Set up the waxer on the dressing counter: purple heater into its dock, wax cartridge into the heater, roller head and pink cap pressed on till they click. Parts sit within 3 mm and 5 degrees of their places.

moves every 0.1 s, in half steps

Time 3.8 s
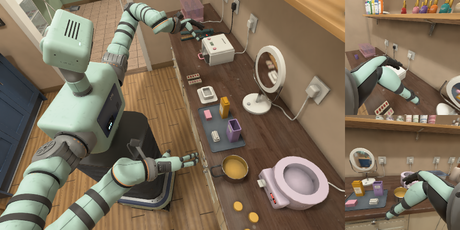C552 R489640315534567566594482470081t513490603i518589604m503590605e409595237 L517612448577561481474502403081t513510603i518411604m503411605e435598493

R498498500 L498496500
B500500506
B500500521
L496498501 B500500537
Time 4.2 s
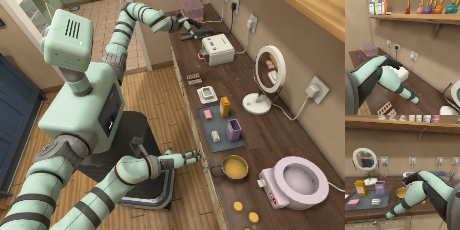C552 R491640319531567567595483474081t513490603i518589604m503590605e413595237 L513612453577561484479502402081t513510603i518411604m503411605e431598494

R498496502 B500500546
B500500545
B500500533
B500500516
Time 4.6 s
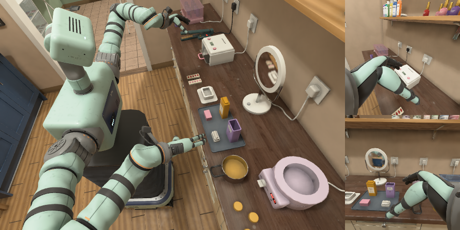C552 R496640331523567570597483485081t513490603i518589604m503590605e429595241 L502612466579561493490502401081t513510603i518411604m503411605e415598497

hold
hold
hold
hold
hold
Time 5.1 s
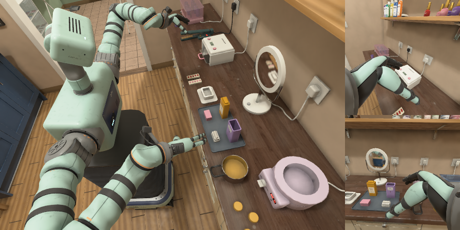C552 R496640330523567570597483485081t513490603i518589604m503590605e429595241 L502612466579561493490502401081t513510603i518411604m503411605e414598498

R498496499
R502494494498502499500
R507492486495504496500
R513488475494504494500
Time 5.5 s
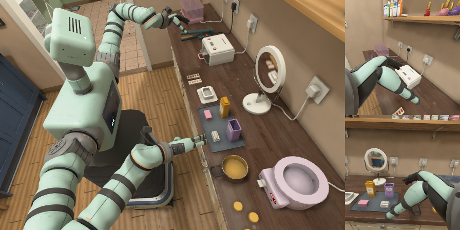C552 R497640329525568569597481484081t513490603i518589604m503590605e429595241 L502612466579561493490502401081t513510603i518411604m503411605e414598498

R518480466493506491500
R523474457491510490500
R526472448489512490500
R527466440487512487500
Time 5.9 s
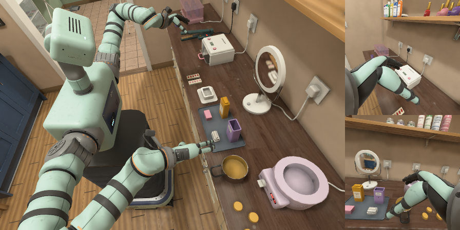C552 R503635320534571562594473480081t513490603i518589604m503590605e424595239 L502612466579561493490502401081t513510603i518411604m503411605e414598498

R527462433488514485500
R529458429490516486500
R527458429491514489500e474520485
R525460433495512490500e478534484
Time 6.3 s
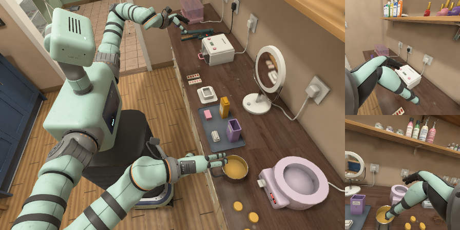C552 R510628305546572552589463473081t513490603i518589604m503590605e416597236 L502612466579561493490502401081t513510603i518411604m503411605e414598498

R527458433498510489500e483550481
R523464445499506491500e493554483
R523470459501502492500e505554487
R524474474503496492500e520556492
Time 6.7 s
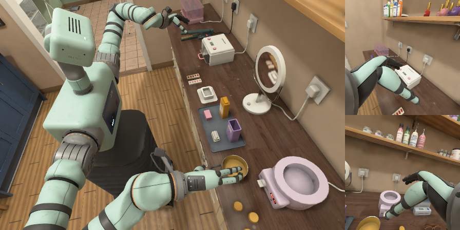C552 R516620292553569550585457469081t513490603i518589604m503590605e415609233 L502612466579561493490502401081t513510603i518411604m503411605e414598498

R526478492502490494500e534560495
R531480509504486495500e547556499
R541490510509486499500e558564505
R560510504519490507500e575578515
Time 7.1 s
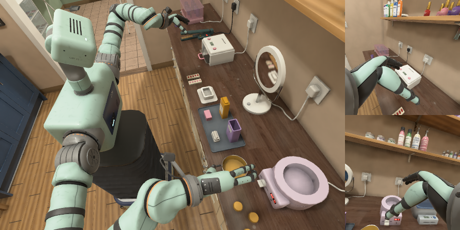C552 R524617293549566557587456475081t513490603i518589604m503590605e424622233 L502612466579561493490502401081t513510603i518411604m503411605e415598498

R578536512526492517500e593584530
R586558540524488527500e609580546
R581562577519480530500e618564564
R568554608514474528500e614544573
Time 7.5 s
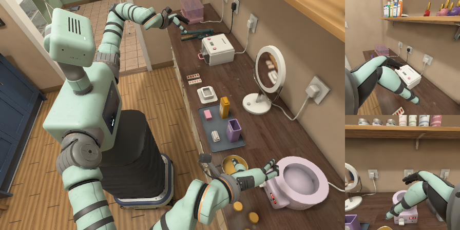C552 R539627300533562571594475478081t513490603i518589604m503590605e447638242 L502612466579561493490502401081t513510603i518411604m503411605e414598498

R551542630506470525500e606524579
R531532631501470522500
R516520624497472516500
R506514610494474511500
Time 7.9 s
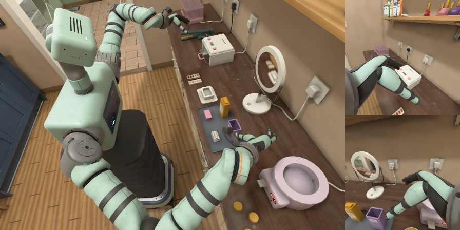C552 R549637331501564577600495503081t513490603i518589604m503590605e468641260 L502612466579561493490502401081t513510603i518411604m503411605e414598498

R499510589495478509500
R497506564496484507500
R495502539497490503500
R495498515e507492509
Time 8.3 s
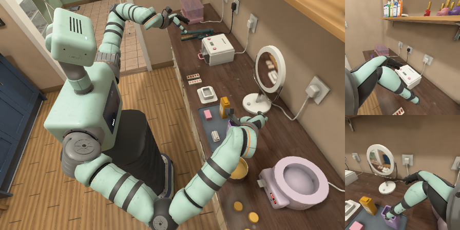C552 R548639346488567574599500516081t513490603i518589604m503590605e475639270 L502612466579561493490502401081t513510603i518411604m503411605e414598498

hold
hold
hold
hold
hold
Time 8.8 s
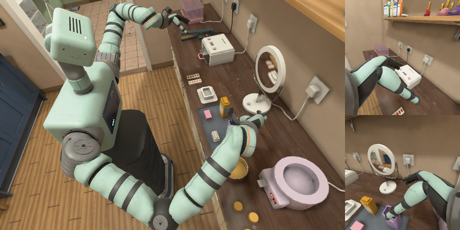C552 R548639347487567573599500517081t513490603i518589604m503590605e475638269 L502612466579561493490502401081t513510603i518411604m503411605e414598498

hold
R497494497
hold
hold
R498500499
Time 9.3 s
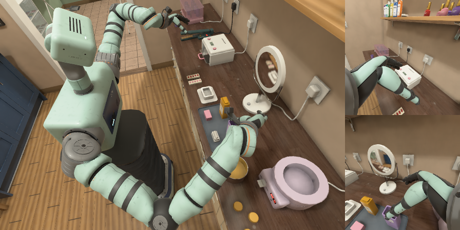C552 R548639347487567573599500517081t513490603i518589604m503590605e475638269 L502612466579561493490502401081t513510603i518411604m503411605e414598498

R497516503t500506501i500494501m500494500
R495538509t500511501i500489501m500488500
R494560513t500508501i500488501m500488500
R495578515t500505500i500496500m500495500
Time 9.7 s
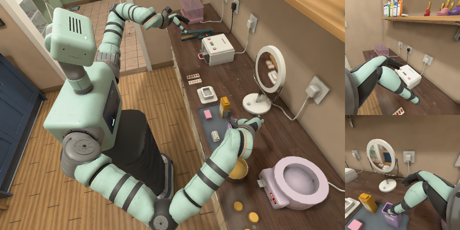C552 R547647349487567573599500517068t513498605i518579606m503579605e474643270 L502612466579561493490502401081t513510603i518411604m503411605e414598498

R495576515498500499500t500504500i500497500m500496500
R494566513t500510501i500495500
R494550511t500502500i500499500m500498500
R495534509t500509500i500495500m500497500
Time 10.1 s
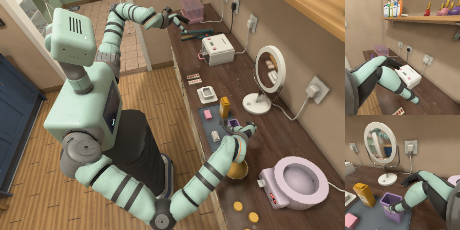C552 R547662352487567573599500517057t513505605i518574606m503576605e472651272 L502612466579561493490502401081t513510603i518411604m503411605e414598498

R497518503t500498499i500501500m500499500
hold
Rm500501500
Rt500498500
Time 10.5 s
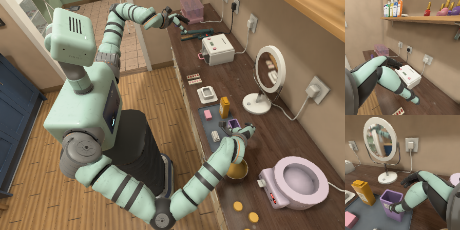C552 R547665352487567573599500517058t513504604i518575606m504575605e471653273 L502612466579561493490502401081t513510603i518411604m503411605e414598498

R498500499t500504500i500499500m500497500
R497516509t500506500i500496500m500495500
R495534520m500495500
R495538521t500505500i500496500m500495500
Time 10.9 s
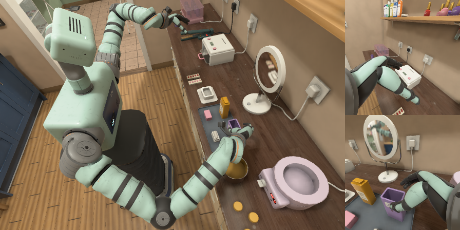C552 R546669355487567573599500517051t513508604i518572606m504571605e471655274 L502612466579561493490502401081t513510603i518411604m503411605e414598498

R493534519t500505500i500496500m500495500
R495524515t500505500i500496500m500495500
R496516511502500501500t500504500i500496500m500495500
R496508505t500504500i500495500m500495500
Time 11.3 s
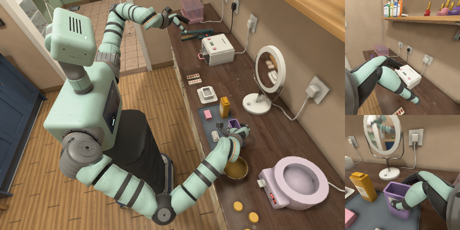C552 R546675359487567573599500517041t513513604i518567606m504565605e471658277 L502612466579561493490502401081t513510603i518411604m503411605e414598498

Rt500504500i500495500m500495500
Rt500499500i500494500m500495500
Ri500494500m500500499
Ri500494500m500501500
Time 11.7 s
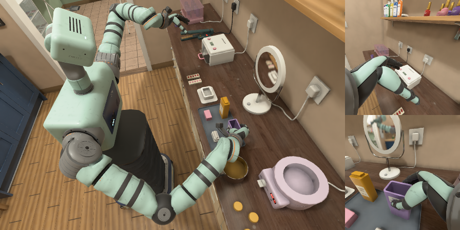C552 R546676359487567573599500517036t513513604i518561606m504561605e470659277 L502612466579561493490502401081t513510603i518411604m503411605e414598498

Rt500505499i500497499m500498499
Rt501516498i500492498m500494499
Rt502526494i499486496m500491498
Rt502527493i499484495m500491497
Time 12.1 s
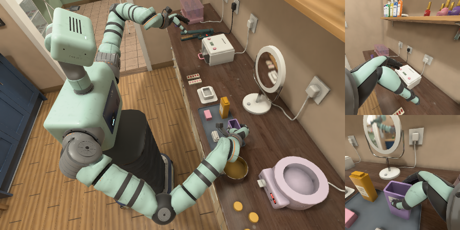C552 R546676359487567573599500517033t513515604i517560605m503561605e470659277 L502612466579561493490502401081t513510603i518411604m503411605e414598498

Rt502527493i499482495m500490497
R496492499t502526493
R493472502
R485450507i500483495
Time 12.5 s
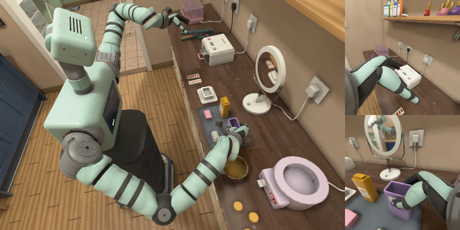C552 R545672359487567573599500517032t512515604i517559605m503560605e471658277 L502612466579561493490502401081t513510603i518411604m503411605e414598498

R462438523
R440440539
R428454549
R425468557
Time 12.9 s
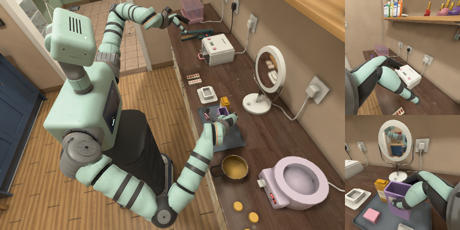C552 R532662368488567573599500517032t512515604i517559605m503560605e472654275 L502612466579561493490502401081t513510603i518411604m503411605e414598498

R437478571
R452486583
R472494592
R490500596
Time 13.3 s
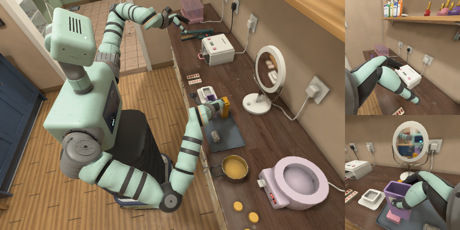C552 R524660387487567573599500517032t512515604i517559605m503560605e475656285 L502612466579561493490502401081t513510603i518411604m503411605e414598498

R498500597
R500502597
R501504596500500500500
R501504596
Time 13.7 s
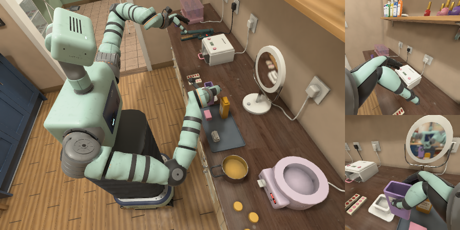C552 R524661409486567573598501518032t512515604i517559605m503560605e479655305 L502612466579561493490502401081t513510603i518411604m503411605e414598498

R500504591
R500504585
R501506566
R501508547
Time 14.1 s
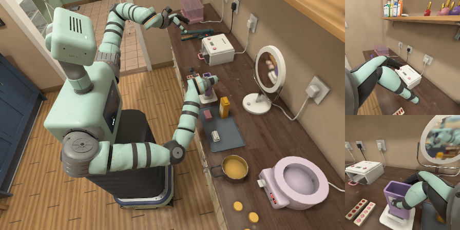C552 R524664426486567573598501518032t512515604i517559605m503560605e479653322 L502612467579561493490502401081t513510603i518411604m503411605e414598498

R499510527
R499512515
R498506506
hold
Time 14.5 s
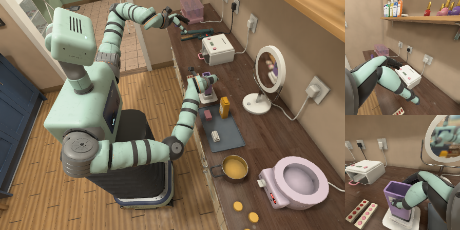C552 R524666430487567573598501517032t512515604i517559605m503560605e478653327 L502612466579561493490502401081t513510603i518411604m503411605e415598497

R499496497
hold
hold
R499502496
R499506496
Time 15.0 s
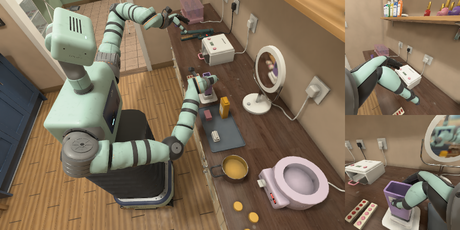C552 R525667430487567573598501517032t512515604i517559605m503560605e478653327 L502612466579561493490502401081t513510603i518411604m503411605e414598498

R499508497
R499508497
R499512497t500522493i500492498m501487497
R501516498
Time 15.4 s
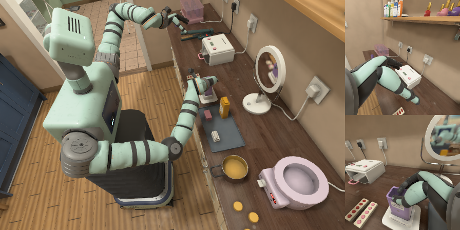C552 R524668430486567573598501518017t519523604i517542601m504562606e478654327 L502612466579561493490502401081t513510603i518411604m503411605e414598498

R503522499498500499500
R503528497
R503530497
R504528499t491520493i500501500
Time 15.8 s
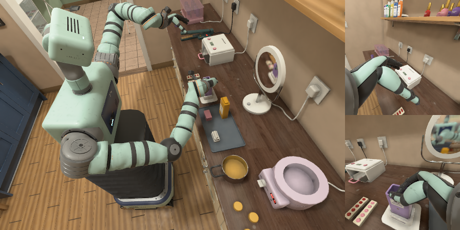C552 R524670430486566574598501518015t529524603i517540600m504563607e477655326 L501611466579561493490502401081t513510603i518411604m503411605e414598497

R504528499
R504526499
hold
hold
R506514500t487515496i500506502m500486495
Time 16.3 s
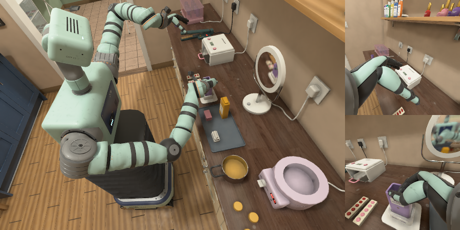C552 R524671430486566574598500519013t531525602i517538599m504563607e477656326 L501612466579561493490502401081t513510603i518411604m503411605e415598497

R506506500t485504500i500516505m500495497
R506496500t483489503i501527506m500504498
R505486498t483483503i501526506m500507499
R501480496t483479502i501531503m500507499
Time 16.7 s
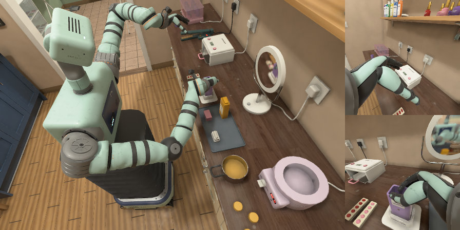C552 R524669430486567573598500518028t523520604i518553604m504568606e477654327 L502612467579561493490502401081t513510603i518411604m503411605e415598497

R500474494t486483500i500527501
R502464482t496494500i500524499m500500499
R504460463498500499500t500501500i500520498m500495499
R511460443494500498500i501518498m501491499e519480458
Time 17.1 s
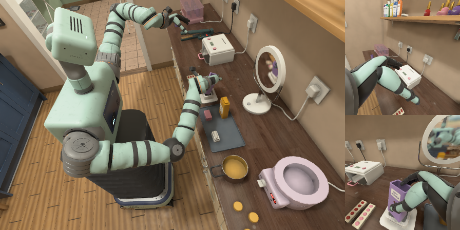C552 R526663426487568572598501517059t511505605i518575605m503578605e479653324 L502612466579561493490502401081t513510603i518411604m503411605e415598498

R522462425492500497500m501491499e521476446
R531468416490500499500i500493501m500497500
R535476411490500499500i500488502
R536486409490500499500i500488502m500501501
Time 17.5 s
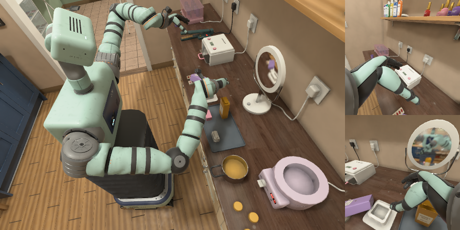C552 R533657409488573568599500517054t512508604i518578605m503570605e483648311 L502612466579561493490502401081t513510603i518411604m503411605e414598498

R535496411490500499500
R531506422490500499500i500497500
R527514435488500498500
R519516451488500498500
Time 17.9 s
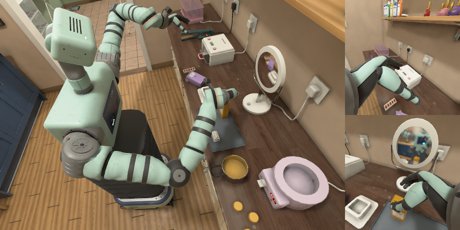C552 R540658391489578562599500517051t512508604i518571605m503571605e483647300 L502612466579561493490502401081t513510603i518411604m503411605e414598498

R511516468490500499500
R504508482
R500500494
hold
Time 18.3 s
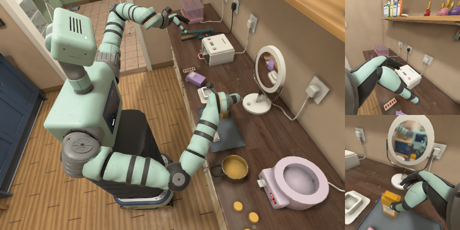C552 R542661387490581558599500517051t512508604i518571605m503571605e483646298 L502612466579561493490502401081t513510603i518411604m503411605e414598498

hold
hold
L497500497498500499500
L499506491493502502500
L499514485484504503500
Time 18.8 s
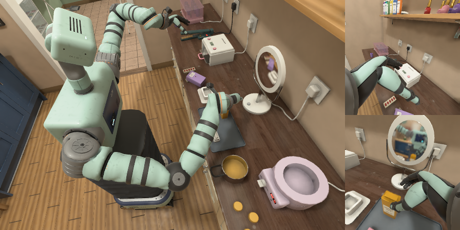C552 R542661387490581558599500517051t512508604i518571605m503571605e483646298 L502613465578562490489497401081t513510603i518411604m503411605e414598498

L499524478474506502500
L500534470465506503500
L497540461456506506500
L494544449444506508500e494512504
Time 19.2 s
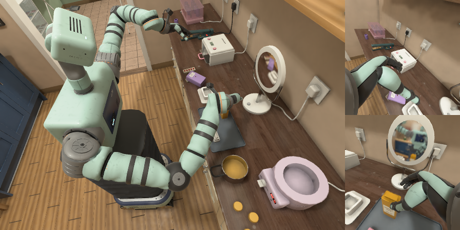C552 R542661387490581558599500517051t512508604i518571605m503571605e483646298 L503622457576557469485468406081t513510603i518411604m503410605e414601499

L489544439431504510500e490514505
L484542429418500512500e489520507
L478534423406494516500e490524505
L476524418395486523500e489526507
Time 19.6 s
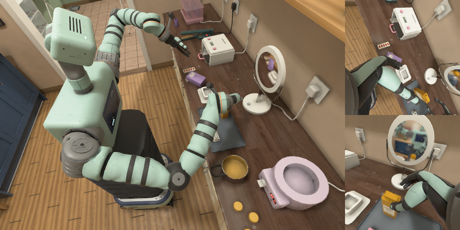C552 R542661387490581558599500517051t512508604i518571605m503571605e483646298 L499630441573534441494417445081t513510603i518411604m503410605e412605500

L474508417386480530500e489530507
L475488424377472538500e485530507
L480470434368464545500e483532507
L489456452363460554500e481532506
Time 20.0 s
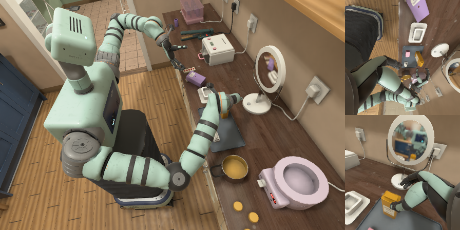C552 R542661387490581558599500517051t512508604i518571605m503571605e483646298 L496626425584499446524411538081t513510603i518411604m503410605e409611501

L498448474360456564500e482532504
L513444500358452569500e479534505
L523450525358450574500e480532504
L530466548359450576500e478532503
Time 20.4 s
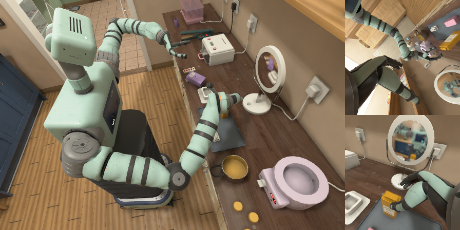C552 R542661387490581558599500517051t512508604i518571605m503571605e483646298 L501616429598509481519508598081t513510603i518411604m503410605e404617502

L532486568360448574500
L533506583365448574500
L526530589370448571500
L517550591378446566500e480528497
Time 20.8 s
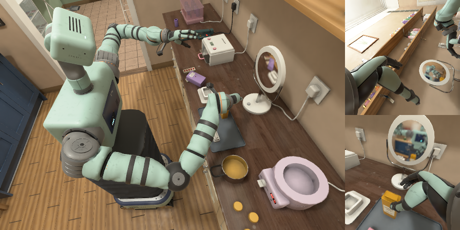C552 R542661387490581558599500517051t512508604i518571605m503571605e483646298 L507620445589545489467579552081t513510603i518411604m503410605e399624502

L509566585390446561500
L497574575399446558500
L484580564412448554500
L475580553424450548500e486510497
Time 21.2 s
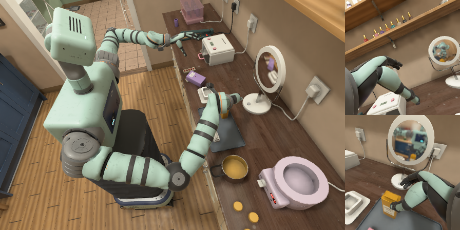C552 R542661387490581558599500517051t512508604i518571605m503571605e483646298 L505639463568568474428558461081t513510603i518411604m503410605e394629501

L471574541437454542500
L471564530448460535500
L471552522460468531500
L474540514471476524500
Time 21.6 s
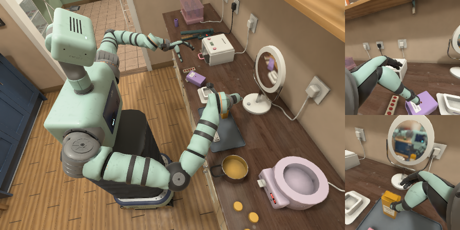C552 R542661387490581558599500517051t512508604i518571605m503571605e483647298 L499653469559573465434519427081t513510603i518411604m503410605e391631501

L480526508480482516500
L486514504490490509500e500502500
L494504500496496505500e502504501
hold
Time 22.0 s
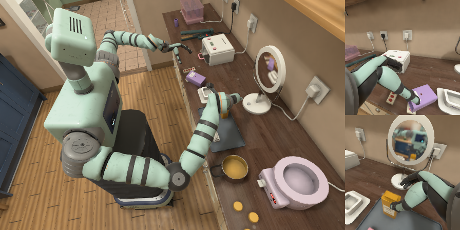C552 R542661387490581558599500517051t512508604i518571605m503571605e483647298 L497657470557573463438509422081t513510603i518411604m503410605e390632500

hold
hold
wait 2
L496494499
L494492498
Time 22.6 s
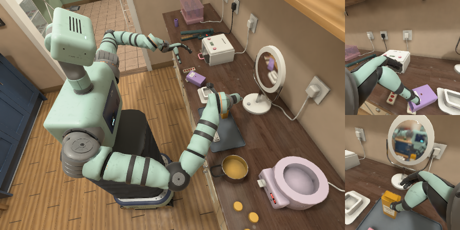C552 R542661387490581558599500517051t512508604i518571605m503571605e483646298 L497656470557573463438509422081t513510603i518411604m503410605e390632500

hold
hold
L502514494502500501500t500499500i500501500m500501500
L507536492t500496501i500503501m500502500
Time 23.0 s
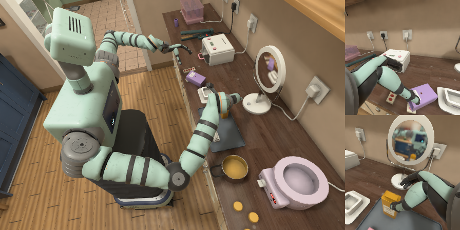C552 R542661387490581558599500517051t512508604i518571605m503571605e483646298 L497659469557574463438509422081t513510603i518412604m503411605e391632500

L510554491501500503500t500483504i500511503m500507501
L512564489t500499500i500501500m500502500
L510560489501500503500
L508550490e520528496
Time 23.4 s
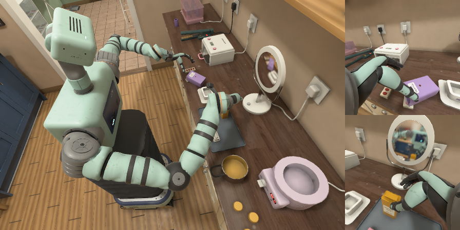C552 R542661387490581558599500517051t512508604i518571605m503571605e483646298 L500673467555575464438508422079t513506604i518415605m503414605e395639500

L505538491501500503500i500498500
L504526495t500501500
L501512496
hold
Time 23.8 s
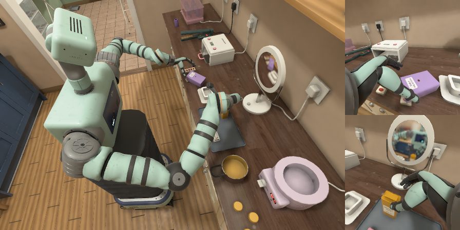C552 R542661387490581558599500517051t512508604i518571605m503571605e483647298 L502678467555576464438508422081t513508604i518413605m503413605e397643499

hold
hold
L506514494t500497500i500502500m500503500
L515532486t500495500i500504500m500505500
L518536485499498502500t500495500i500504500m500505500
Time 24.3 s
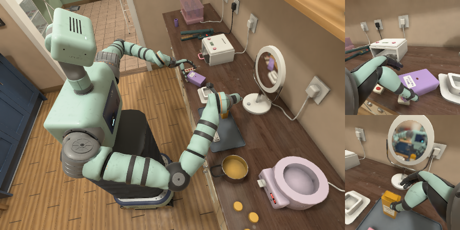C552 R542661387490581558599500517051t512508604i518571605m503571605e483647298 L503682465555576464438508422076t513505604i518416605m504416605e399647498

L515534486t500495500i500505500m500505500
L512526489502500501500t500495500i500505500m500505500e518524491
L508518490t500495500i500505500m500505500
Lt500495500i500504500m500505500
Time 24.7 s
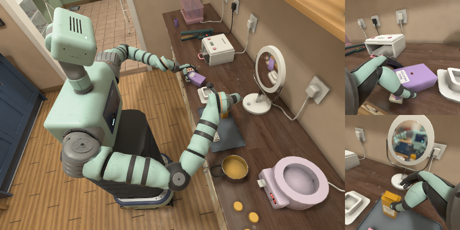C552 R542661387490581558599500517051t512508604i518571605m503571605e483646298 L507689463554576465438508422064t513499604i518422605m504422605e403653496

Lt500494500i500505500m500505500
L499496497t500495500i500505500m500505500
Lt500499500i500505500m500505500
Lt500494500i500503500m500501500
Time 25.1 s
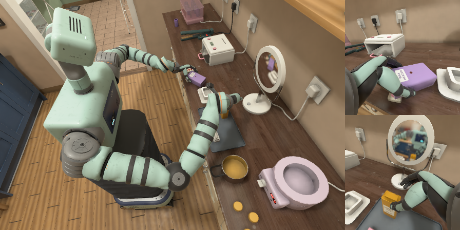C552 R542661387490581558599500517051t512508604i518571605m503571605e483646298 L507689463554576465438508422057t513497604i518427605m504427605e403654496

Lt501483499i500508500m500504499
Lt501473497i500514499m500507499
Lt502472496i500516499m500509499
Lt502472495i499518498m500511498
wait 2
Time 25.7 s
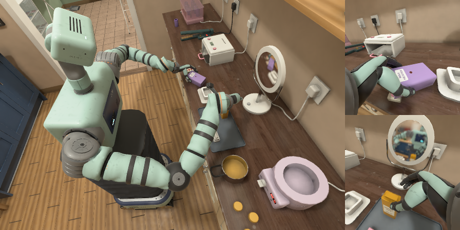C552 R542661387490581558599500517051t512508604i518571605m503571605e483646298 L507689463554576465438508422054t513493604i517427605m503426605e403654496

Lm500511499
hold
L496490499
L496482499
L499474497
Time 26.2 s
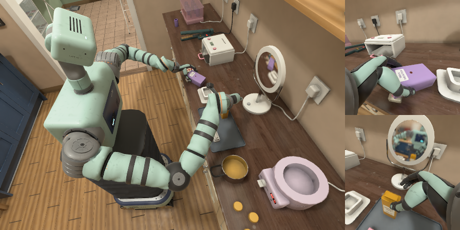C552 R542661387490581558599500517051t512508604i518571605m503571605e483646298 L507688463554577465438508422054t513494604i517427605m503427605e403653496

L499468497501502498500
L499466497510512497500
L499466497521522495500
L499466496525526494500
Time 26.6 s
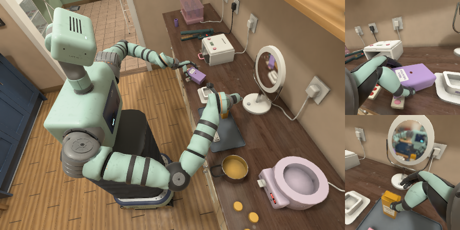C552 R542661387490581558599500517051t512508604i518571605m503571605e483646298 L507682463553578466432515428054t513494604i517427605m503427605e403647499

L500468494525528494500e506448515
L501468492525528494500e508446513
L501468490525526494500
L502468488525526494500
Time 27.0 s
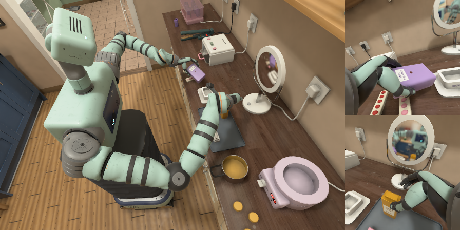C552 R542661387490581558599500517051t512508604i518571605m503571605e483647298 L507676462550582471421528446054t513494604i517427605m503427605e404636501

L505470487526528492500
L505472485526528492500
L503472484525528494500
L504474482525528494500
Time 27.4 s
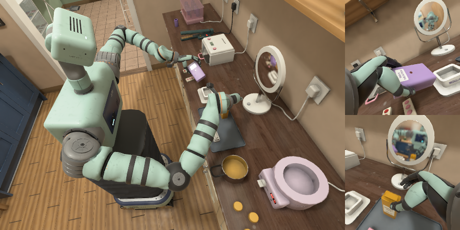C552 R542661387490581558599500517051t512508604i518571605m503571605e483646298 L509670459548585478413542474054t513494604i517427605m503427605e407627502

L507476479525526494500
L508478477525526494500
L507480475525528494500t501472495i500518498
L507482475525528494500
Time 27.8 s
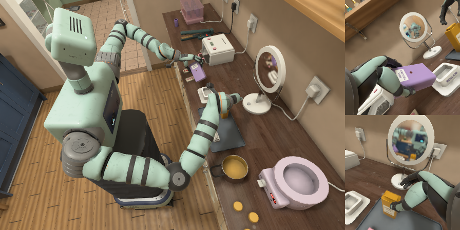C552 R542661387490581558599500517051t512508604i518571605m503571605e483646298 L511667455548587485413548501054t513494604i517427605m503427605e411619502

L508482475525528494500
L508482475525528494500
L507484475525528494500
L507488473523526493500
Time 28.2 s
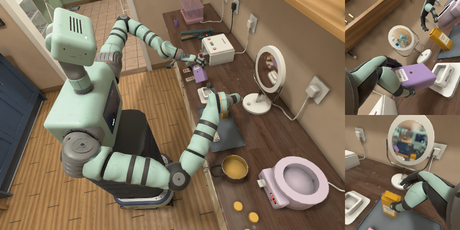C552 R542661387490581558599500517051t512508604i518571605m503571605e483646298 L514664450549587493418549529054t512494604i517427605m503427605e416614501

L509488474523526493500
L509490474525528494500
L507490473525528494500
L507492473525528494500
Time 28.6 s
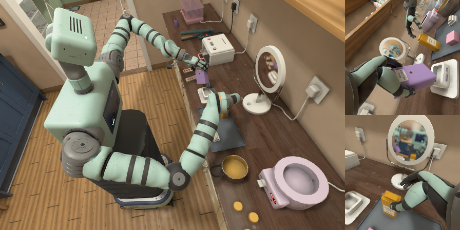C552 R542661387490581558599500517051t512508604i518571605m503571605e483646298 L516663444552585499429545554054t512494604i517427605m503427605e421613500

L507494473525528494500
L508496471525528494500
L508498471525528494500
L507500473525526494500
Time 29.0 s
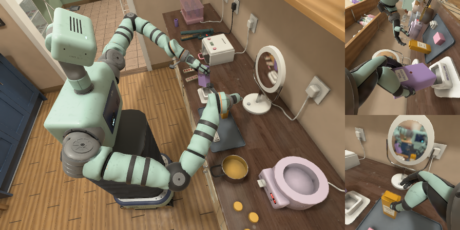C552 R542661387490581558599500517051t512508604i518571605m503571605e483646298 L519663439556583504444534576054t512494604i517427605m503427605e428612499

L507502473525526494500
L507504473525528494500
L507506475525528494500
L506508477525528494500
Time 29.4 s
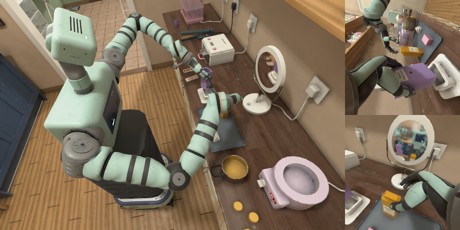C552 R542661387490581558599500517051t512508604i518571605m503571605e483646298 L522664434561579507463520591054t512494604i517427605m503427605e434611497

L505510480526528492500
L501510485528528493500
L499510491525524494500
L498506495516514497500
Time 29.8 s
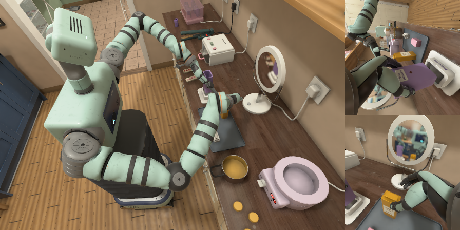C552 R542661387490581558599500517051t512508604i518571605m503571605e483646298 L523667431566574509483503598054t512494604i517427605m503427605e439610495

L497502497504506499500
L497500497
hold
hold
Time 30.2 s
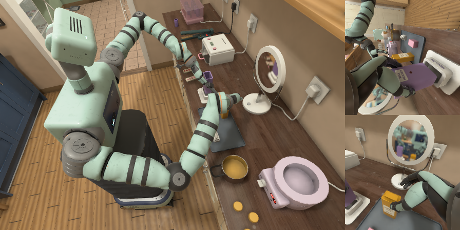C552 R542661387490581558599500517051t512508604i518571605m503571605e483646298 L523668431567574509485501599054t512494604i517427605m503427605e440610495

L497506497500498500500
L498516495
L498516495
L497512497
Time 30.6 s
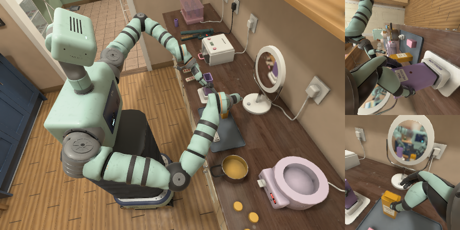C552 R542661387490581558599500517051t512508604i518571605m503571605e483646298 L523672430566574509485501599054t512494604i517427605m503427605e441613495

L498508499
L498508499
L497512497
L497514497
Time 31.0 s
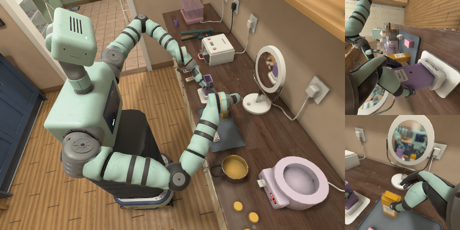C552 R542661387490581558599500517051t512508604i518571605m503571605e483646298 L523675431566574510485501599054t512494604i517427605m503427605e441614495

L497512497
L497510497
L497506497
L496502499
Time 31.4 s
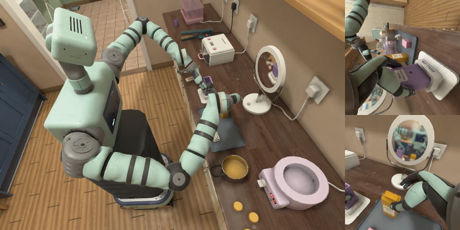C552 R542661387490581558599500517051t512508604i518571605m503571605e483646298 L523677430567574509485501599054t512494604i517427605m503427605e442616495

hold
L499502497
hold
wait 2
Le503518499
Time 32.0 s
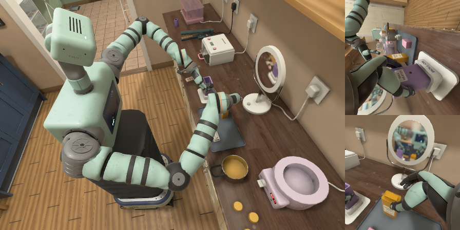C552 R542661387490581558599500517051t512508604i518571605m503571605e483646298 L523677430567574509485501599054t512494604i517427605m503427605e442617495

Le495540502
Le490556503
Le486562504
Le487568500
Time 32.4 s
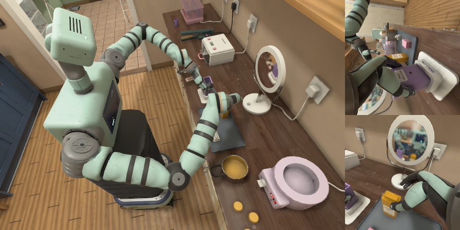C552 R542661387490581558599500517051t512508604i518571605m503571605e483646298 L523677430567574509485501599054t512494604i517427605m503427605e439626496

Le487576495
Le484584490
Le485594482
Lt504471495e486602472
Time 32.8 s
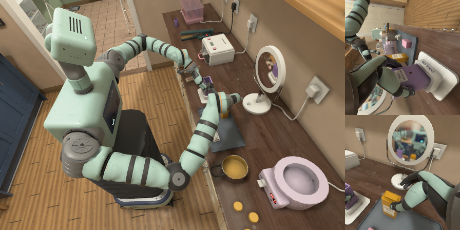C552 R542661387490581558599500517051t512508604i518571605m503571605e483646298 L523677430567574509485501599054t511494604i517428605m503427605e435643494

Le488606460
Le490606448
Lt503474497i500516499m501509499e494604437
Lt501488500i500507500m500504500e499572449
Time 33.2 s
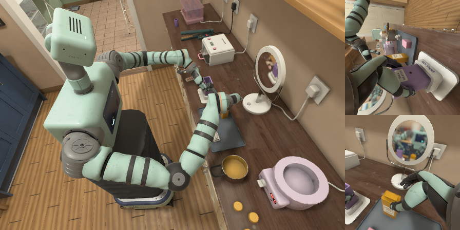C552 R542661387490581558599500517051t512508604i518571605m503571605e483646298 L523677430567574509485501599054t512494604i517427605m503427605e433665484

L498500499t500501500i500499500m499500500
Lm500499500
L498498499t500501500i500498500m500498500
Lt501502500i500498500m500498500
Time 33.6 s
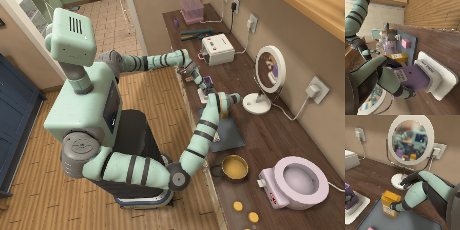C552 R542661387490581558599500517051t512508604i518571605m503571605e483646298 L523678430567574510485501599059t511496604i517425605m503424605e432668482

L499494497t501504500i500497500m500496500
L484492497t501508500i500493500m501492500
L464492494t501506500i501494500m501494500
L443490493t501503500i501498500m501498500e464502511
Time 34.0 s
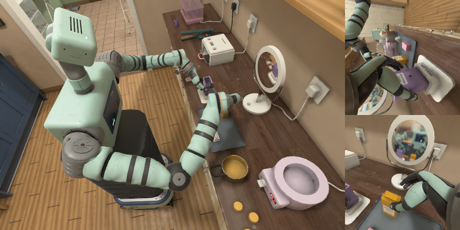C552 R542661387490581558599500517051t512508604i518571605m503571605e483646298 L518677430567574510484501599073t512503604i517418605m503418605e430668483

L427488498m500501500e450500517
L435492530500498506500t500499500e443482529
L454498573499498515500m500501500e444462540
L471502598497498520500e450452540
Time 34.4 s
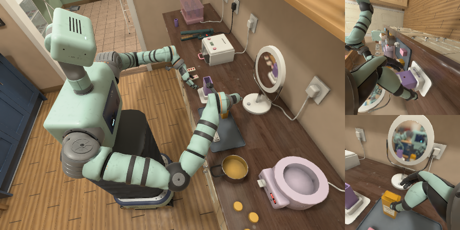C552 R542661387490581558599500517051t512508604i518571605m503571605e483646298 L505676440561578510484501599070t513502604i518420605m503419605e417664489

L480504607497498522500e461452533
L482504608497498522500e470456526
L482502608497498520500e476460521
L484502609499496521500e485462518
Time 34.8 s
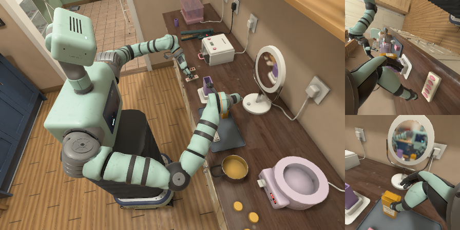C552 R542661387490581558599500517051t512508604i518571605m503571605e483646298 L501678464548587508482501598070t513502604i518420605m504419605e409655495

L484506609499496521500
L488514597497498522500
L493522580497496522500
L497524558499496521500
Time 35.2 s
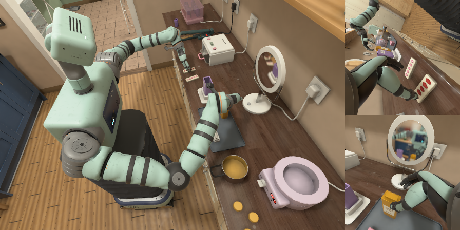C552 R542661387490581558599500517051t512508604i518571605m503571605e483646298 L498683483533594506480501598070t513502604i518420605m504419605e409648498

L499522540499498521500
L500512523499498515500
hold
hold
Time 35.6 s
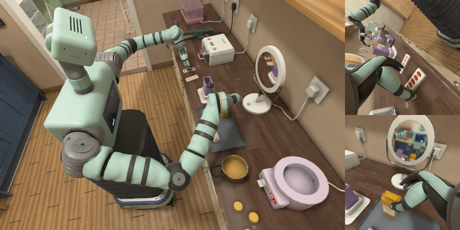C552 R542661387490581558599500517051t512508604i518571605m503571605e483646298 L498686488525597505479500598070t513502604i518420605m504419605e414646498

L501514498t500498500i500501500m500501500
L506532500t500494500i500505500m500505500
L508532501i500505500
L504526501t500494500i500505500m500505500
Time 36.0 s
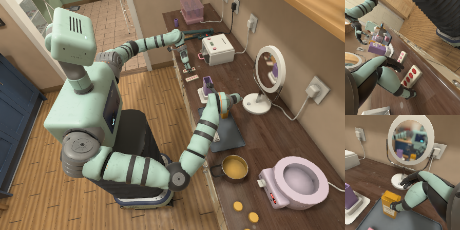C552 R542661387490581558599500517051t512508604i518571605m503571605e483646298 L500692488525597505479500598061t513497604i518424605m504423605e415650497

L502518501t500494500i500505500m500505500
L500512500503500499500t500494500i500505500m500505500
Lt500495500i500505500m500505500
Lt500495500i500505500m500505500
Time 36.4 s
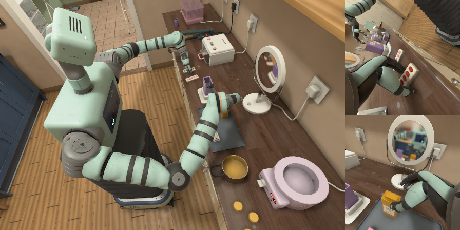C552 R542661387490581558599500517051t512508604i518571605m503571605e483646298 L500695488526596506479499598049t513491604i518429605m504429605e416652496

Lt500495500i500505500m500505500
Lt500496500i500505500m500505500
Lt500496500i500505500m500505500
Lt500496500i500505500m500505500
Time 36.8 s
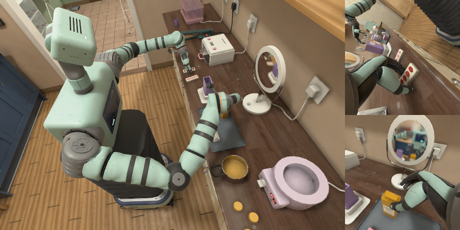C552 R542661387490581558599500517051t512508604i518571605m503571605e483646298 L500695488526596506479500598039t513486604i518433605m504435605e416652496

Li500505500m500505500
Lt500497500i500505500m500505500
Lt500496500i500505500m500505500
Li500505500m500505500
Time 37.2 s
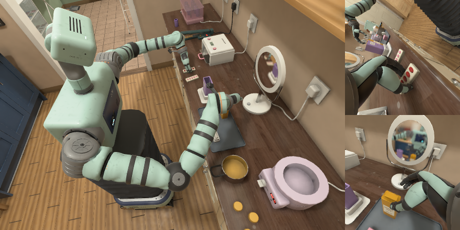C552 R542661387490581558599500517051t512508604i518571605m503571605e483646298 L500695488526596506479500598032t513483604i517437605m504440606e416652496

Lt500501500i500505500m500501500
L498500499i500505500
Li500505500
Li500506500
L498500499i500506500
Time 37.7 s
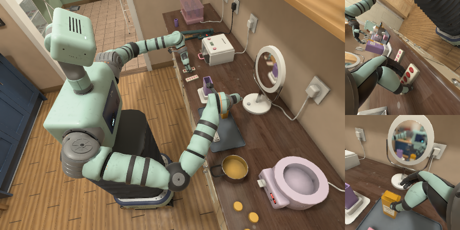C552 R542661387490581558599500517051t512508604i518571605m503571605e483646298 L500694488526596506479500598031t513484604i517440606m504441606e416652496

L498502499499502502500i500507500
L497504501t500499500i501504499m500501499
Lt500494499i501505498m500502499
Lt501490499i501507498m500504499
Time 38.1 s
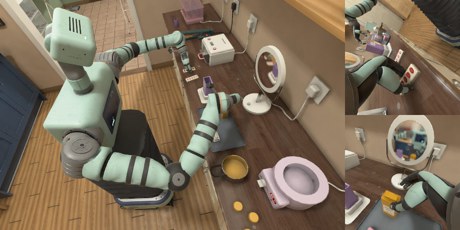C552 R542661387490581558599500517051t512508604i518571605m503571605e483646298 L500695488525597505480500598030t513484604i517442606m504442605e416652496

Lt501488498i500509498m500504499
hold
Lm500504499
hold
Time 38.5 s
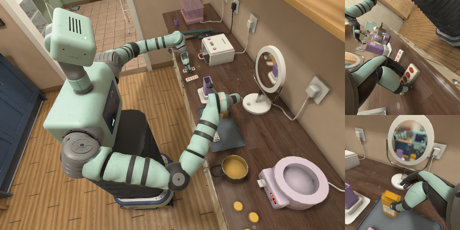C552 R542661387490581558599500517051t512508604i518571605m503571605e483646298 L500695488525597505480500598028t513482604i517442605m504442605e416652496

L500502500
L501502490
L503502480
L507502468502502501500
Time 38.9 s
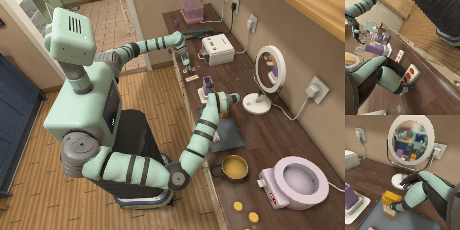C552 R542661387490581558599500517051t512508604i518571605m503571605e483646298 L501695486525597505480500598027t512484604i517445605m504444605e417652496

L510502459
L511502455500502500500
L509502455t501487498i500504499
L508502458500502500500
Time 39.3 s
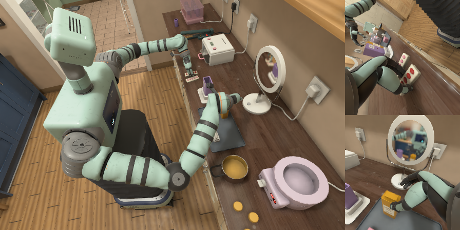C552 R542661387490581558599500517051t512508604i518571605m503571605e483646298 L503695478525597505481500598027t512485604i517445605m504444605e419653495

L508502465
L505502472500502500500
L503502480
L500502487500502500500
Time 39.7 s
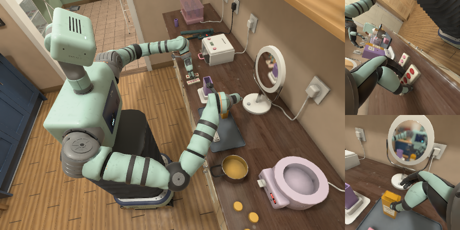C552 R542661387490581558599500517051t512508604i518571605m503571605e483646298 L505695472525597505483500598027t512485604i517445605m504444605e420654495

L500502494
hold
Lt503487498
R498500499t500502500i500497500m500497500 Lt502490499i500503500m500501500
R497514508t500505500i500495500m500495500 L499500497t501497500i500501500
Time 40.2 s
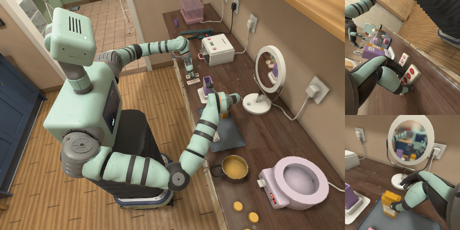C552 R542661387490581558599500517050t512508604i518571605m503571605e483647298 L505695472525597505483500599028t512485605i518445605m504444605e421654494

R495528515i500495500m500495500 Lt500501500i500499500m500499500
R495530515t500505500i500495500m500495500 L499498497t500501500i500499500m500499500
R495526513t500504500i500495500m500495500 L499496497t500501500i500498500m500498500
R496520511t500504500i500495500m500495500 L497486497t500502500i500497500m500497500
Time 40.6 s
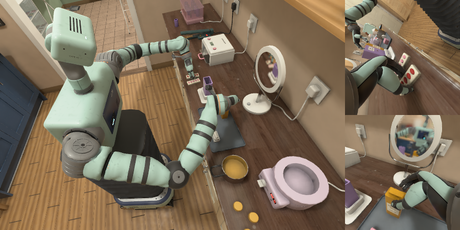C552 R541668391490581558599500517038t512513605i518564605m503564605e482650301 L505695472525597505483500599031t512487605i518444605m504443605e421654494

R496512507t500504500i500495500m500495500 L496476499501498498500t500505500i500491500m500492500
R495504502t500504500i500495500m500495500 L494466500503492491500i500490500m500491500
R496500499t500504500i500495500m500495500 L489454502504486482500t501501499
Rt500504500i500495500m500495500 L480440510505484479500t501499500
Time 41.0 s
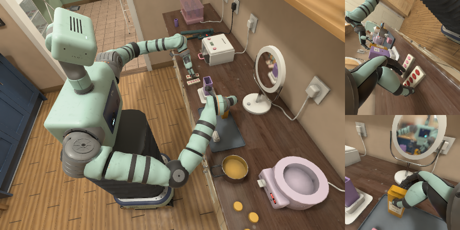C552 R541670392490581558599500517028t513518605i518558605m504558605e481651302 L504688472531595508477499597044t512491605i518434605m504434605e416651496

Rt501500500i500495500m500495500 L473428516508484477500e445486511
Rt500504499i500498499m500499499 L466424524508484477500m500499500
Rt501512497i499494498m500497498 L462426531505484479500
Rt501520495i499491497m500496498 L465440528505484479500
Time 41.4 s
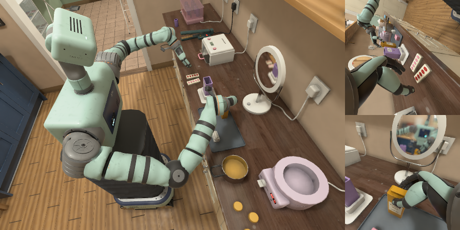C552 R541670392490581558599500517026t513518604i518556605m503557605e482651302 L498672478545588518465499594044t513490605i518433605m504433605e402648498

Rt502520495i499489497m500494498 L472458520507484479500
R499496497i500488497m500493498 L484476509505490487500
hold
Ri500487496
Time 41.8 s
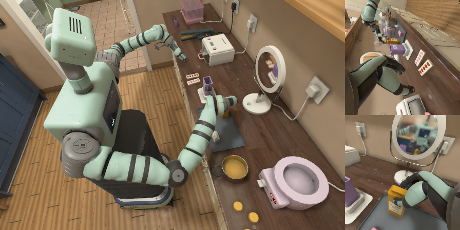C552 R541670392490581558599500517024t513520604i518556605m503557605e482651302 L495666481552582524458500591044t513490605i518433605m504432605e395650497

hold
R496492499 L496496499
R495468502
R493442508
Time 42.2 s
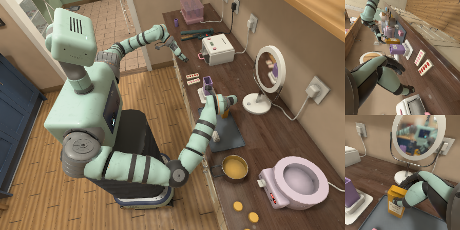C552 R541668393490581558599500517024t513519604i518556605m503556605e482650302 L495666481552582524458500591044t513490605i518433605m504432605e395650497

R488420521
R481408538499502497500
R474408550
R471414560
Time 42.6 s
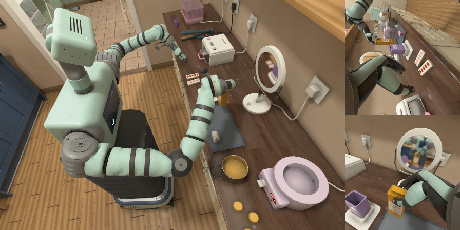C552 R538650400491581558599499516024t513519604i518556605m503556605e486640308 L495666481552582524458500591044t513490605i518433605m504432605e395650497

R468424569
R465436577
R462458580500502500500
R462480578
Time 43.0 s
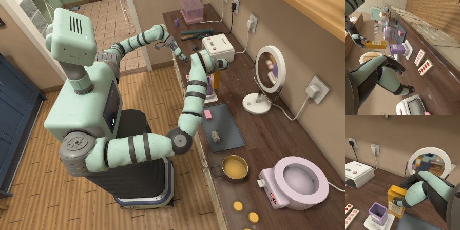C552 R530637417491581557599500515024t513519604i518556605m503556605e486629323 L495667481552582524458500591044t513490605i518433605m504432605e395650497

R469496565
R477504549
R484510528501502498500
R488510515
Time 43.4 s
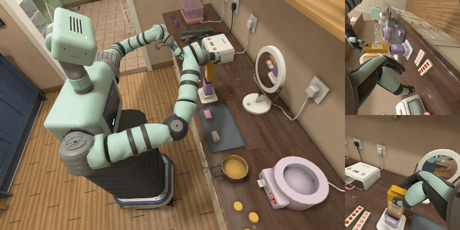C552 R525638429492582557599499514024t513519604i518556605m503556605e484628333 L495667481552582524458500591044t513490605i518433605m504432605e395650497

R494506504
R496500499
hold
Rt501519495
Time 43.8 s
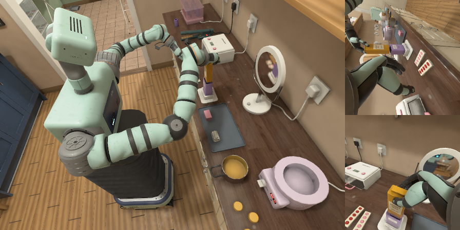C552 R525640430493582557599499514024t513519604i518556605m503556605e484629333 L495666481552582524458500591044t513490605i518433605m504432605e395650497

hold
hold
hold
hold
hold
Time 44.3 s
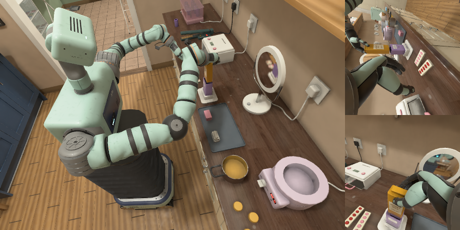C552 R525640430492582557599499514024t512519604i518556605m503556605e484629333 L495667481552582524458500591044t513490605i518433605m504432605e395650497

R497500497501500503500
R497506497
R497508497501500503500
R497508497
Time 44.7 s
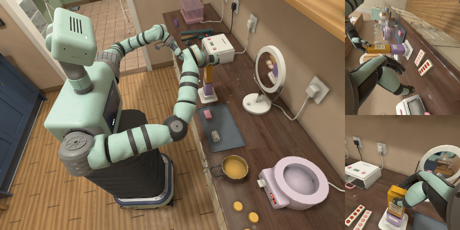C552 R525642430491581558599501514024t512519604i518556605m503556605e484630333 L495667481552582524458500591044t513490605i518433605m504432605e395650497

R496508499
R496510499
R497518497e499506497
R497528497
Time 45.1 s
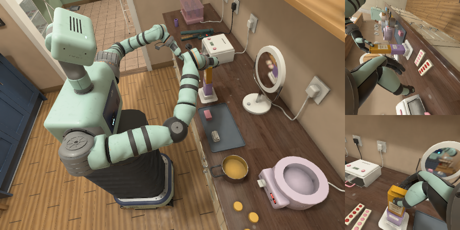C552 R525646430491581558599501514024t512519604i518556605m503556605e484631333 L495666481552582524458500591044t513490605i518433605m504432605e395650497

R497542497
R497552497
R499554497
R497550497
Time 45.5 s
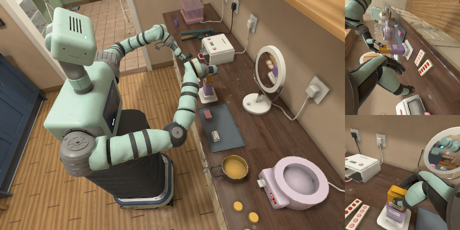C552 R525658430491581558599501514024t512519604i518556605m503556605e482638332 L495667481552582524458500591044t513490605i518433605m504432605e395650497

R497542497
R497532497
R497522497
R497514497
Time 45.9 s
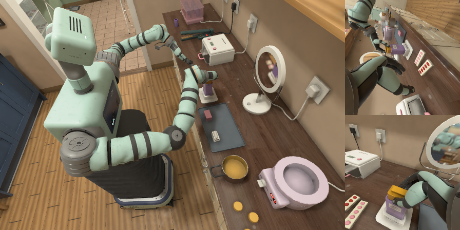C552 R525665430491581558599501514024t512519604i518555605m503556605e481642331 L495666481552582524458500591044t513490605i518433605m504432605e395650497

R499506497
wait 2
R498502499t502515497i499491498m500496499
Rt500505499i500497499m500499500
R498500499t500499500i500501500m500501500
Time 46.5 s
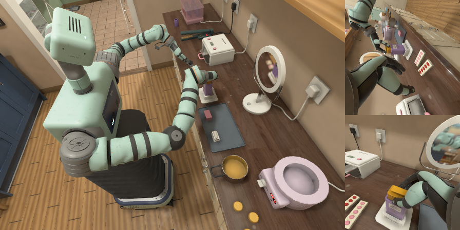C552 R525665430491581558599501514025t512518605i518556605m504556604e481643331 L495667481552582524458500591044t513490605i518433605m504432605e395650497

R498498499t500499500i500501500m500502500
R496496499t500499500i500502500m500503501
R498494495t500498500i500503500m500504501
R501488479t500495500i500507500m500507501
R502480458t500490500i500512500m499514500
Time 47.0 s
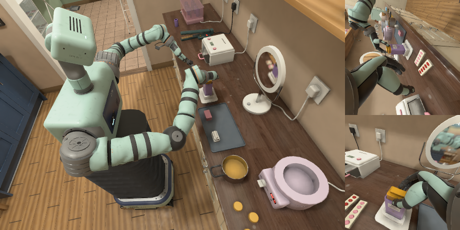C552 R525664429491581558599501514032t512515605i518560605m504560605e481643330 L495667481552582524458500591044t513490605i518433605m504432605e395650497

R504478434t501493500m500511500e515502439
R506482415502500501500m500506500e514506422
R505496406e504516415
R502510403502498501500e495524411
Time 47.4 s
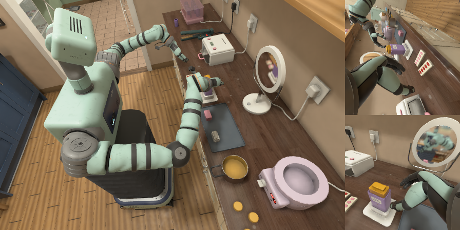C552 R527662412491580559599500514049t513509605i518570605m504570605e484645314 L495666481552582524458500591044t513490605i518433605m504432605e395650497

R500522403502498501500e488528411
R499530404502498501500e482530411
R499534404502498501500
R498534406504498501500
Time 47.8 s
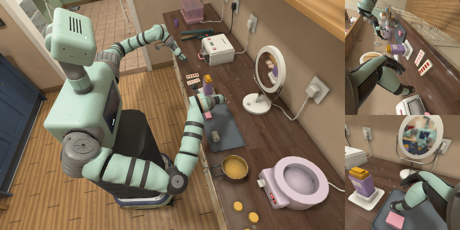C552 R527667394491579560599500515049t513508605i518570605m504570605e480651294 L495667481552582524458500591044t513490605i518433605m504432605e395650497

R498534406
R497534406502498501500
R497532406502498501500
R498532408
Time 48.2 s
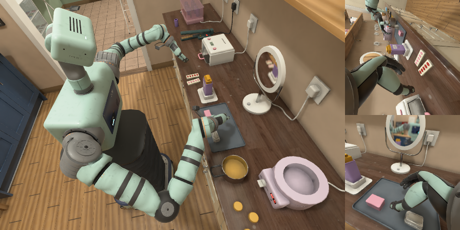C552 R527676371490578562599500516049t513508605i518570605m504570605e472656276 L495666481552582524458500591044t513490605i518433605m504432605e395650497

R499528417502498501500
R501524430
R499518449502500501500
R498512463504500501500
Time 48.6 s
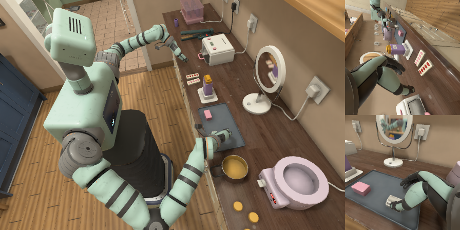C552 R527682356490577563599500517049t513508605i518570605m504570605e464656265 L495666481552582524458500591044t513490605i518433605m504432605e395650497

R498504480
hold
R499498497
hold
R497500501t500504500i500497500m500497500
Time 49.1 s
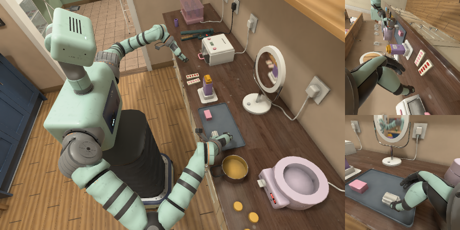C552 R527683353489576563599500517049t513508605i518570605m504570605e463656263 L495667481552582524458500591044t513490605i518433605m504432605e395650497

R495514509t500506500i500495500m500495500
R494528517t500506500i500495500
R496532518t500505500i500495500m500495500
R497528516t500504500i500495500m500495500
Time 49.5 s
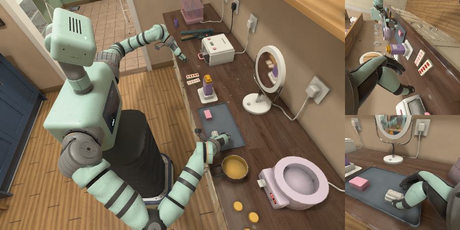C552 R527688356489576564599501517038t513514605i518565605m504565605e463660266 L495667481552582524458500591044t513490605i518433605m504432605e395650497

R497520514t500504500i500495500m500495500
R497514509499498497500t500504500i500495500m500495500
R497506503t500504500i500495500m500495500
R498500499500500500500t500505500i500495500m500495500
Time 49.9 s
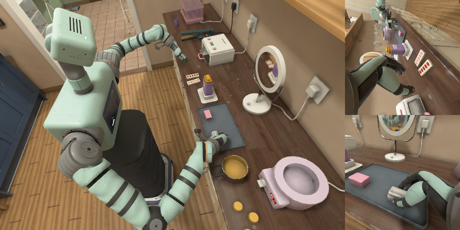C552 R527692359489577563598500518027t513519605i518559605m504559605e463662268 L495667481552582524458500591044t513490605i518433605m504432605e395650497

Rt500505500i500495500m500495500
Rt499500500i500495500m499500500
Ri500495500
Rt499503499i500499499m500499499
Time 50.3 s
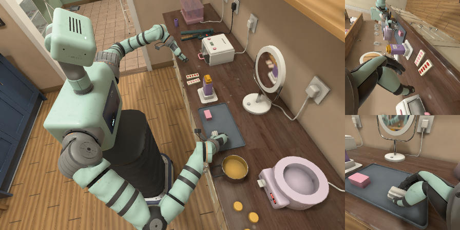C552 R527692359489577563598500517023t513519605i518554606m503557605e463662268 L495667481552582524458500591044t513490605i518433605m504432605e395650497

Rt500511498i500496499m500496499
Rt501518495i499493497m500494498
Rt502520494i499490497m500493498
Ri499489496
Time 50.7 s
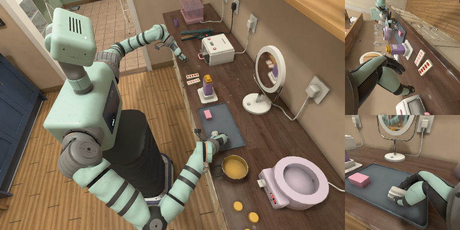C552 R527692359489577563598500517020t513523604i517553605m503557605e463662268 L495667481552582524458500591044t513490605i518433605m504432605e395650497

Rt501515496i500491497
Rt501512497i500492498m501494499
hold
R498498499
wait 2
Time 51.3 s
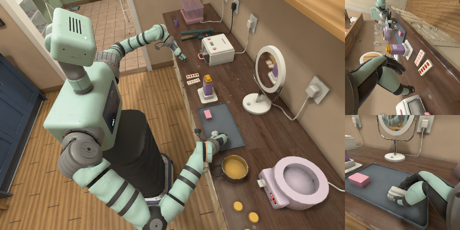C552 R527692359489577563598500517020t514522605i518553605m504556606e463662269 L495666481552582524458500591044t513490605i518433605m504432605e395650497

R499472504
R498446512
R497428528
R497422546
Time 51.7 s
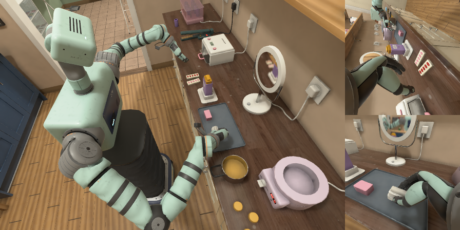C552 R527683362489577563598500517020t514522605i518553605m504556606e466658270 L495666481552582524458500591044t513490605i518433605m504432605e395650497

R497426563499500497500
R497432571t500514496m500494497
R495434575499500497500t501516496i499491497m500493497
R495436576t500514496i500492497m500494497
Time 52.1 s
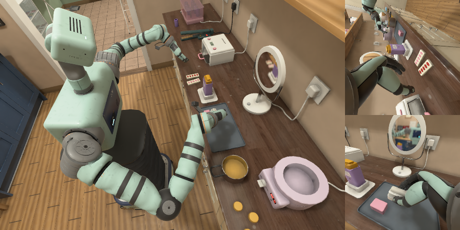C552 R526668378490578562598499517020t514522605i518553605m504556605e476653281 L495667481552582524458500591044t513490605i518433605m504432605e395650497

R497440577499500497500t501516496i500491497
R496444579t500513497i500493498m500495498
R496454585499502497500
R497464590t501515496i499492498m500494498
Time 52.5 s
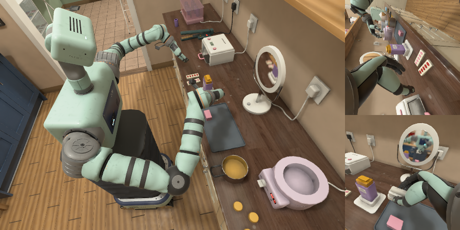C552 R526657396491579561599498517020t513522605i518553605m503556605e483646297 L495666481552582524458500591044t513490605i518433605m504432605e395650497

R496476592t501516495i499491497
R495484594499500497500t501518494i499490496m500493497
R497490590
R497492582499500496500
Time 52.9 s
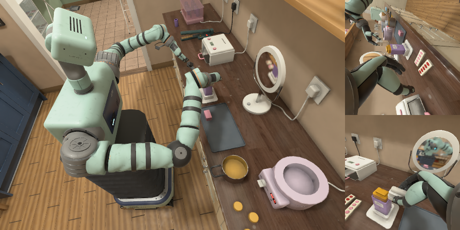C552 R525653414491579560598498517019t513522605i517553605m503556605e485641317 L495667481552582524458500591044t513490605i518433605m504432605e395650497

R496496566i500490497
R496502547
R497508528501502498500
R499510516
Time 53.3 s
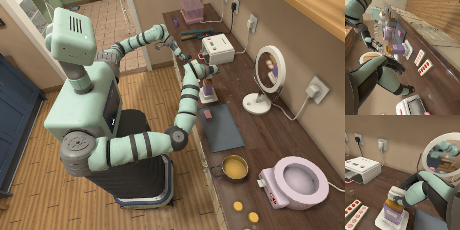C552 R525654429493580560598496517019t513523604i517553605m503556605e483638329 L495667481552582524458500591044t513490605i518433605m504432605e395650497

Rt500512497i500493498m501495499
R498500499
hold
Rm500494498
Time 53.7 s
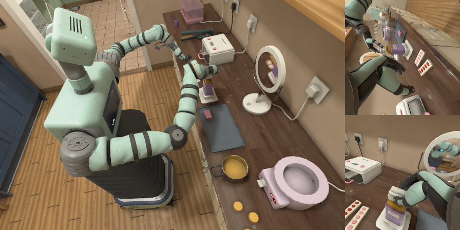C552 R525656430493580560599496517020t513522605i518553605m504556605e483639330 L495666481552582524458500591044t513490605i518433605m504432605e395650497

hold
R499500496507496504500
R499504496512492508500e502506488
R499504496509494505500
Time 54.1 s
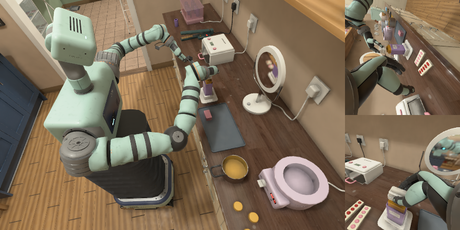C552 R525656430489577563598498519020t513522605i518553605m503556605e483640328 L495667481552582524458500591044t513490605i518433605m504432605e395650497

R499504497
R498504499
R496504499
R497504497
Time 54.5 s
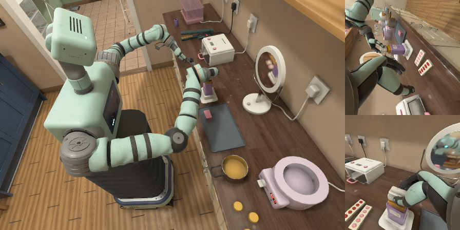C552 R525658430488576564598499520020t513522605i518553605m503556605e483641328 L495667481552582524458500591044t513490605i518433605m504432605e395650497

R499504497
R499506497500498500500
R499508497501496498500t501514496i500492498m500494498
R499512497501494498500t500516495i500491497m500493497
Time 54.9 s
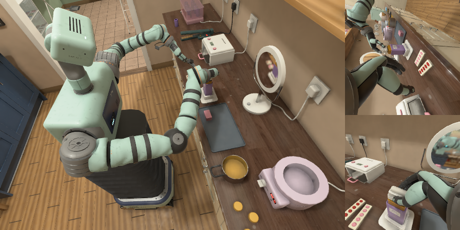C552 R525659430487576564598498522020t514522605i518553605m503556605e483642327 L494666481552582524458500591044t513490605i518433605m504432605e395650497

R498516499t499518495i499490497
R498518499498498499500t498517495
R498520499
Rt499518495m500494499
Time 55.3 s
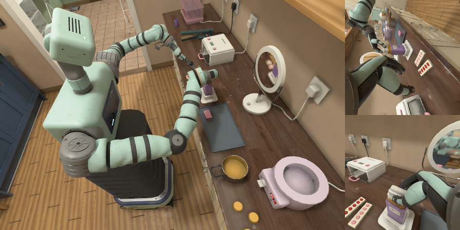C552 R525661430486576564597497524019t516523604i518553605m503556604e482643327 L494666481552582524458500591044t513490605i518433605m504432605e395650497

R500512500
hold
hold
R498508499t498513496i499492497m500495498
R498504499t499504499i500497499m500498499
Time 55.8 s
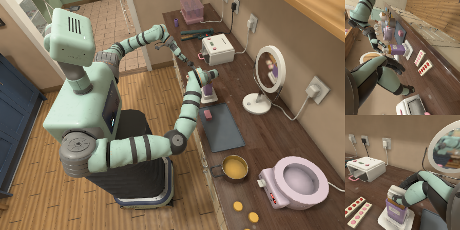C552 R525661429486576564597497524019t517523604i518554605m503556605e482643327 L494666481552582524458500591044t513490605i518433605m504432605e395650497

R498502499t500499500i500501500m500501500
R498498499t500499500
R498496499t500498500i500502500m500502500
R497492497t500498500i500503500m500503500
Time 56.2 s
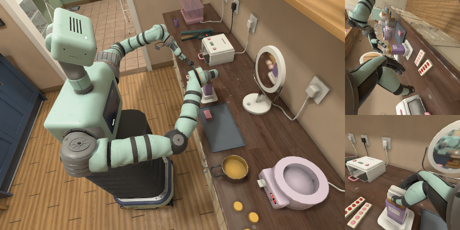C552 R525661430486576563597498524023t517520604i518556605m503558605e482642327 L495667481552582524458500591044t513490605i518433605m504432605e395650497

R500486481t499495500i500507500m500506500
R505480461t497489500i500512500m500511500
R504482438502502501500t496488500i500514500m500512500
R504492421i500510500
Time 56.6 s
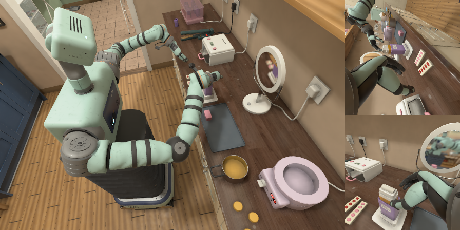C552 R526658420487576564597498523046t515510605i518569605m503569605e484643320 L495667481552582524458500591044t513490605i518433605m504432605e395650497

R500514415502502501500
R494536420503502503500t499498500
R487552426503502503500t499499500
R486560430501502503500
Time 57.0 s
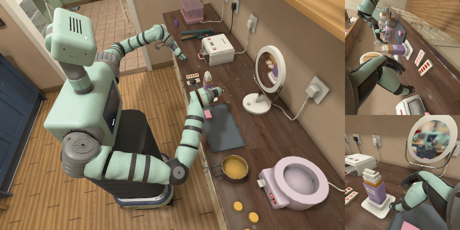C552 R525667403487574566598498521052t513507604i518572605m503572605e482651303 L495666481552582524458500591044t513490605i518433605m504432605e395650497

R486564432501502503500e472540435
R484562435504502501500e468536440
R486554442504502501500
R488546449501504503500
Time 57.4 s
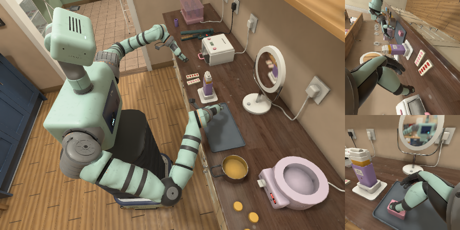C552 R523680390488573568598499519052t513507604i518572605m503572605e475660290 L495666481552582524458500591044t513490605i518433605m504432605e395650497

R490536461501504503500
R492524474
R494510485
R498502495
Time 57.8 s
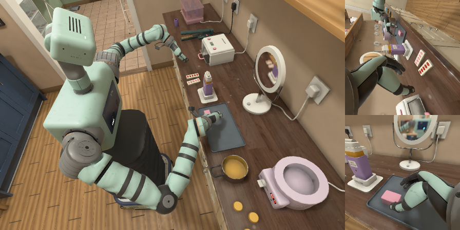C552 R522685385488572568598500517052t513507604i518572605m503572605e471663285 L495666481552582524458500591044t513490605i518433605m504432605e395650497

hold
R498498499502500501500
hold
R497496497
R498498499t500503500i500497500m500497500
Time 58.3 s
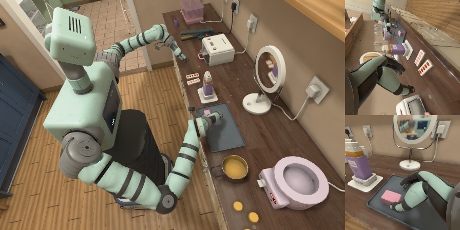C552 R522685385488572569598500517052t513507604i518572605m503572605e470663285 L495666481552582524458500591044t513490605i518433605m504432605e395650497

R497510509t500505500i500495500m500495500
R494520517t500505500i500495500
R493522519t500505500i500495500m500495500
R496520518500502500500t500504500i500495500m500495500
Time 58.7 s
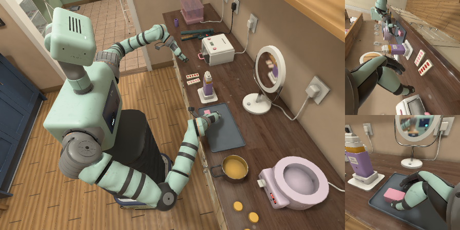C552 R521688388488572569598500517043t513511604i518567605m503567605e470666288 L495667481552582524458500591044t513490605i518433605m504432605e395650497

R495514513t500504500i500495500
R495510509t500504500i500495500m500496500
R497504503t500504500i500495500m500496500
Rt500504500i500495500m500496500
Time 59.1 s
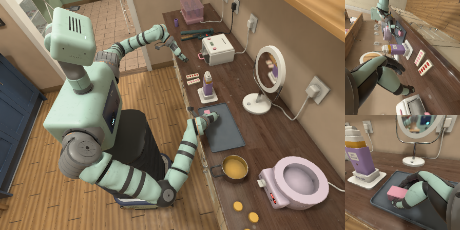C552 R521692391488572569599500517032t513516605i518560605m503561605e469668291 L495667481552582524458500591044t513490605i518433605m504432605e395650497

Rt500504500i500495500m500496500
Rt500504500i500495500m500496500
Rt500499500i500499500m500496500
Rt500502499i500498499m500501500
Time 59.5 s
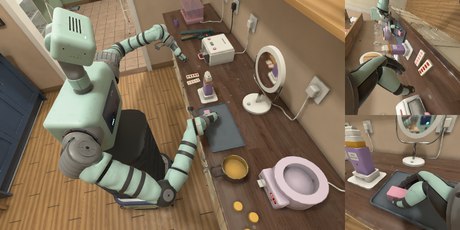C552 R521692391488572569599500517027t513517605i518557606m503557605e469668291 L495666481552582524458500591044t513490605i518433605m504432605e395650497

Rt500511498i499493498m500499499
Rt501521495i499488497m500496499
Rt502525493i499485495m500493498
Rt502523493i500484495
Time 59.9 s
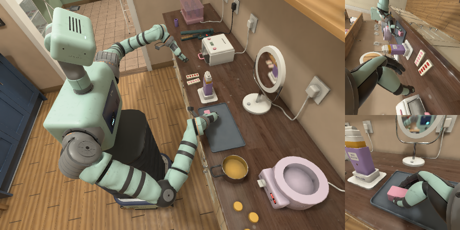C552 R521692391488572569599500517024t513520604i517557605m503558605e469668291 L495667481552582524458500591044t513490605i518433605m504432605e395650497

R498494499i500483494m501491497
R499470502
R499442504
R499420515
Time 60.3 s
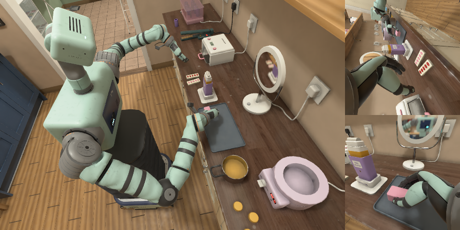C552 R521684392489572569599500516024t513520605i519556605m504557605e471666291 L495666481552582524458500591044t513490605i518433605m504432605e395650497

R502408526
R502402537500502500500t503524492i498484495e541448533
R502404543
R503406546
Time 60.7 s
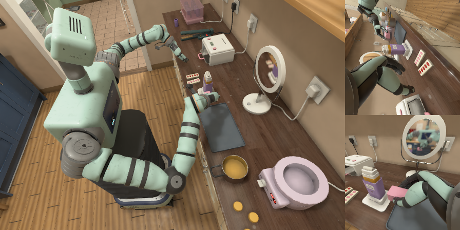C552 R522663401489572569599500516024t513520604i518556605m504557605e479655298 L495667481552582524458500591044t513490605i518433605m504432605e395650497

R505406548
R504414554500502500500
R505428565
R507454578
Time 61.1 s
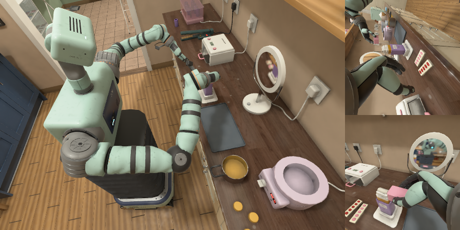C552 R524647415489572569599501515024t513520604i517556606m504557605e485643311 L495666481552582524458500591044t513490605i518433605m504432605e395650497

R508482581501502498500
R504500567
R503510547
R501514528
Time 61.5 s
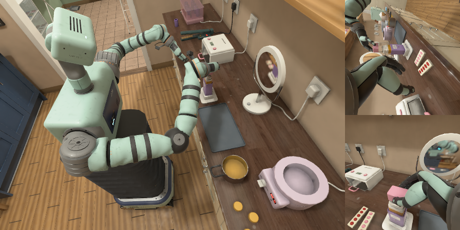C552 R525648429489572568599501515024t513520604i517556606m504557605e484639326 L495667481552582524458500591044t513490605i518433605m504432605e395650497

R499514515
R500508506
hold
hold
hold
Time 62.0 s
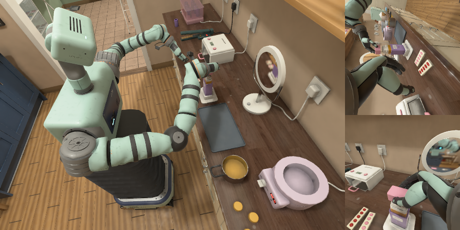C552 R525650430490572569599500514024t513520604i517556606m504557605e483639328 L495667481552582524458500591044t513490605i518433605m504432605e395650497

R496506494501504498500
R496514494
R495514496503502499500
R497512497
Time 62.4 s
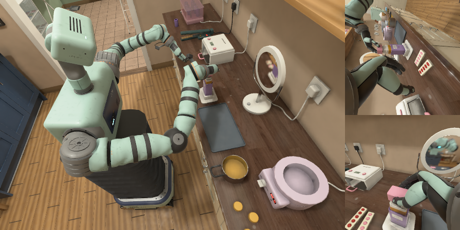C552 R525652430492571570599499512024t513520604i517556606m504557605e482642328 L495667481552582524458500591044t513490605i518433605m504432605e395650497

R499510497
R499508497
R497508497498498499500
R497510497
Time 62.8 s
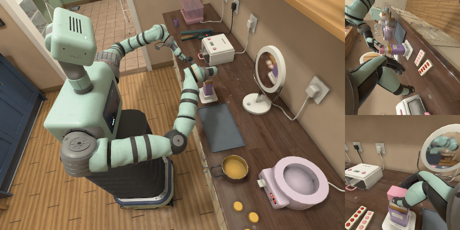C552 R525655430492572569599499513024t514520604i517557606m504557605e482643327 L495666481552582524458500591044t513490605i518433605m504432605e395650497

R499510497501498498500
R498512499501496498500
R497512497
R499516497
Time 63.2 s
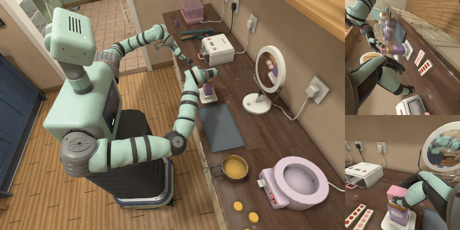C552 R525657430491572569599498515024t515520604i518557606m504557605e482645327 L494666481552582524458500591044t513490605i518433605m504432605e395650497

R500514500
Rt499522493
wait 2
R498508499t499512497i500491498m500496499
R498504499t500501500i500500501m500500501
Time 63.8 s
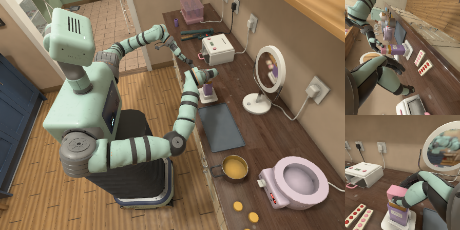C552 R525657430491571570599498515024t516520604i518557606m504557605e482645327 L494666481552582524458500591044t513490605i518433605m504432605e395650497

R498502499t500499500i500501500m500501500
R498498499t500499500i499501500m500502500
R498492499t499499499i500502499m500502499
R497488497t499498500i500503500m500503500
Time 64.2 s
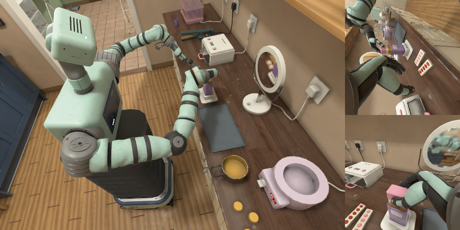C552 R525658430491572569599498515029t516517604i518559606m504559605e482645327 L495667481552582524458500591044t513490605i518433605m504432605e395650497

R497478484t498493500i500509500m500508500e506488487
R498464468t498488500i500513499m499513500e512484472
R495450452t498485500i500516499m499517500e514484460
R490440442t498488500i500512500e513484451
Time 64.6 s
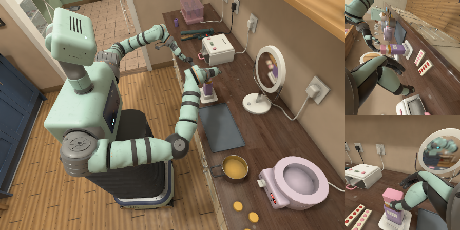C552 R525651424491572569599498515052t514507605i518572605m504572605e484642321 L495667481552582524458500591044t513490605i518433605m504432605e395650497

R480436436e512482447
R472438435e510480446
R471452448e507484456
R474464464e503486472
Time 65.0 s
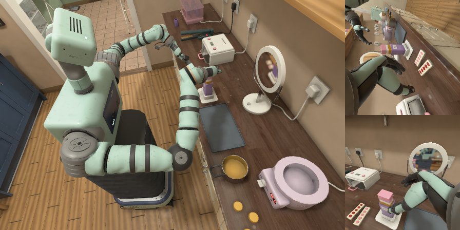C552 R520639411492572569599498514066t513500604i518579606m504578605e486638310 L495666481552582524458500591044t513490605i518433605m504432605e395650497

R486480480
R494492492
hold
hold
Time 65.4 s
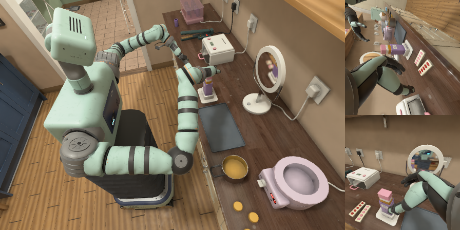C552 R519637409491572569599498515066t513500604i518579606m504579605e486637308 L495667481552582524458500591044t513490605i518433605m504432605e395650497

hold
hold
hold
hold
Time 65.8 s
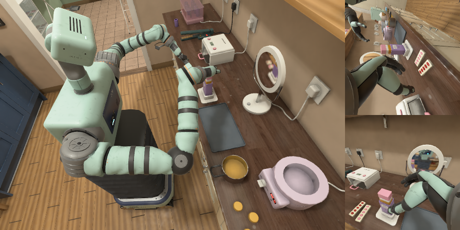C552 R519637408491572569599498515066t513500604i518579606m504579605e486637308 L495666481552582524458500591044t513490605i518433605m504432605e395650497

hold
hold
hold
hold
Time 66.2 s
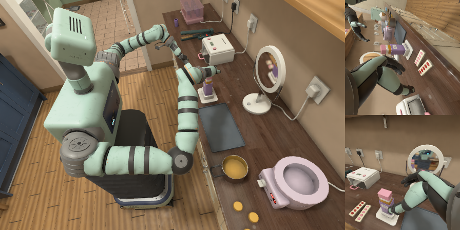C552 R519637408491572569599498515066t513500604i518579606m504579605e486637308 L495666481552582524458500591044t513490605i518433605m504432605e395650497

done
